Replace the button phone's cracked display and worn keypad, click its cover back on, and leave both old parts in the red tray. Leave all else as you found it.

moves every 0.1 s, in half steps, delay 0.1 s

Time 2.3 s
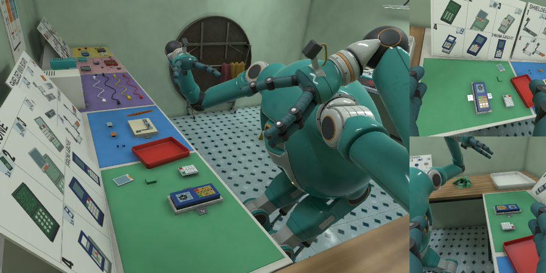C526 R495556479541518410409504459126t500425646i512574647m488574647e498608562 L527544372414551495480476595126t500575645i512426647m488426647e600570332

hold
Re503488519
Re510470547
Re514458559
Re516452560
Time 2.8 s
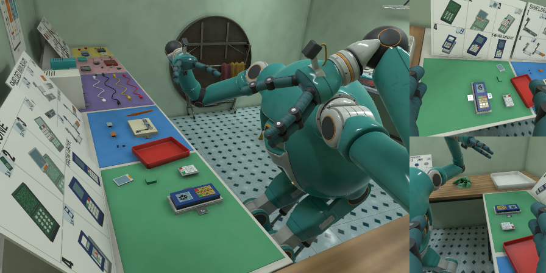C526 R495556478541518410409503459126t500425646i512574647m488574647e499605567 L527544372414550495480476595126t500575645i512426647m488426647e600570332

Re516448556
R502500500e517446552
Re516444546
Re517442542
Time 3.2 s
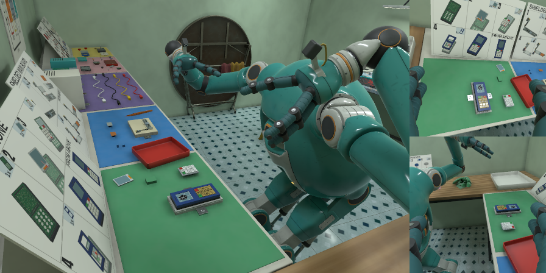C526 R495556479540518410409503460126t500425646i512574647m488574647e502593579 L527544372414551495480476595126t500575645i512426647m488426647e600570332

Re516440535
Re511460520
hold
hold
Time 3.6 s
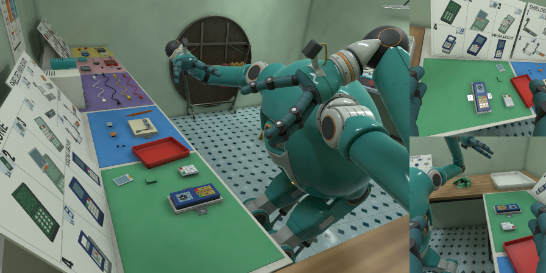C526 R495556479540518410409503460126t500425646i512574647m488574647e505582586 L527544372414550494480476595126t500575645i512426647m488426647e600570332

hold
R500500500
Rt500502500i500498500m500498500 L498500498t500497500i500503500m500503500
R501500492504504501500t500511500i500489500m500489500 L481496468495498507500t500489500i500511500m500511500
R505502483508508499500t500512500i500488500m500488500 L459490434489494518500t500488500i500512500m500512500
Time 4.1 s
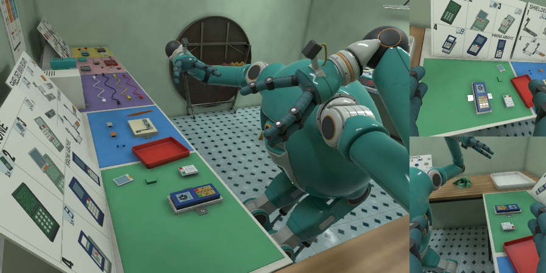C526 R495556478540518410408504460126t500427646i512572647m488572647e505582587 L526543371413550494480476595126t500573646i512428647m488428647e600570332

R509504471510510500500t500510499i500489499m500489499e491488494 L439490422487494524500t500490500i500511500m500511500
R513504464510512502500t500507499i500490499m500490499e487488492 L428492428489494528500t500493500i500511500m500511500
R512506457510512502500t500506500i500489500m500489500 L418496436488492530500t500494500i500511500m500511500
R515508450510512502500t500506500i500488500m500488500 L414498446488492532500t500494500i500511500m500511500
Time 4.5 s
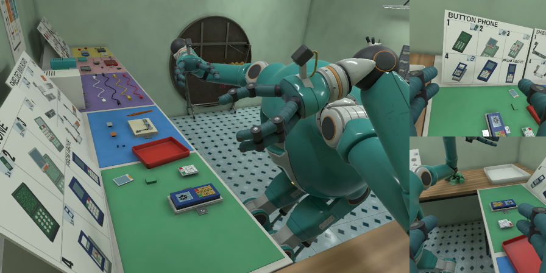C526 R497557471533526409405506468099t500440645i512556646m488556646e504579586 L512541355406532486479481596099t500560646i512444647m488444647e601581333

R519510442510512502500t500506500i500487500m500487500 L407508473489494526500t500494500i500511500m500511500
R518512436512512502500t500508500i500488500m500488500 L400520500492494521500t500493500i500511500m500511500
R515514430512512502500t500508500i500495500m500495500 L398524516492494519500t500492500i500510500m500510500
R509516426510512500500t500509500i500495500m500495500 L398526522495496517500t500491500i500505500m500505500
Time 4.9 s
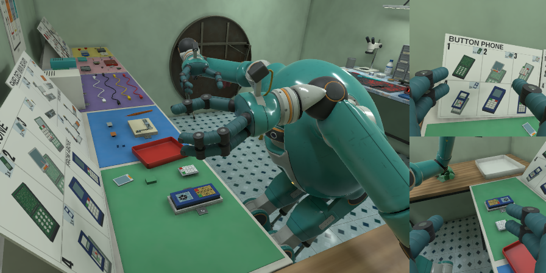C526 R500560458524534409403507477076t500448646i512542647m488542647e498571580 L491543350403514479477485596078t500552646i512457647m488457647e597584334

R510516425510512500500t500509500 L408534534498494510500t500491500i500504500m500504500e435480498
R512516425510514502500t500504500i500499500m500499500 L422544551500494500500t500491500e422478502
R517516428510514502500t500504500i500494500m500494500 L434552559504494491500t500499499i500505499m500505499e413488509
R521518429510512502500t500501500i500499500m500499500 L446560561507494483500t500500499i500501500m500501500e405506517
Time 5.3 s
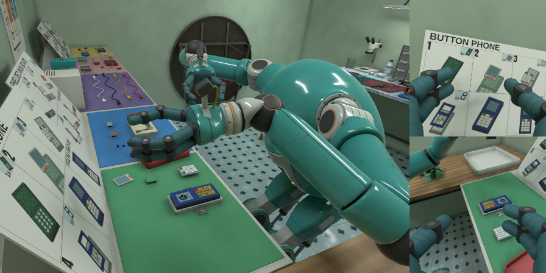C526 R503563441516541410401507486065t500457646i512539647m488539647e488563567 L471552358404511474473485595062t500541646i512462647m488462647e584579333

R525520431510512502500t500505500i500497500m500497500 L467570561509494473500t500496500i500503500m500503500
R530520436510514502500t500514498i500491499m500491499 L490578557511496461500t500487499i500508499m500508499
R531522439510512502500t500503500i500501500m500501500 L517572550512500453500t500497500i500499500m500499500
R528524438510512502500t500498500 L538566539515500450500
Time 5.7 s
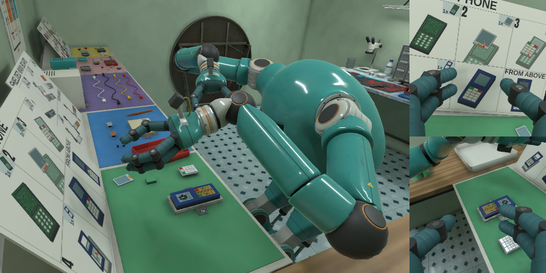C526 R509568427508548413400507495050t500466645i512533646m488533646e480559548 L466568371410535472466485593050t500535645i512468646m488468646e565581337

R522524435512512502500 L555558532516500448500
R522526435512512502500 L566546530516502446500e483472503
R522528437510512502500 L576536528516502446500t500501500e497448495
R519530440510512502500 L582532527516500448500i500499500m500499500e510428492
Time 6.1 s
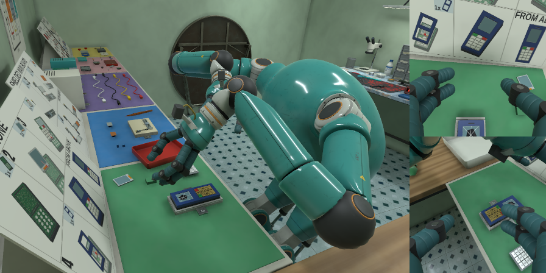C526 R515574412500555417400506504059t500461645i512537647m488537647e477557527 L479581379431569479461489592058t500538645i512463647m488463647e559577339

R516532446510512500500 L581530525516498448500e514426492
R514532454510512500500 L573528521516500446500e509436497
R511532463510512502500 L546528514518500446500e491456506
R509528471510512502500 L513526504518498446500e471472513
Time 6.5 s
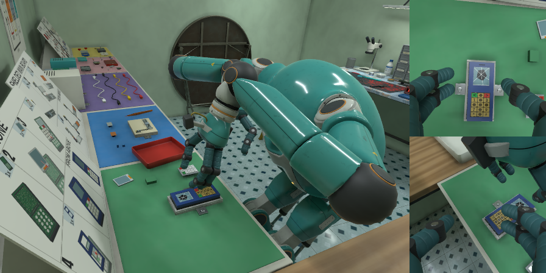C526 R518581401492562422401505514059t500461645i512537647m488537647e479557509 L496588385464593489458495591059t500538645i512463647m488463647e562563337

R506528479510512502500 L496524499515500450500e463482516
R505526485512512502500 L492522499514500456500e462486518
R506520489512512502500 L496514499509500473500e475492512
R503514494510510502500 L498504500504500491500
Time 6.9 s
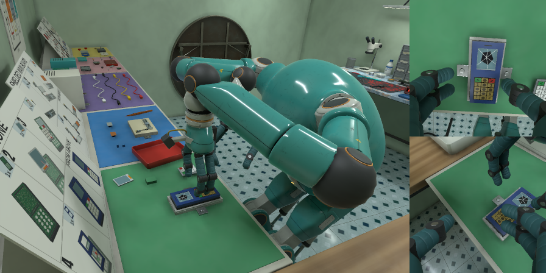C526 R519587397484568428403501523059t500461645i512537647m488537647e483556498 L497593385498600500456499590059t500538645i512463647m488463647e554558340

R502510498506506501500
hold
hold
R491504492500502500500e500496500 L495508503
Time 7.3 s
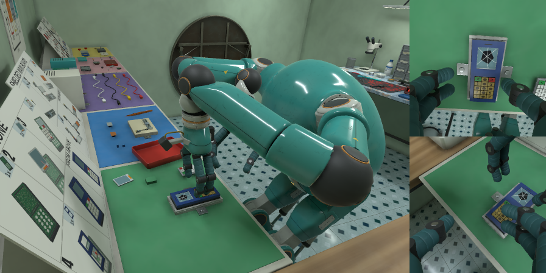C526 R519589396481570432404500527059t500461645i512537647m488537647e484555494 L497594385500600501457500590059t500538645i512463647m488463647e553558341

R483510483 L489516506e493498503
R472518473500502500500 L486526510500502500500e493492505
R468526466 L486534510
R471532468500502500500 L489538506500502502500
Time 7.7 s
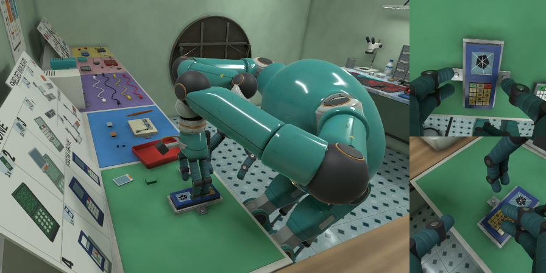C526 R515592392480570432404500529059t500461645i512537647m488537647e485556493 L495598387500600500457500590059t500538645i512463647m488463647e552557341

R478538478 L495536503
R488532488 L498526502
R496528497 L500518500
R500522500
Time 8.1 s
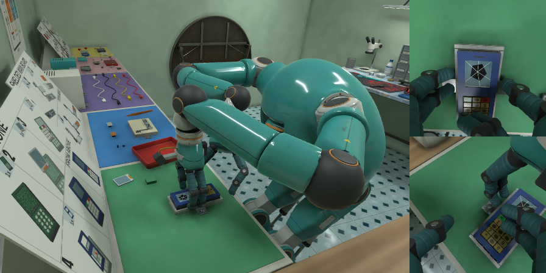C526 R511600387479571432404500529059t500461645i512537647m488537647e485561491 L493605387500600500458500591059t500538645i512463647m488463647e551560341

R500516500 L500502500
R500518500
R500524500
R502530502
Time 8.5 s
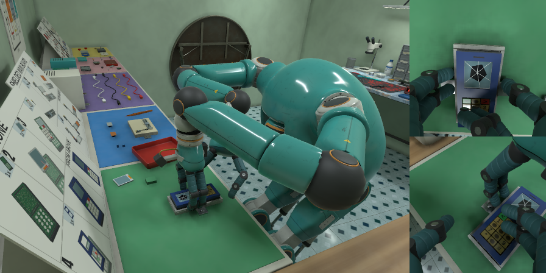C526 R511601387478570432404499529059t500461645i512537647m488537646e485563492 L494606388500600500458500591059t500538645i512463647m488463647e552560341

R502534502
R500534502m500501502
hold
Rm500501503
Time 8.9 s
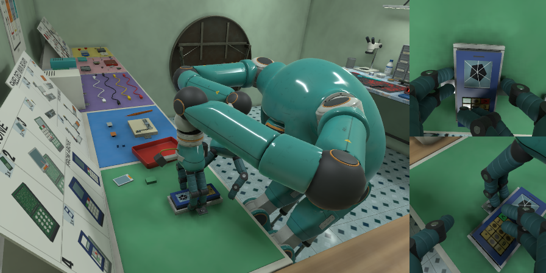C526 R511602387477569431404496529059t500461645i512537647m488538645e485564491 L494606388500600500458500591059t500538645i512463647m488463647e552560341

hold
Rm500501504
hold
L496500497
L495502495
Rm500502503
R500534500 L498502498
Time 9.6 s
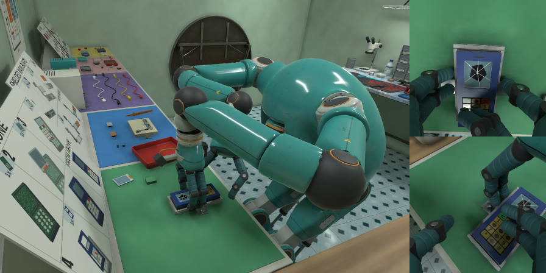C526 R511602387476569431404496529059t500461645i512537647m488537646e485563491 L493606387500600500458500591059t500538645i512463647m488463647e551560341

hold
Rm500502503
Lt500495500i500505500m500505500
hold
Lt500495500i500505500m500505500
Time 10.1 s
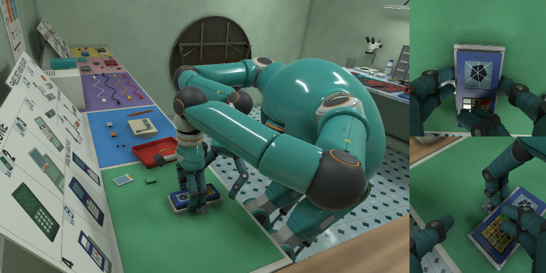C526 R511602387476569432404496529059t500461645i512537647m488538647e486563491 L494606387500600500458500591055t500536645i512465647m488465647e552560341

Lt500495500i500505500m500505500
Lt500495500i500505500m500505500
Lt500499500i500501500m500501500
Lt500492498i500506499m500506499
Lt500483495i500512497m500512497
Lt500478493i500517496m500517496
hold
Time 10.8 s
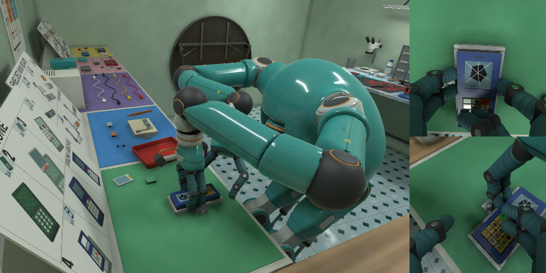C526 R511601387476569432404496529059t500461645i512537647m488538647e486563491 L494606387500600500458500591045t500531645i512469646m488469646e552560341

Lt500478494i500518496m500518496
hold
Rm500502502
hold
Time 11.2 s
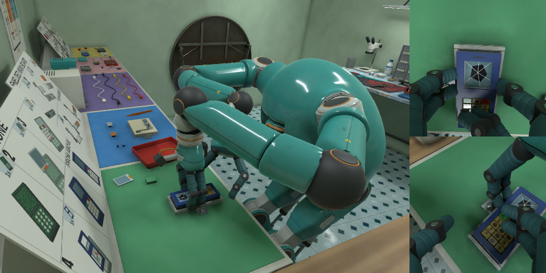C526 R511602387476569432404496529059t500461645i512537647m488538647e486563491 L494605387500600500458500591044t500530645i512469647m488469647e552560341

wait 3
L496506497
hold
hold
L498502498
L498500498
L496498497
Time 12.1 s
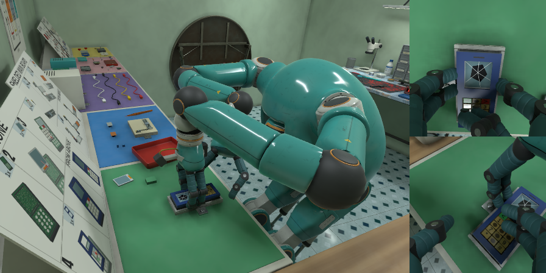C526 R511602387476569432404496529059t500461645i512537647m488538646e486563491 L494605387500600500458500591044t500531645i512469647m488469647e552560341

L496496499
L498496500
L498496498
L496496497
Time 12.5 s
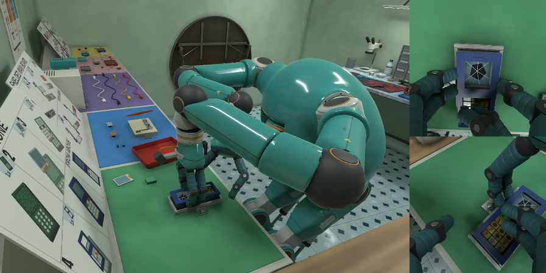C526 R511602387476569432404496529059t500461645i512537647m488538646e486563491 L494604388500600500458500591044t500531645i512469647m488469647e551560341

L496498497
L498500498
hold
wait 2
R498524502e497506504 Lt500481494i500516496m500516496
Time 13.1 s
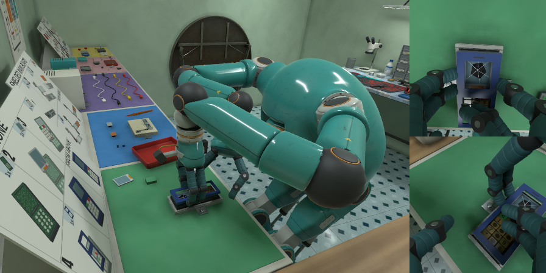C526 R511602387476569432404496529059t500461645i512537647m488538646e486563491 L494603387500600500458500591044t500531645i512469647m488469647e551560341

R498512502 Lt500483495i500514496m500514496
R498498502 Lt500484496i500513497m500513497
R499482504 Lt500485496
R502468513 Li500512497m500512497
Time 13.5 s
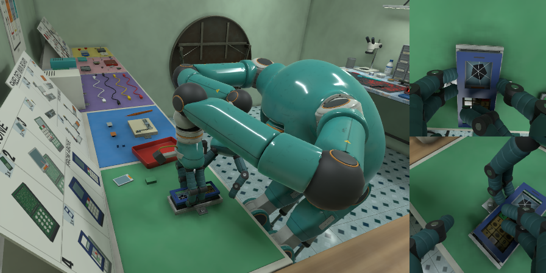C526 R511601388478570433404498529059t500461645i512537647m488538648e485562491 L493604387500600500458500591045t500531645i512469646m488469646e551560341

R508460526m500499499 L500498500
R516464548m500498498e488472532 L500490500497500504500t500486497i500511498m500511498
R515468566500502498500 L500480498494500509500
R490478577505508497500 L504470491492500519500
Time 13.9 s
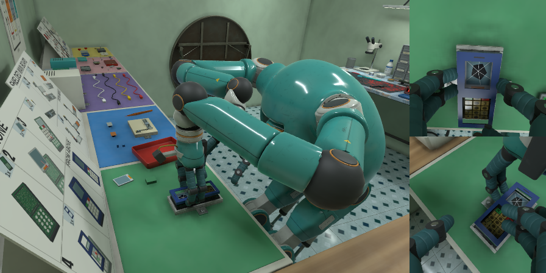C526 R513593394479570432404500529060t500461645i512537647m488538648e484557495 L493603387499600500458500591045t500531645i512469646m488469646e551560341

R461486582507514495500 L506462477489500526500
R448488584507518495500e482484578 L509466453486498530500e565466475
R446488586509518496500e487478581 L508476432488498530500
R448484586509518496500e494480578 L509494418495500517500
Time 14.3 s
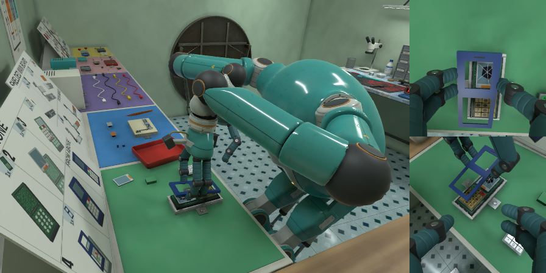C526 R506589412475573437408501538059t500461645i512537647m488538647e479554510 L494595381480598491457500590045t500531645i512469647m488469647e561554338

R448482584509518496500e496486581 L509512414500500502500
R445482581509518496500e500484579 L505528428504498487500
R447482580509518496500e506482576 L502538445511498474500e502502498
R452482575507518495500e510480569 L498534465514500470500e469518504
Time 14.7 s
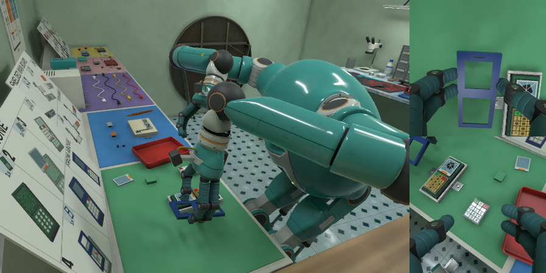C526 R494586431469578445414502551059t500461645i512537647m488538647e478550529 L496597364477597490457499590045t500531645i512469647m488469647e575551335

R460484566507518495500 L497528483512500470500
R466486553509518496500 L499530492508500477500
R472488542509520496500 L499530496504500489500
R481490529507520497500 L500528498501498494500
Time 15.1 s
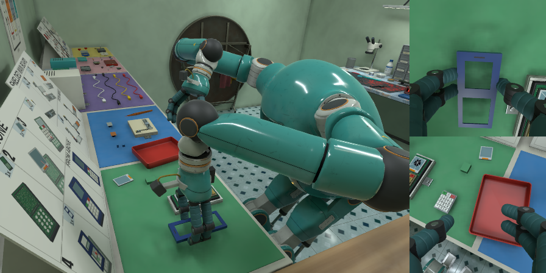C526 R485582446465582454422501562059t500461645i512537647m488538647e480547542 L496604359498600499457500590045t500531645i512469647m488469647e568555336

R489494518507516497500 L500520500
R494498509507510497500 L500510500
hold
hold
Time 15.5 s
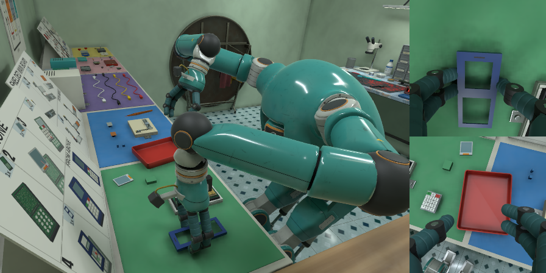C526 R481580451463585463429500571059t500461645i512537647m488538647e481545542 L496608358500600500456500590045t500531645i512469646m488469647e567557336

hold
Lt500493499i500505499m500505499
Lt500501500i500501500m500501500
Lt500501500i500498500m500499500
Lt500503500i500497500m500497500
Lt500503500i500496500m500496500
Lt500506500i500494500m500494500
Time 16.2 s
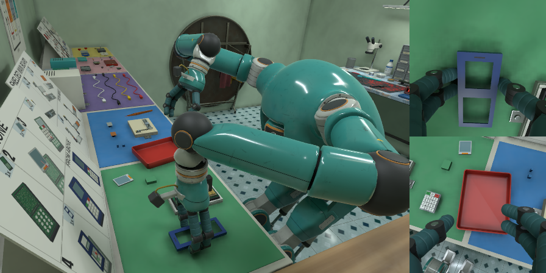C526 R482580450462585463430500571059t500461645i512537647m488538647e481544542 L496608358500600500456500590049t500533645i512468646m488468647e567557336

Lt500506500i500494500m500494500
Lt500505500i500494500m500495500
Lt500504500m500496500
hold
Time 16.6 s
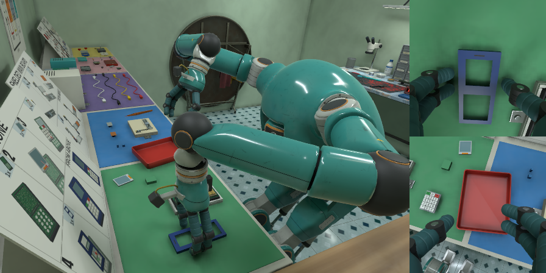C526 R482580450462585463430500571059t500461645i512537647m488538647e481544542 L496608358500600500456500590060t500539645i512462646m488462646e567557336

L500496498
L500486498t500498500i500501500m500501500
L500472500t500492500i500506500m500506500
L499458504t500487498i500510499m500510499
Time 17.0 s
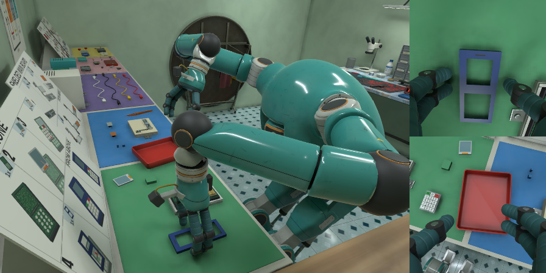C526 R481580450462585463430500571059t500461645i512537647m488538647e481544542 L496607358500600500456500590064t500541645i512460646m488460646e567556336

L498452510t500498500i500502500m500502500
L497454516t500505500i500497500m500497500
L496468522t500507501i500495501
L496486524
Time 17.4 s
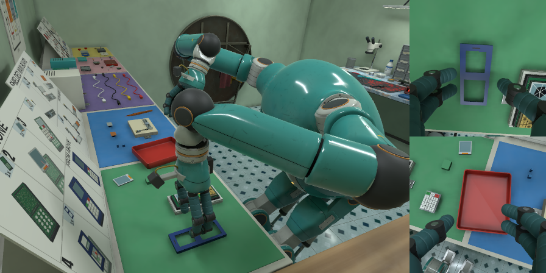C526 R482580450462585463430500571059t500461645i512537647m488538647e481544542 L496597360500600500456500590053t500535645i512465646m488465646e565554336

L497498518
L499502508
hold
hold
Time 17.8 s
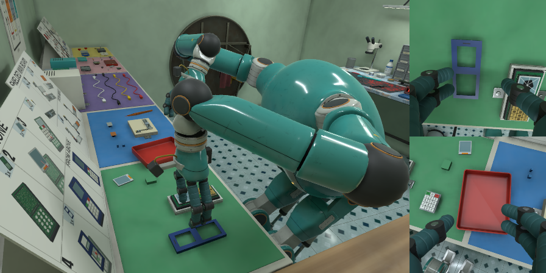C526 R481580450462585463430500571059t500461645i512537647m488538647e481544542 L495595364500600500456500590059t500539645i512462647m488462646e563554337

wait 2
L500498500
hold
L502498502
hold
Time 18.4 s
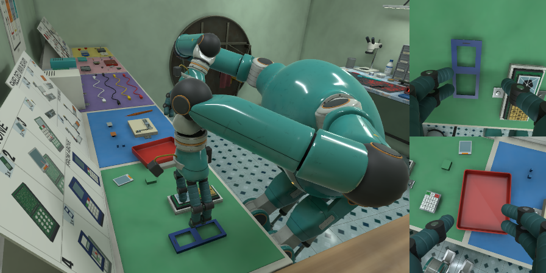C526 R482580450462585463430500571059t500461645i512537647m488538647e481544542 L495595364500600500456500590059t500539645i512462647m488462646e563554337

L500500500
hold
Lt500502501i500498501m500498501
Lt500510503i500490502m500490503
Lt500521503i500482502m500479503
Lt500528501i500471500m500470500
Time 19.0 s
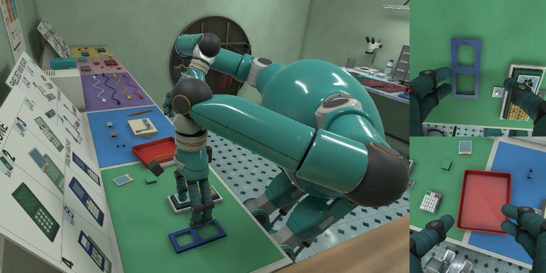C526 R481580450462585463430500571059t500461645i512537647m488538647e481544542 L495595364500600500456500590072t500545648i512456648m488456649e563554337

Lt500525497i500473497m500478498
Lt500514497i500483497m500486497
Lt500507498m500493498
Lt500504499m500495499
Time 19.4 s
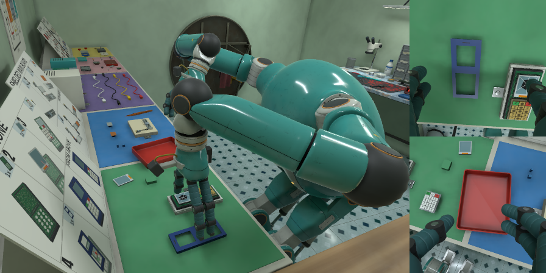C526 R481580450462585463430500571059t500461645i512537647m488538647e481544542 L495595364500600500456500590126t500572646i512428647m488430647e563554337

Lt500503499i500499500
L500498500499500504500t500491500i500508500m500509500
L500496500499502508500t500488500i500512500m500512500
L501494504497502508500t500489500i500511500m500511500
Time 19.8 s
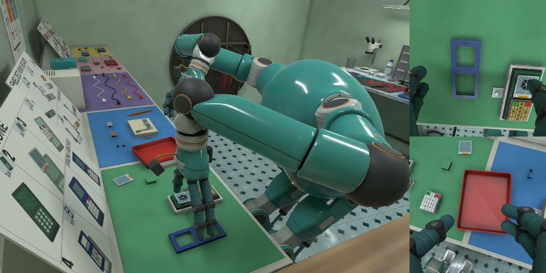C526 R481580450462585463430500571059t500461645i512537647m488538647e481544542 L495595364498600499456500590121t500570646i512432647m488432647e563554337

L501492508496500509500t500492499i500510499m500510499
L500492512496500509500t500493500i500511500m500511500
L499492516496500509500t500494500i500511500m500511500
L496492520496500509500t500494500i500512500m500512500
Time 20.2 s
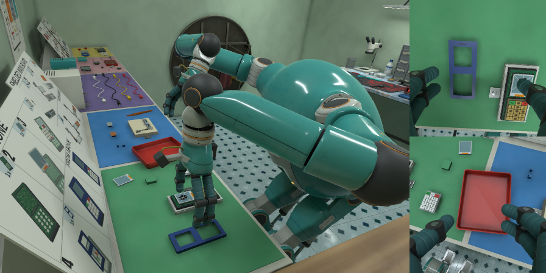C526 R482580450462585463430500571059t500461645i512537647m488538647e481544542 L495593366492600496457500590096t500558646i512446647m488446647e566553336

L498494524496500509500t500493500i500512496m500511496
L497498528496500509500t500492499i500512491m500511491
L494500531496502509500t500492500i500513485m500513485
L494502535499502508500t500491497i500511488m500512488
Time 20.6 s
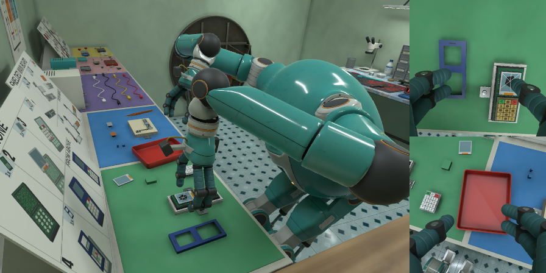C526 R482580450462585463430500571059t500461645i512537647m488538647e481544542 L494592372484598493457499590071t500550645i512462640m488461641e565553337

L496506536t500491493i500509493m500510493
L496508534t500491490i500503498m500503498
L494510531t500488487i500503499m500503499
L495512526501500496500t500489490
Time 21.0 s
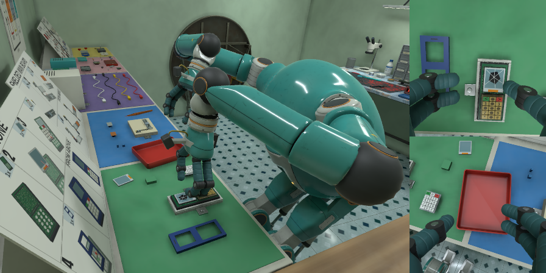C526 R482580450462585463430500571059t500461645i512537647m488538647e481544542 L493594380481598493457498590049t500538637i512472631m488472631e561554338

L496514524501500492500t500493496e476504510
L494514519503500492500t500503504i500503499m500503499
L495514515504502491500t500506504i500501500m500501500
L498516512504502491500t500500498
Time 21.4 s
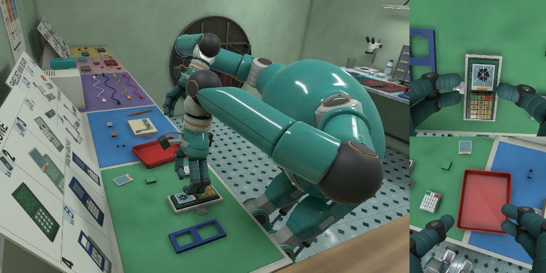C526 R481580450462585463430500571059t500461645i512537647m488538647e481545542 L492596384486599495457499590041t500532633i512474630m488474630e556555340

L499516508504500491500t500496496
L499514504504500491500i500499500m500499500
L499512504504500491500
L498510502504500491500t500498499
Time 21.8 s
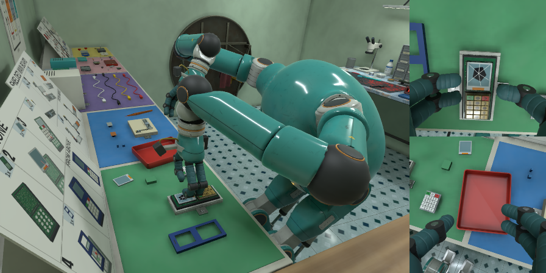C526 R482580450462585463430500571059t500461645i512537647m488538647e481545542 L492600386494600498458500591039t500530630i512474630m488474631e552557341

L498508500504500491500
L500506500503502492500
L500502500t500499500
hold
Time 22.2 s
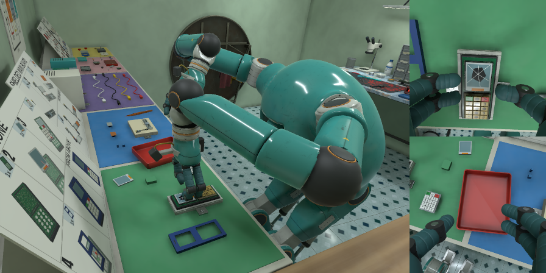C526 R481580450462585463430500571059t500461645i512537647m488538647e481545542 L492601386500600500459500591038t500528629i512473630m488473631e550559342

hold
L500508500
L500518502
L500526502
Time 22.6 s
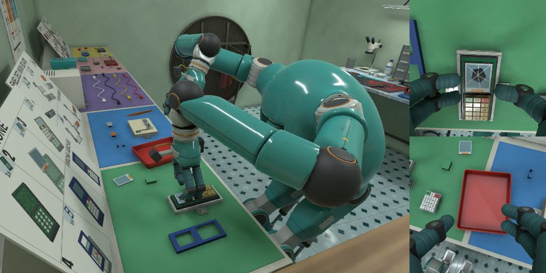C526 R482580450462585463430500571059t500461645i512537647m488538647e481545542 L492603386500600500459500591037t500527629i512473630m488473631e550559342

L500528500
L500522500
L500514500
hold
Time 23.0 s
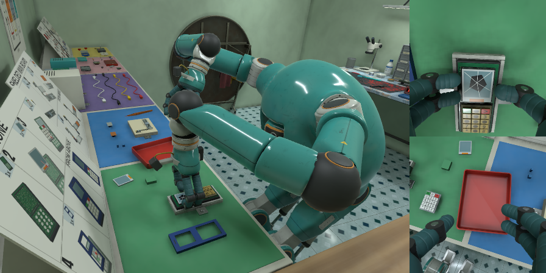C526 R481580450462585463430500571059t500461645i512537647m488538647e481545542 L491608387500600500459500591037t500527629i512473630m488473631e550561342

hold
L500500498i500500501
L500496498
hold
hold
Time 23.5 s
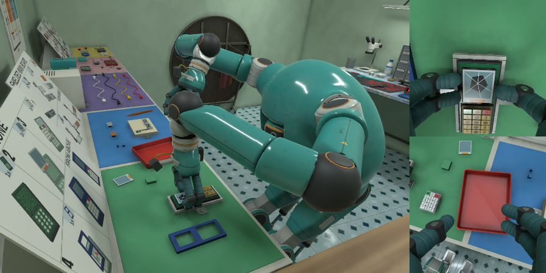C526 R481580450462585463430500571059t500461645i512537647m488538647e481545542 L491608386500600500459500591037t500527629i512473631m488474630e551561342

hold
Lt500495500i500505499m500505500
hold
Li500505500m500505500
Lt500502500i500505500m500505500
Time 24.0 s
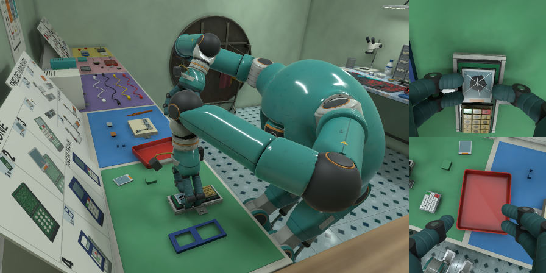C526 R482580450462585463430500571059t500461645i512537647m488538647e481545542 L491608386500600500459500591030t500524630i512477630m488477630e551561342

Lt500501500i500501500m500501500
Lt500498498i500501499m500501499
Lt500496498
Lt500495498i500503499m500503499
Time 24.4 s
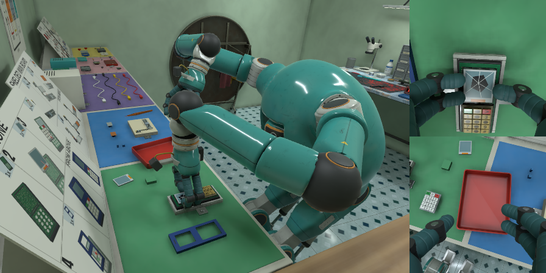C526 R481580450462585463430500571059t500461645i512537647m488538647e481545542 L491607386500600500459500591030t500525629i512478630m488478631e551561342

hold
hold
R494498523 L500488500500502502500
R487496548 L499474504499506506500
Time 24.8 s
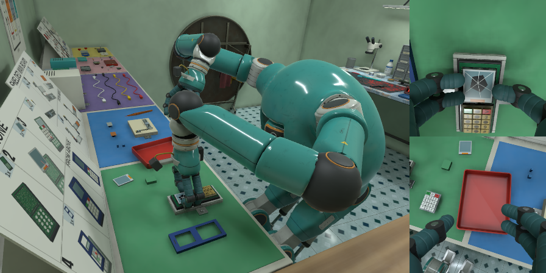C526 R481580451463585463429500571059t500461645i512537647m488538647e481545542 L492607386500600500459500591030t500525629i512478631m488478631e551561342

R483494570 L492462521499522516500
R481492580e534498592 L484458544499536526500
R478490586e546492594 L473462568496542532500
R479490584 L464472587494544531500
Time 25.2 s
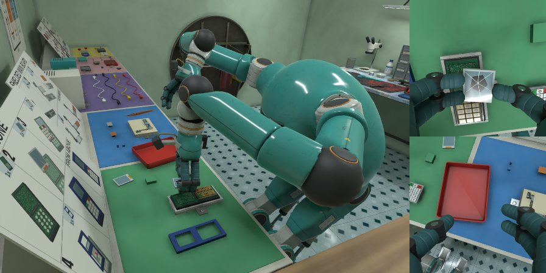C526 R477579467462585463430500571059t500461645i512537647m488538647e486545558 L489599393485599500477496597030t500525629i512478631m488478631e551559342

R480490576 L460480596492542531500
R482490566 L460488598490540531500
R486490554 L460494598487540524500e433500555
R488492543 L457500600485540514500
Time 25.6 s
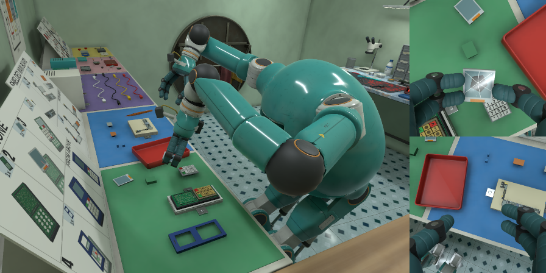C526 R473576483462585463430500571059t500461645i512537647m488538647e497544576 L479595414463593501510502599030t500524629i512478631m488478631e539560349

R492496531 L456504600486540501500
R494498521 L456510596485540491500
R496498511 L460514588485540481500
L463518579487542473500
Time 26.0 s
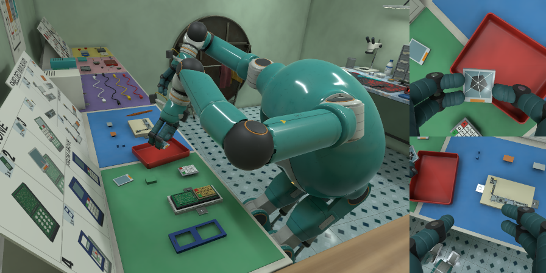C526 R471575489462585463430500571059t500461645i512537647m488538647e503544582 L469596436466594502540513591030t500524629i512478631m488478631e522560366

L468522563489542470500
L475524546491542470500
L485522528493542470500
L491520515495540473500
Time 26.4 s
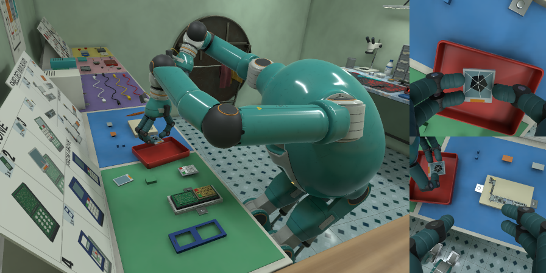C526 R471575489462585463430500571059t500461645i512537647m488538647e503544583 L464601449490599501569507572030t500524629i512478631m488478631e512559386

L495512505499526484500
hold
hold
hold
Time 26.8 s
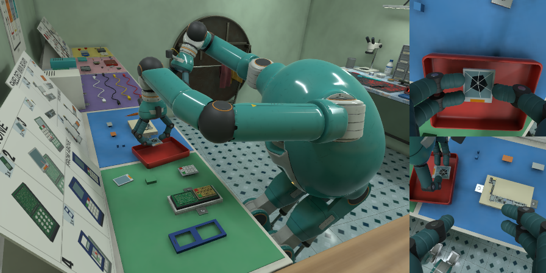C526 R471575489462585463430500571059t500461645i512537647m488538647e503544583 L463604450500600500580499560030t500524629i512478631m488478631e510560393

L504508501
L508516501500502500500
L506524501
L502528500
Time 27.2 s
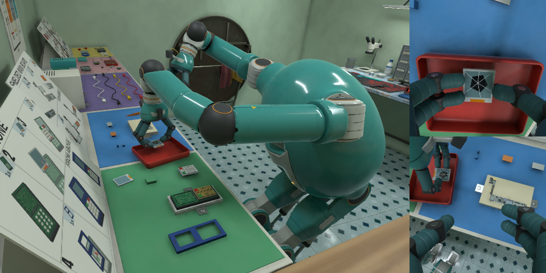C526 R471575489462585463430500571059t500461645i512537647m488538647e503544583 L464606450500600500580500559030t500524629i512478631m488478631e510561392

L502526500
L500518500
L500508500
hold
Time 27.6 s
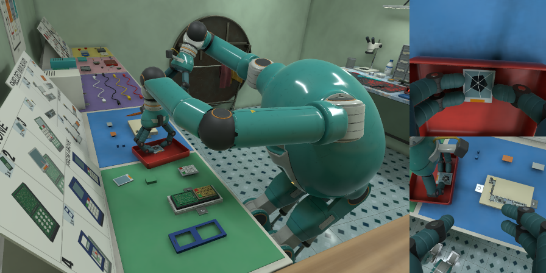C526 R471575489462585463430500571059t500461645i512537647m488538647e503544583 L464611450500600500580500559030t500525629i512478631m488478631e510564391

hold
hold
Lt500498500i500502499m500502499
Lt500499500i500501500m500501500
Lt500502500i500498500m500498500
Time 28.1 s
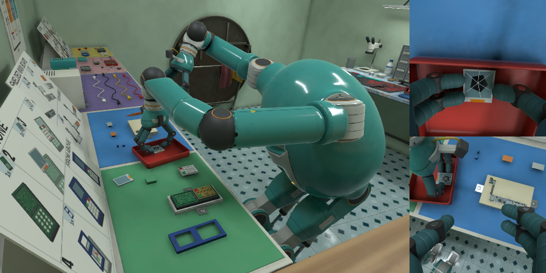C526 R471575489462585463430500571059t500461645i512537647m488538647e503544583 L464611450500600500580500559030t500525630i512478631m488478631e510564391

Lt500503499i500497500m500497500
Lt500504500i500495500m500495500
hold
hold
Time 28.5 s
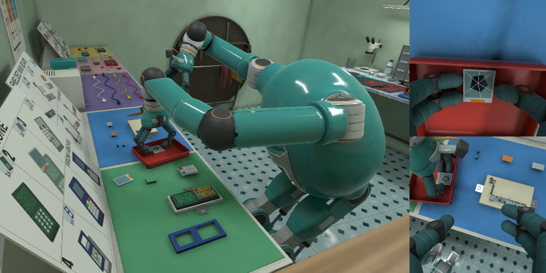C526 R471575489462585463430500571059t500461645i512537647m488538647e503544583 L464611450500600500580500559036t500528629i512475631m488475631e510564391

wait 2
Lt500499500
L500494500
L500482500
L498468498499494504500
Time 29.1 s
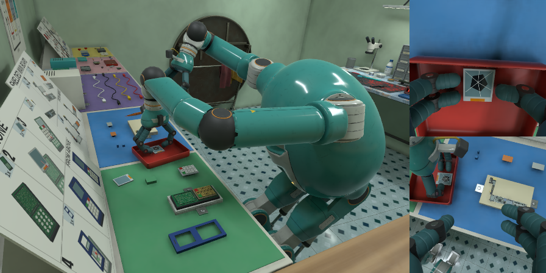C526 R471575489462585463430500571059t500461645i512537647m488538647e503544583 L464610450500600500580500559038t500528629i512473631m488473631e510564391

L499458496502482513500
L497454483505470519500
L490456464508458526500
L483464448511452530500
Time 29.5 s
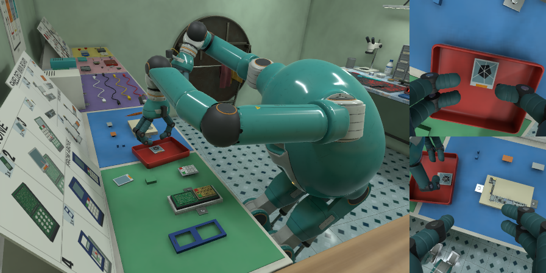C526 R471575489462585463430500571059t500461645i512537647m488538647e503544583 L463601447489599502569507572038t500528629i512473631m488473631e511560388

L479474437513452531500
L478484431517454530500
L476492431521454530500
L474498428522452522500
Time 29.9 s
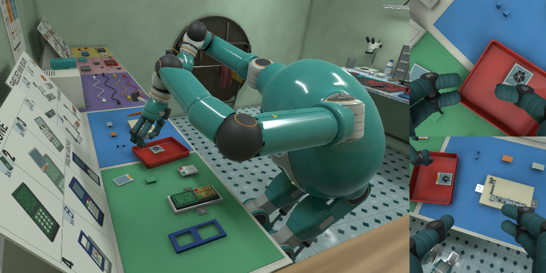C526 R471575489462585463430500571059t500461645i512537647m488538647e503544583 L458595433464593504536509593038t500528629i512473631m488473631e519559372

L472504422523450510500
L471510426523450498500
R500500500 L473516436519452485500
L477518447517452475500
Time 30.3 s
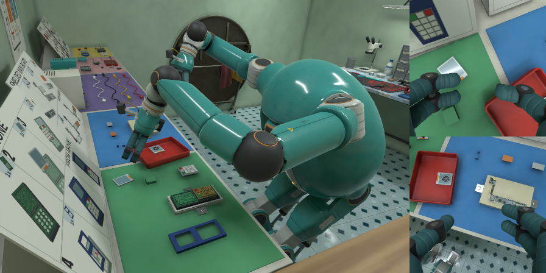C526 R471575489462585463430500571059t500461645i512537647m488538647e503544583 L452596416458591505498494600038t500528629i512473631m488473631e526562361

L481520458514452470500
L485522471508454467500
L487524481506454467500
L492522488504452468500
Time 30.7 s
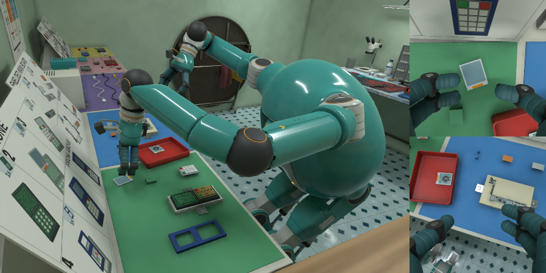C526 R471575489462585463430500571059t500461645i512537647m488538647e503544583 L449601408480598503460489591038t500528629i512473631m488473631e523563366

L495518493500452467500
L496510499498464475500
L500504502498482489500
hold
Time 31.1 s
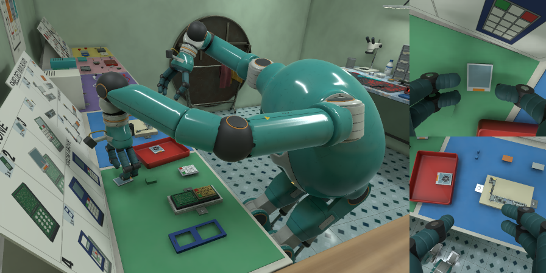C526 R471575489462585463430500571059t500461645i512537647m488538647e503544583 L448605407500600501434499575038t500528629i512473631m488473631e516562377

L500500498
hold
L500506502500502500500
L502514502
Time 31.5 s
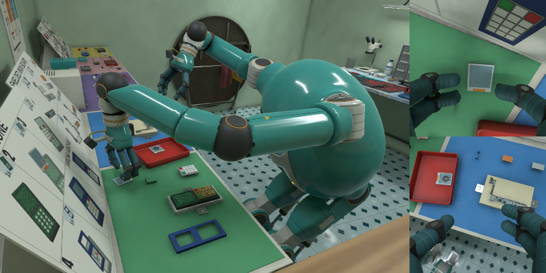C526 R471575489462585463430500571059t500461645i512537647m488538647e503544583 L448605407500600500433500574038t500528629i512473631m488473631e516562377

L502522502500502500500
L502526502500502500500
L502524502500502500500
L500518502
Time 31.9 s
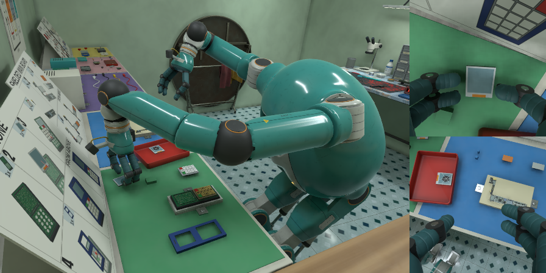C526 R471575489462585463430500571059t500461645i512537647m488538647e503544583 L449610407500600500434500575038t500528629i512473631m488473631e516564377

L500512500
hold
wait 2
Lt500495500i500505500m500505500
hold
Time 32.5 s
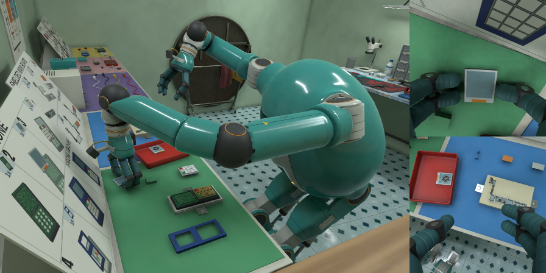C526 R471575489462585463430500571059t500461645i512537647m488538647e503544583 L449612407500600500434500575038t500528629i512473631m488473631e516566377

Li500505500m500505500
Lt500498500i500505500m500505500
Lt500501499i500501499m500501499
Lt500498498i500502499m500502499
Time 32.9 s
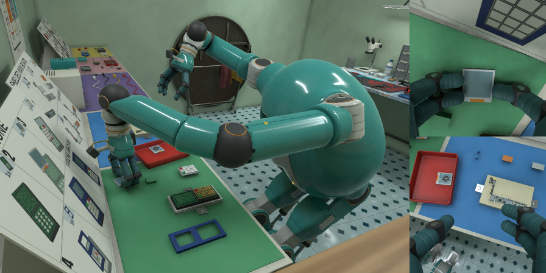C526 R471575489462585463430500571059t500461645i512537647m488538647e503544583 L449612407500600500434500575030t500524630i512478631m488478631e516566377

hold
Lt500495498i500503499m500503499
L500494500
L500484500
L502474500499504504500
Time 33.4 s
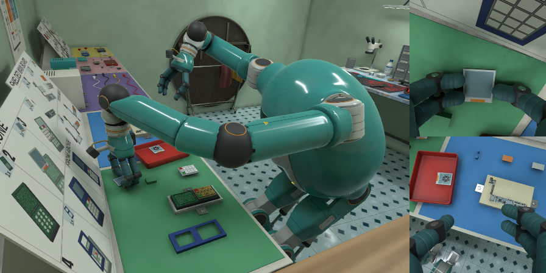C526 R471575489462585463430500571059t500461645i512537647m488538647e503544583 L449611407500600500434500575030t500525629i512478630m488478630e516565377

L507466497498506510500
L513464494497506518500
L520466491497506526500
L533468484496506532500
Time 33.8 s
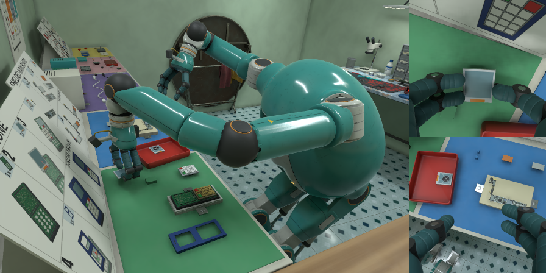C526 R471575489462585463430500571059t500461645i512537647m488538647e503544583 L450604407492600498437496578030t500525629i512478630m488478631e518563372

L553464475494508533500
L569466468494510531500
L578476463495510530500
L584488460494510519500
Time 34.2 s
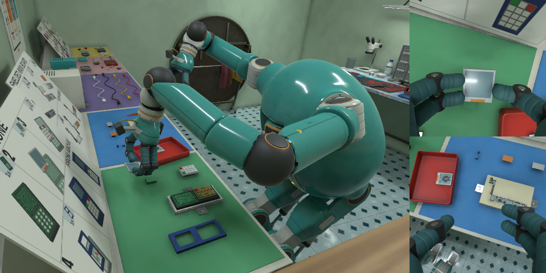C526 R471575489462585463430500571059t500461645i512537647m488538647e503544583 L460597402467594495444485582030t500525629i512478631m488478631e532561355

L587496459495510507500
L582504460497510491500
L572512462500508476500
L559520468500508465500
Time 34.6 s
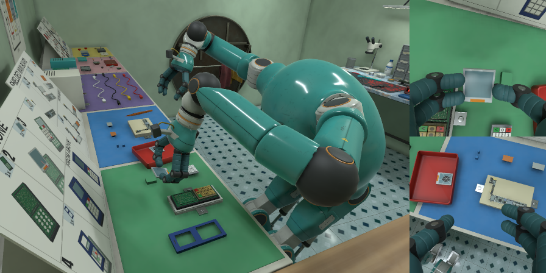C526 R471575489462585463430500571059t500461645i512537647m488538647e503544583 L479595393460591495452484586030t500525629i512478631m488478631e551559342

L545524476502510464500
L532528481502510464500
L521530487502508464500
L509528494503508470500
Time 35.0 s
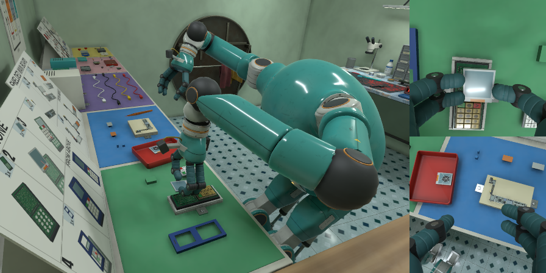C526 R471575489462585463430500571059t500461645i512537647m488538647e503544583 L490601387484599498455494589030t500525629i512478631m488478631e555559340

L503524496501506482500
L500516498500502490500
hold
hold
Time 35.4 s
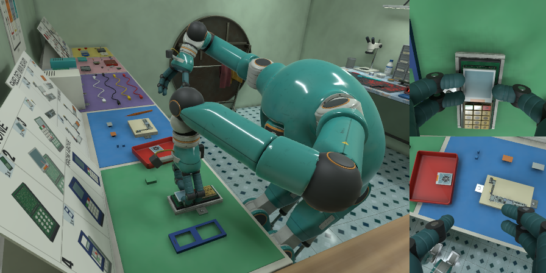C526 R471575489462585463430500571059t500461645i512537647m488538647e503544583 L492606386500600500458500591030t500525629i512478631m488478631e551561342

hold
L500502502
L500506502
L500508500
hold
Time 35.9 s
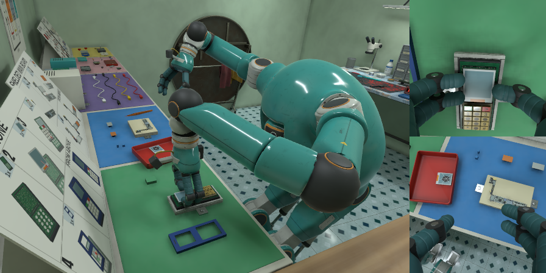C526 R471575489462585463430500571059t500461645i512537647m488538647e503544583 L491607386500600500458500591030t500525629i512478631m488478631e550562342

L500502500
L500502500
L500502500
L500502500
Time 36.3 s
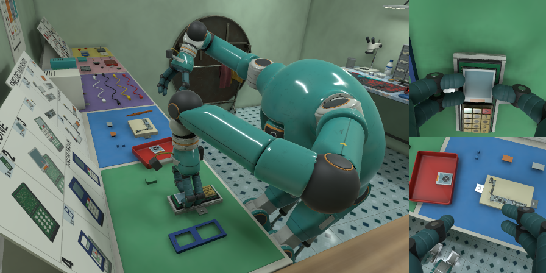C526 R471575489462585463430500571059t500461645i512537647m488538647e503544583 L492607386500600500458500591030t500525629i512478631m488478631e550562342

hold
L500502500
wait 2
Lt500498499i500502499m500502499
Lt500500499i500500501m500500501
Lt500502500i500498500m500498500
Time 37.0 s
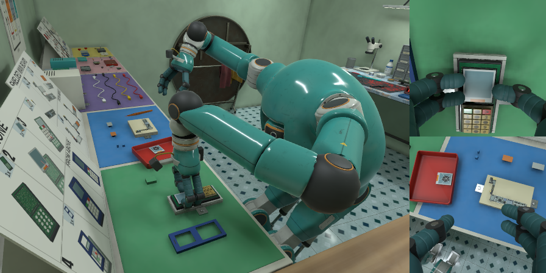C526 R471575489462585463430500571059t500461645i512537647m488538647e503544583 L492608386500600500458500591030t500525629i512478630m488478630e550562342

Lt500503500i500497500m500497500
Lt500504500i500496500m500496500
Li500496500m500496500
Lt500501500m500497500
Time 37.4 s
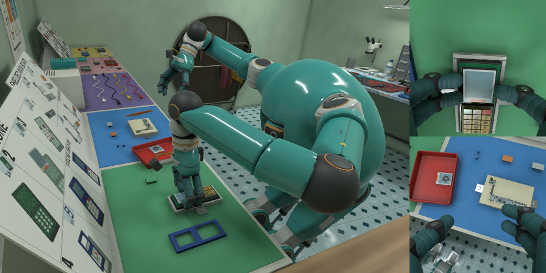C526 R471575489462585463430500571059t500461645i512537647m488538647e503544583 L492608386500600500458500591036t500528629i512475630m488475630e550562342

hold
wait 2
L500494500
L500486500
L508476503500500502500
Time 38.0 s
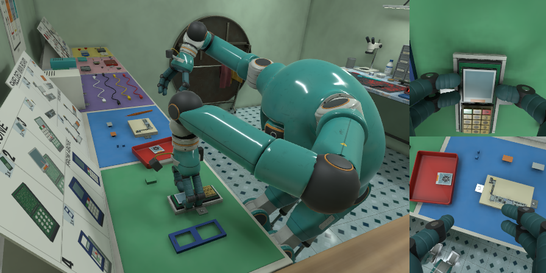C526 R471575489462585463430500571059t500461645i512537647m488538647e503544583 L492607386500600500458500591038t500529629i512473630m488473631e550562342

L523470510499500504500
L538476517499500504500
L549490521e527482487
L547506519500500498500
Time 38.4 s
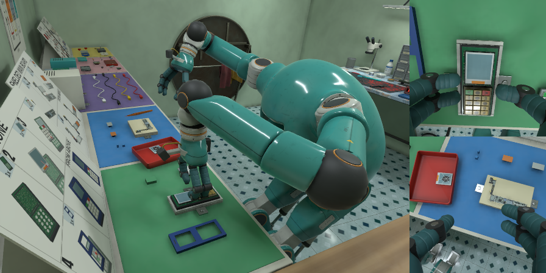C526 R471575489462585463430500571059t500461645i512537647m488538647e503544583 L496602388498600499458500591038t500529629i512473630m488473631e553559341

L530518514501500496500
L515524507501502494500
L506524503
L502516500
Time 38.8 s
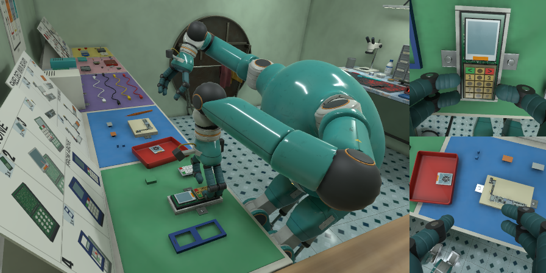C526 R471575489462585463430500571059t500461645i512537647m488538647e503544583 L503605391500600500459500591038t500529629i512473630m488473631e556559339

hold
L500500500
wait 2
Lt500493500i500505500m500505500
hold
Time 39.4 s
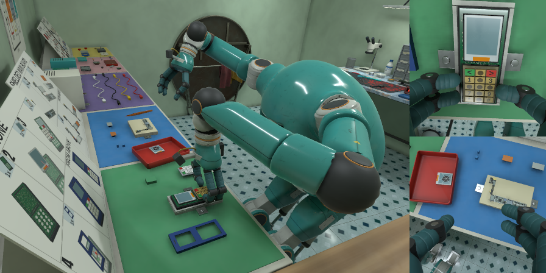C526 R471575489462585463430500571059t500461645i512537647m488538647e503544583 L504607392500600500459500591038t500528629i512473630m488473631e556560339

Lm500505500
Lt500502500i500505500m500501500
Lt500501499i500501500
Lt500498498i500502499m500503498
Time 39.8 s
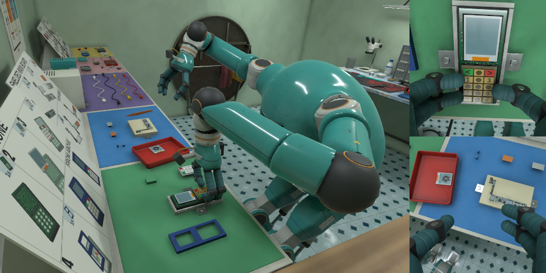C526 R471575489462585463430500571059t500461645i512537647m488538647e503544583 L504607392500600500459500591030t500525630i512479630m488477631e556560339

Li500502499m500504499
Lt500496499
Li500503499
Lt500496499m500503499
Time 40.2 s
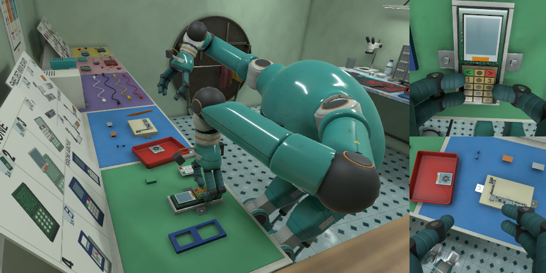C526 R471575489462585463430500571059t500461645i512537647m488538647e503544583 L504607392500600500459500591029t500524629i512479630m488479630e556560339

L500494500i500504499
L500486500500500502500
L497474508501510508500
L491462519500528520500
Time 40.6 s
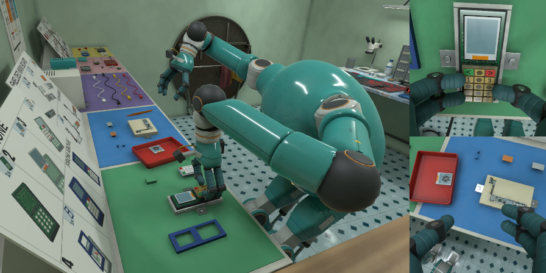C526 R471575489462585463430500571059t500461645i512537647m488538647e503544583 L503605392499600500460500592029t500524630i512479630m488479630e556559339

L477460537497540528500
L465466557495544530500
L455476571492544531500
L449484578490544531500
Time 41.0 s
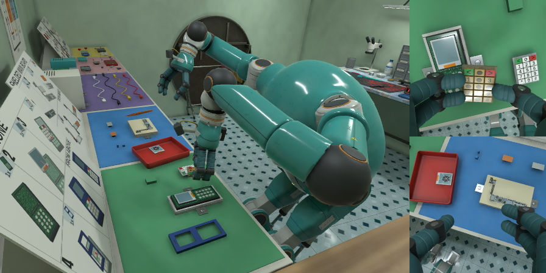C526 R471575489462585463430500571059t500461645i512537647m488538647e503544583 L497597402478598500489498599029t500524630i512479630m488479630e553557341

L449492582489542526500e433506543
L449496582489540518500
L447502580486540508500
L447508578484542497500
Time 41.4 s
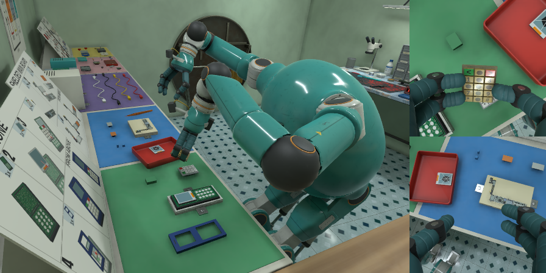C526 R471575489462585463430500571059t500461645i512537647m488538647e503544583 L485595420463593501521507597029t500524630i512479630m488479630e537559350

L450512572486542487500
L456516563487542479500
L464518550489542474500
L471522539489542472500
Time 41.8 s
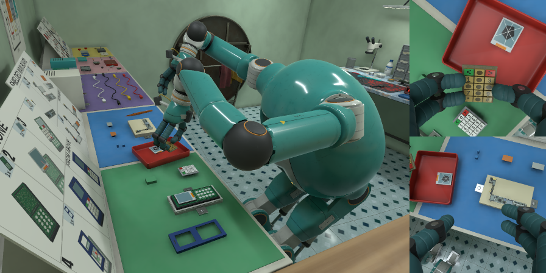C526 R471575489462585463430500571059t500461645i512537647m488538647e503544583 L475598435475597501553513584029t500524630i512479630m488479630e522560367

L479524527493544470500
L487520514495544471500e481500539
L495514505498534479500e487490528
L498506502500516490500
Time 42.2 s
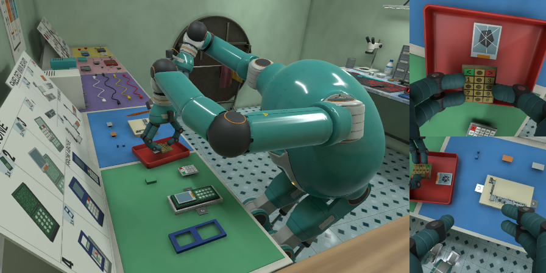C526 R471575489462585463430500571059t500461645i512537647m488538647e503544583 L471603440498600500578502562029t500524630i512479631m488479630e515560379

hold
hold
L502508500500500502500
L504518499500502502500
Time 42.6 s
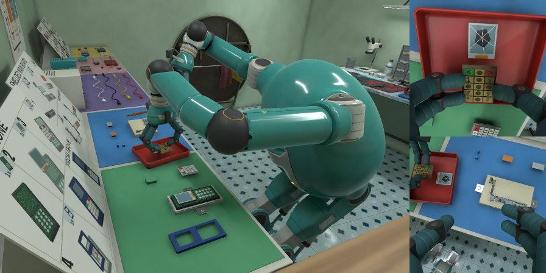C526 R471575489462585463430500571059t500461645i512537647m488538647e503544583 L471603440500600500581500559029t500524630i512479631m488479630e514560380

L504524499
L500526500
L500524500
L500516500
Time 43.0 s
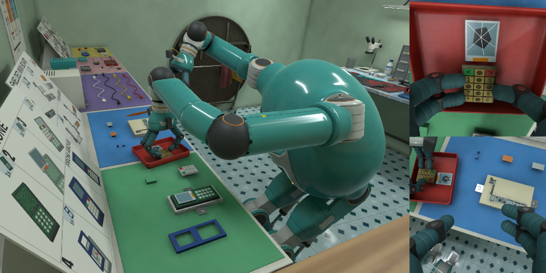C526 R471575489462585463430500571059t500461645i512537647m488538647e503544583 L471609440499600500581500558029t500524630i512479630m488479630e515562379

L500508500
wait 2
Li500502499
Lt500499500i500501500m500501500
Lt500501500i500499500m500499500
Lt500503500i500498500m500498500
Lt500504500i500496500m500496500
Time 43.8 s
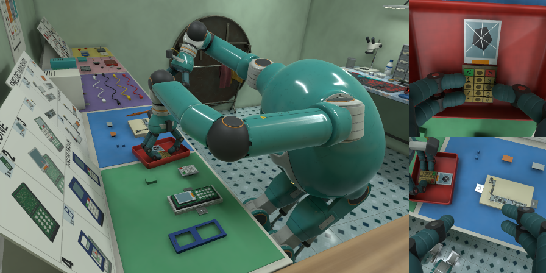C526 R471575489462585463430500571059t500461645i512537647m488538647e503544583 L471610440499600500581500558029t500525630i512479631m488478630e515563379

Lt500504500i500495500m500495500
Lt500502500
hold
hold
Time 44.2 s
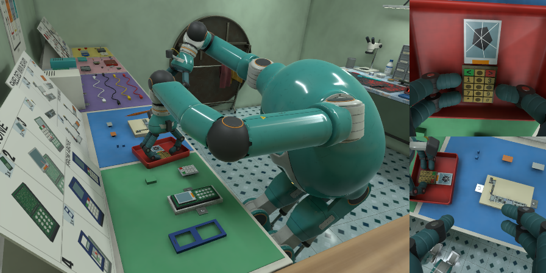C526 R471575489462585463430500571059t500461645i512537647m488538647e503544583 L471610440499600500581500558038t500529630i512473631m488473630e515563379

hold
L500498500
L500488500
L500474498500498500500
L503460496501486506500
L509452494503472515500
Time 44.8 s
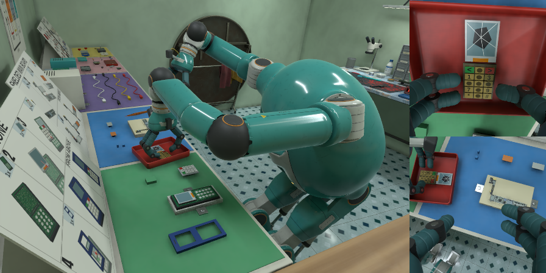C526 R471575489462585463430500571059t500461645i512537647m488538647e503544583 L471607440499600500581500559039t500529630i512473631m488473630e515562379

L522454480508458522500
L537462464509450526500
L547474454513448527500
L550486450516446523500
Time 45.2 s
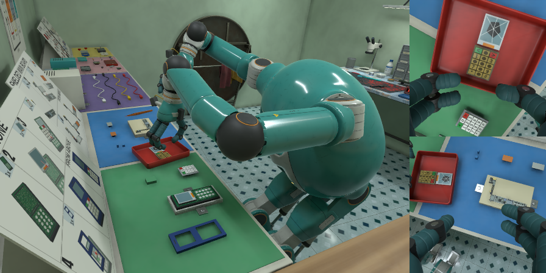C526 R471575489462585463430500571059t500461645i512537647m488538647e503544583 L476598435483599502560508580039t500529630i512473631m488473630e520558369

L548498450518444515500
L545506455517444505500
L535512462514446490500
L526516470510446477500
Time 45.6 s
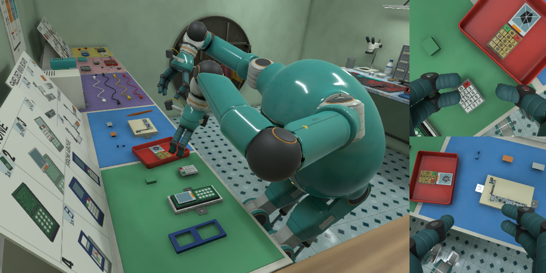C526 R471575489462585463430500571059t500461645i512537647m488538647e503544583 L486596425469595505521502598039t500529630i512473631m488473630e533558355

L516520479507446471500
L511522486506448469500e490498510
L505518493501448470500e483496517
L500512498499450473500e478500522
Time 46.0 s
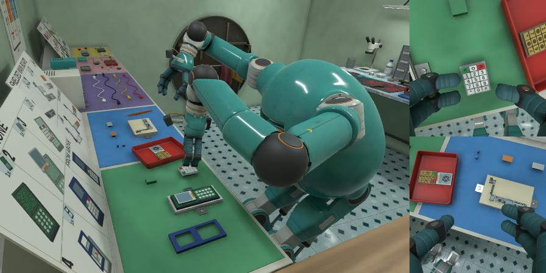C526 R471575489462585463430500571059t500461645i512537647m488538647e503544583 L491601419487599502479495598039t500529630i512473631m488473630e534559354

L498508500499470484500e485504514
L500504500499490494500
hold
hold
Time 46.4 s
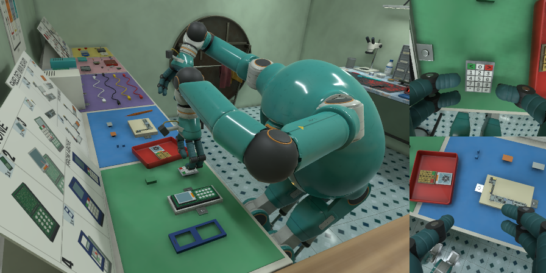C526 R471575489462585463430500571059t500461645i512537647m488538647e503544583 L491603419500600500456500590039t500529630i512473631m488473630e531559357

L500508500500502500500
L502516502
L502524502500504500500
L502526500
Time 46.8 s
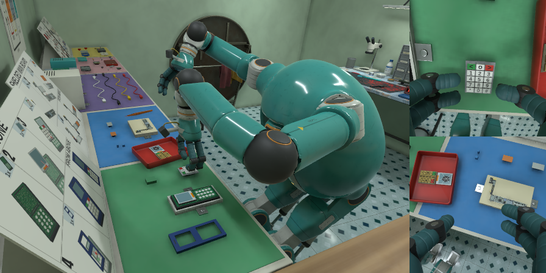C526 R471575489462585463430500571059t500461645i512537647m488538647e503544583 L492604419500600500457500590039t500529630i512473631m488473630e531560357

L500520500
L500514500
hold
hold
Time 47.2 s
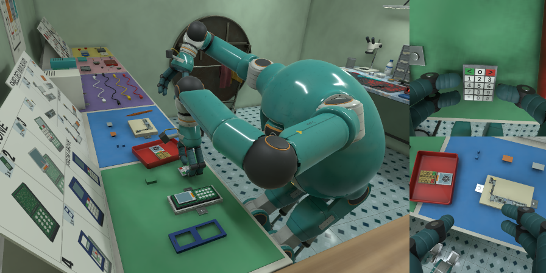C526 R471575489462585463430500571059t500461645i512537647m488538647e503544583 L492609419500600500458500591039t500529630i512473631m488473630e531563356

L500500500
hold
Lt500493500i500504500m500504500
Lt500492500i500505500m500505500
Lt500494500i500505500
Li500505500m500505500
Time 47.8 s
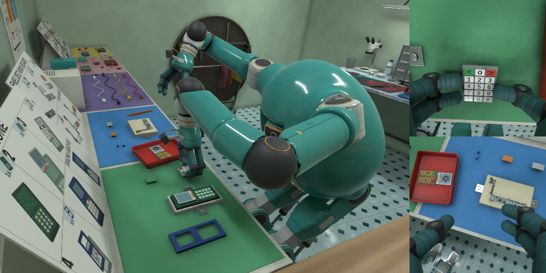C526 R471575489462585463430500571059t500461645i512537647m488538647e503544583 L492609419500600500458500591031t500524630i512476631m488476630e531563356

Lt500502500i500501500m500501500
Lt500500498i500502499m500502499
Lt500498498
Lt500496498i500504499m500504499
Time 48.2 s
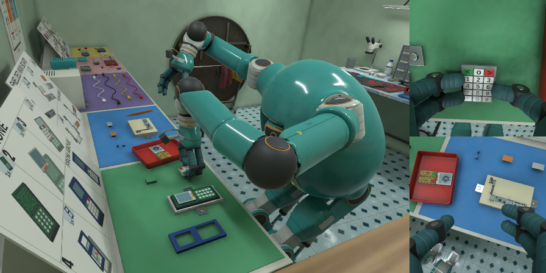C526 R471575489462585463430500571059t500461645i512537647m488538647e503544583 L492609419500600500458500591029t500524630i512478631m488478631e531563356

L500498500
L500488500
L500476498500500502500
L505466493499500514500i500504498
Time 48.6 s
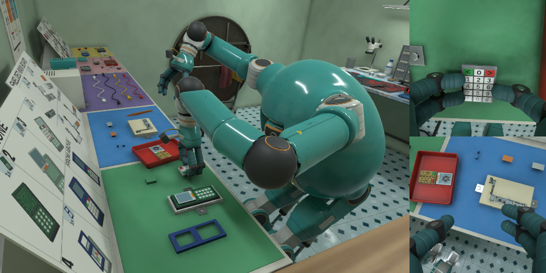C526 R471575489462585463430500571059t500461645i512537647m488538647e503544583 L492608419500600500458500591029t500524629i512478631m488478631e531562356

L511458486497500528500
L519456463498500534500
L527458442498500534500
L534474423497500526500
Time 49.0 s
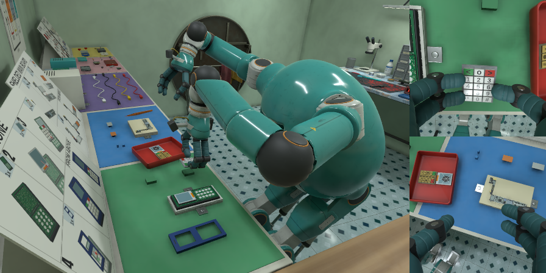C526 R471575489462585463430500571059t500461645i512537647m488538647e503544583 L494599415482598499458494591029t500524630i512478631m488478631e538557350

L535492417498502512500
L530510424502502490500
L523522439503500474500
L513532460502500466500
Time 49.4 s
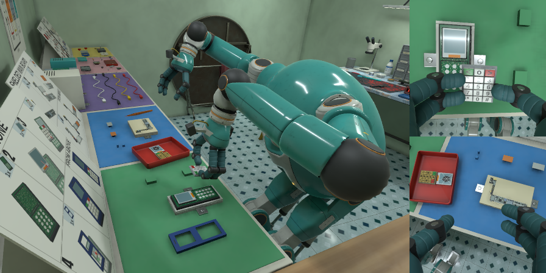C526 R471575489462585463430500571059t500461645i512537647m488538647e503544583 L501597398473596498460491591029t500524630i512479631m488478631e559554339

L506534477502500464500e481512507
L502530488501500472500e479510506
L499522496499500484500
L500512500
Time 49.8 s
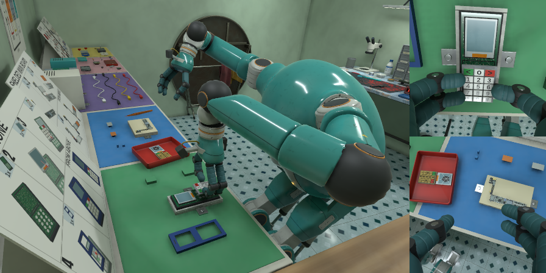C526 R471575489462585463430500571059t500461645i512537647m488538647e503544583 L504604392497600500459499591029t500524630i512479631m488478631e558556339

hold
hold
hold
L500502500
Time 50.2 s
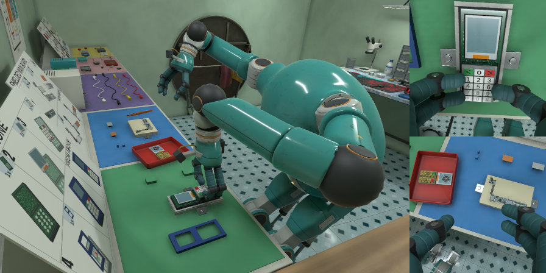C526 R471575489462585463430500571059t500461645i512537647m488538647e503544583 L504605392500600500459500591029t500524630i512479631m488478631e556557339

L500504502
L500506502
hold
L500504500
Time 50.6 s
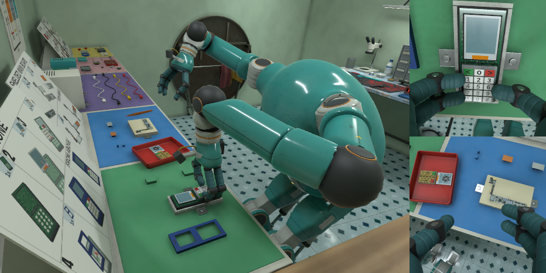C526 R471575489462585463430500571059t500461645i512537647m488538647e503544583 L504606392500600499458501591029t500524630i512479631m488478631e556557339

hold
L500502500
L500502500
hold
hold
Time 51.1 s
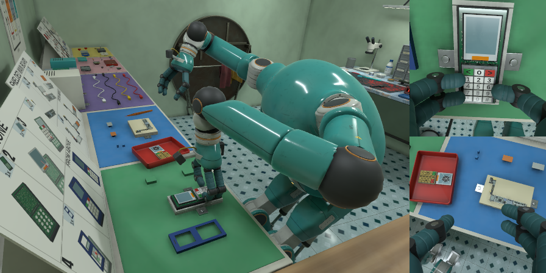C526 R471575489462585463430500571059t500461645i512537647m488538647e503544583 L504607392500600499459500591029t500524630i512479631m488478631e556557339

Lt500497499i500503499m500503499
Lt500499500i500501500m500501500
Lt500501500i500499500m500499500
Lt500502500i500497500m500497500
Lt500504500i500496500m500496500
Lt500509500i500490500m500491500
Lt500507500i500492500m500492500
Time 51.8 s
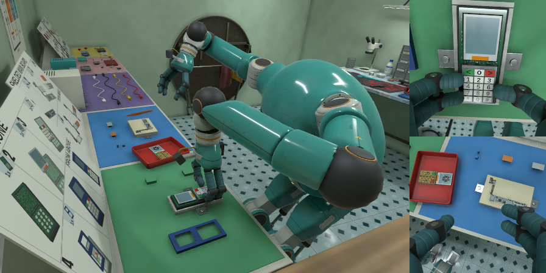C526 R471575489462585463430500571059t500461645i512537647m488538647e503544583 L504607392500600499459500591033t500526630i512476631m488476631e556557339

hold
L500498500
L500490500
L500478498499500504500
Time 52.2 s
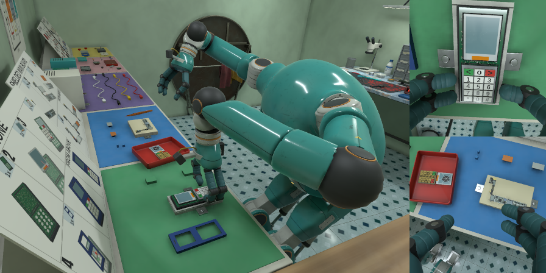C526 R471575489462585463430500571059t500461645i512537647m488538647e503544583 L504607392500600499459500591047t500533630i512469631m488469631e556557339

L500464490493500515500
L500458478489498526500
L498460455488498532500
L494468432488500532500
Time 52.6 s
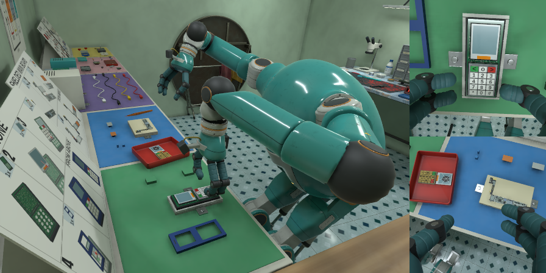C526 R471575489462585463430500571059t500461645i512537647m488538647e503544583 L503600389489599495458500591048t500533630i512468631m488468631e561553338

L492484419489500526500
L491496417493500517500
L491508425500498502500
L491516435506498487500
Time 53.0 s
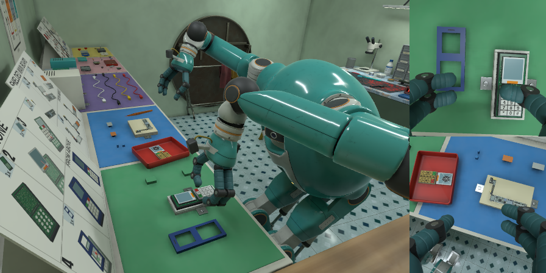C526 R471575489462585463430500571059t500461645i512537647m488538647e503544583 L501595372470595487458499591048t500533630i512468631m488468631e578548335

L491522450511498475500
L492526466512500470500
L493524482512500468500
L495518493512498470500e450516507
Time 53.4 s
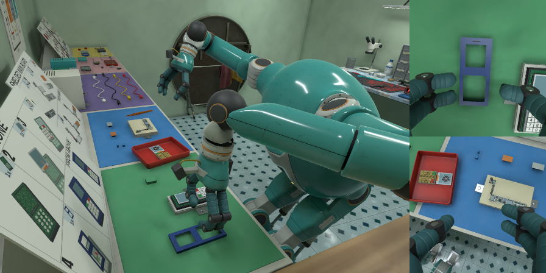C526 R471575489462585463430500571059t500461645i512537647m488538647e503544583 L500600361486599494457499590048t500533630i512468631m488468631e577550334

L498510498507498483500
L500502500501500494500
hold
hold
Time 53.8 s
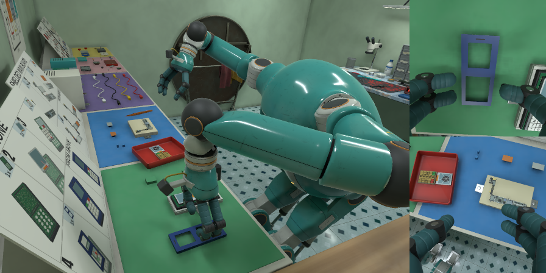C526 R471575489462585463430500571059t500461645i512537647m488538647e503544583 L500603360500600500456500590048t500533630i512468631m488468631e570552335

L500510500t500501502i500498502m500498502
L500522500
L500530500
L500532500
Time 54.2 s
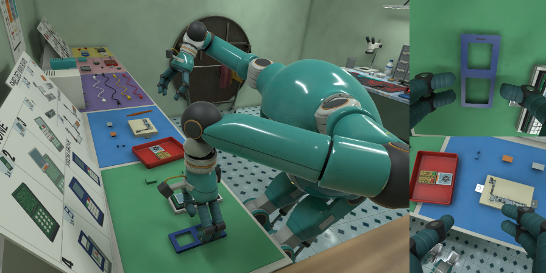C526 R471575489462585463430500571059t500461645i512537647m488538647e503544583 L500605360500600500456500590050t500534631i512467632m488467632e570553335

L500528500
L500520502
hold
L500502500
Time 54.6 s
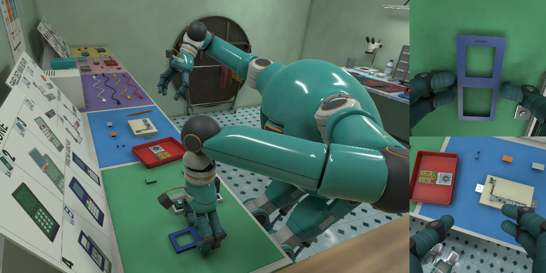C526 R471575489462585463430500571059t500461645i512537647m488538647e503544583 L500611360500600500456500590051t500534632i512466633m488466633e570555335

hold
hold
Lt500495498i500505498m500505498
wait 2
Lt500502500i500504499m500504499
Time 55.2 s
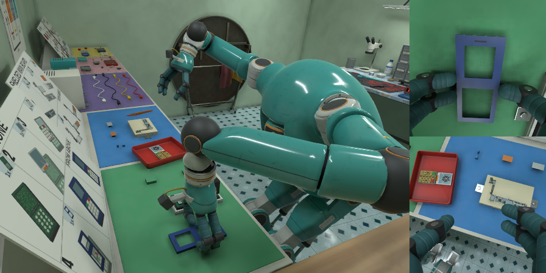C526 R471575489462585463430500571059t500461645i512537647m488538647e503544583 L500611360500600500456500590044t500531630i512470631m488470631e570555335

Lt500504501i500501500m500502500
Lt500494498i500501499m500501499
Lt500490498i500502499m500502499
Lt500491498
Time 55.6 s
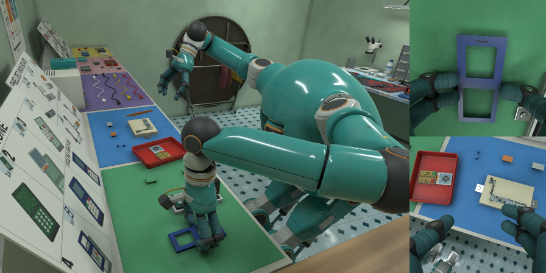C526 R471575489462585463430500571059t500461645i512537647m488538647e503544583 L500611360500600500456500590043t500532630i512472631m488472631e570555335

Li500505499m500505499
Lm500506498
L500494500
L500482500
L500472502499502506500
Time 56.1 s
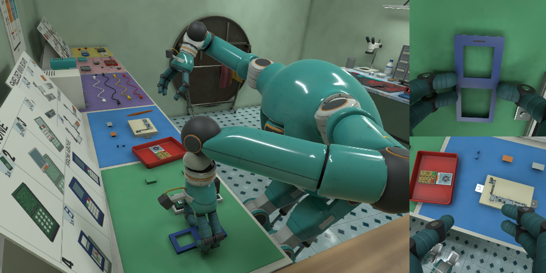C526 R471575489462585463430500571059t500461645i512537647m488538647e503544583 L500610360500600500456500590043t500529631i512470631m488470631e570555335

L501468504495502515500
L503462517489500525500
L501452539486500530500
L497454562489502528500
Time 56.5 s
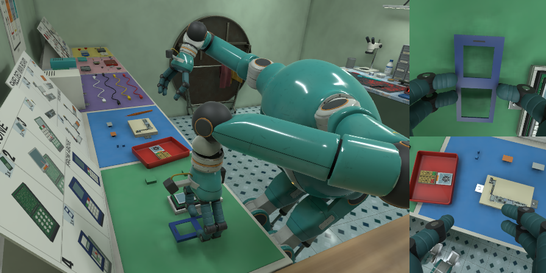C526 R471575489462585463430500571059t500461645i512537647m488538647e503544583 L500603362489599495457500590043t500529631i512470631m488470631e575551335

L495468582492502523500
L494486588497502508500
L492504580504502489500
L491520561511502475500e423520523
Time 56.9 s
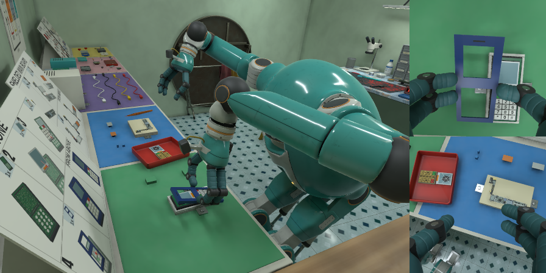C526 R471575489462585463430500571059t500461645i512537647m488538647e503544583 L499596378474596489458499591043t500529631i512470631m488470631e569551336

L493530541514500468500
L496532524514500470500
L498528510510502477500
L500518502504502489500
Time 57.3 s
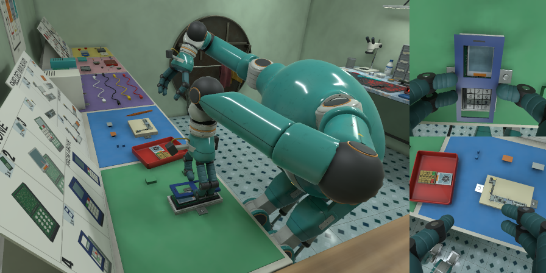C526 R471575489462585463430500571059t500461645i512537647m488538647e503544583 L497602389495600498458500591043t500529631i512470631m488470631e555556340

L500508500501500496500
hold
hold
L500504502
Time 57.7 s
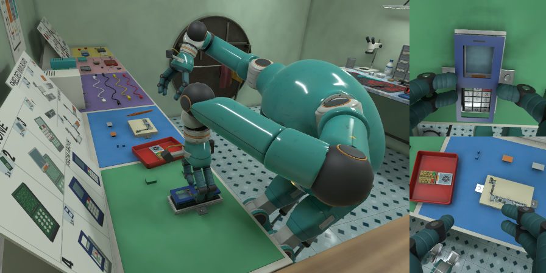C526 R471575489462585463430500571059t500461645i512537647m488538647e503544583 L497604389500600500459500591043t500529631i512470631m488470631e553557341

L499508504
L500508502
L500508500
L500506500
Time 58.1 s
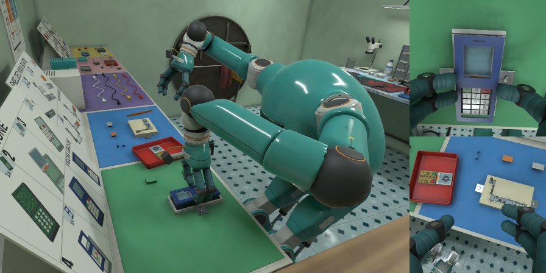C526 R471575489462585463430500571059t500461645i512537647m488538647e503544583 L497606390500600500459500591043t500529631i512470631m488470631e553558341

L500506500
L500506500
L500506500
L500510500
L500512500
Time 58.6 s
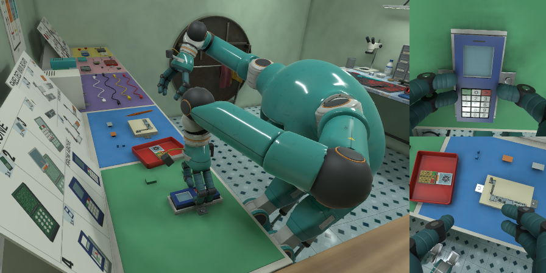C526 R471575489462585463430500571059t500461645i512537647m488538647e503544583 L497607390500600500459500591043t500529630i512470631m488470631e553559341

L502514500
L502518500i500505499m500505499
L502518500
L500518500
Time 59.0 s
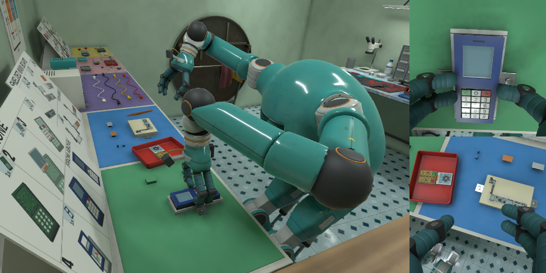C526 R471575489462585463430500571059t500461645i512537647m488538647e503544583 L497607390499600500459500591043t500529630i512469630m488470630e553559340

L500514500
L500508500
L500504500
L500500500
hold
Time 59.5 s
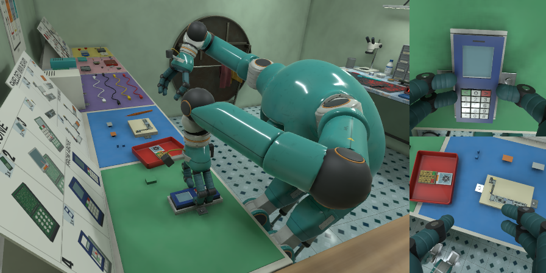C526 R471575489462585463430500571059t500461645i512537647m488538647e503544583 L497607390500600499459500591043t500529630i512469631m488469631e553559341

L500500500
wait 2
Lt500496498i500503499m500503499
Lt500500499i500501500m500501500
Lt500502500i500498500m500498500
Lt500503500i500497502m500497502
Lt500504502i500495504m500495504
Lt500505504i500496504m500496504
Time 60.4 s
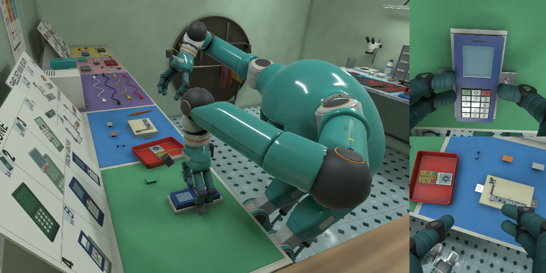C526 R471575489462585463430500571059t500461645i512537647m488538647e503544583 L497607390500600500459500591047t500531630i512467632m488468632e553559341

Lt500504503
hold
L500494500t500501500
L500484500
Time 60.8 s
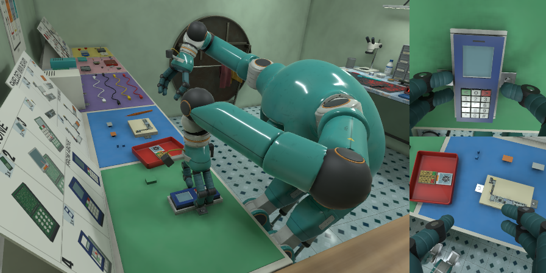C526 R471575489462585463430500571059t500461645i512537647m488538647e503544583 L497607390500600500459500591054t500536634i512464635m488464635e553559341

L500468500499500504500t500501500
L502454500498500512500
L504440501494500519500
L508428501494500521500
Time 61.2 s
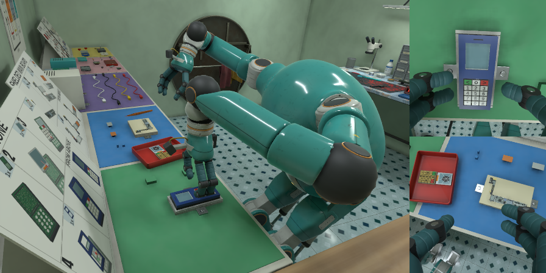C526 R471575489462585463430500571059t500461645i512537647m488538647e503544583 L498599390494600498459499591055t500536634i512464635m488464635e554556340

L510426502494500521500
L514434502494500521500e525468494
L517448505496500522500e534468492
L523462506496500524500e534478494
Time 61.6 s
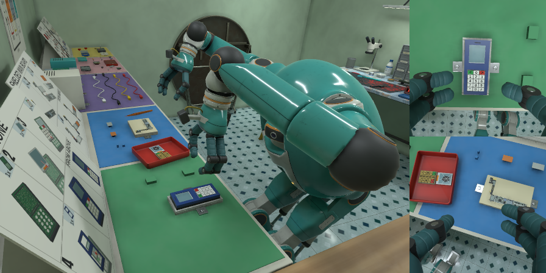C526 R471575489462585463430500571059t500461645i512537647m488538647e503544583 L500583390477597494459496591055t500537634i512464635m488464635e559549339

L523482506494500523500e534488492
L516502503494500521500
L508510501497500516500
hold
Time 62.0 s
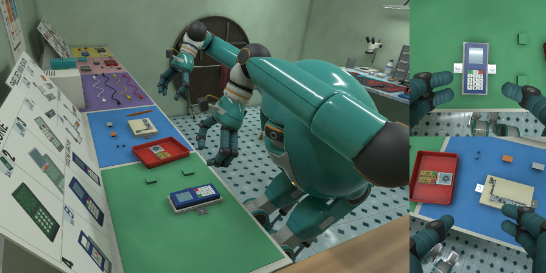C526 R471575489462585463430500571059t500461645i512537647m488538647e503544583 L504580391461591490460493592055t500537634i512464635m488464635e567546338

L500500500500500502500
hold
hold
hold
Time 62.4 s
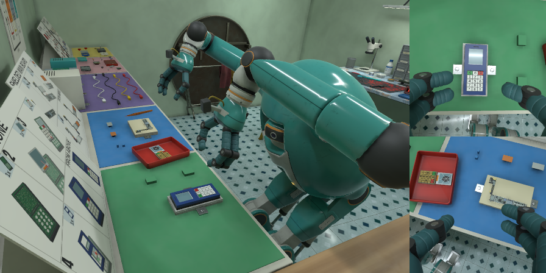C526 R471575489462585463430500571059t500461645i512537647m488538647e503544583 L504581391459591489460493592055t500537634i512464635m488464635e569546337

hold
hold
hold
hold
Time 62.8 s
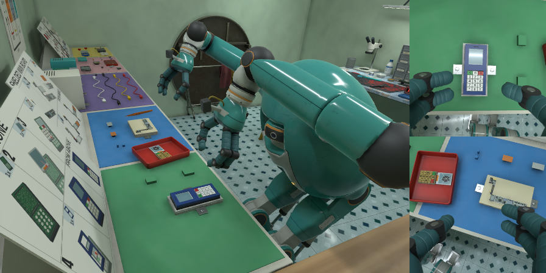C526 R471575489462585463430500571059t500461645i512537647m488538647e503544583 L504581391459591489460493592055t500537634i512464635m488464635e569546337

hold
hold
hold
hold
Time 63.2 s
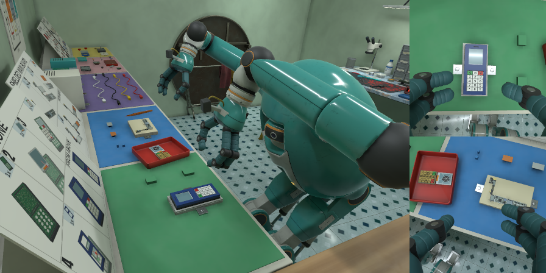C526 R471575489462585463430500571059t500461645i512537647m488538647e503544583 L504581391459591489460493592055t500537634i512464635m488464635e569546337

done
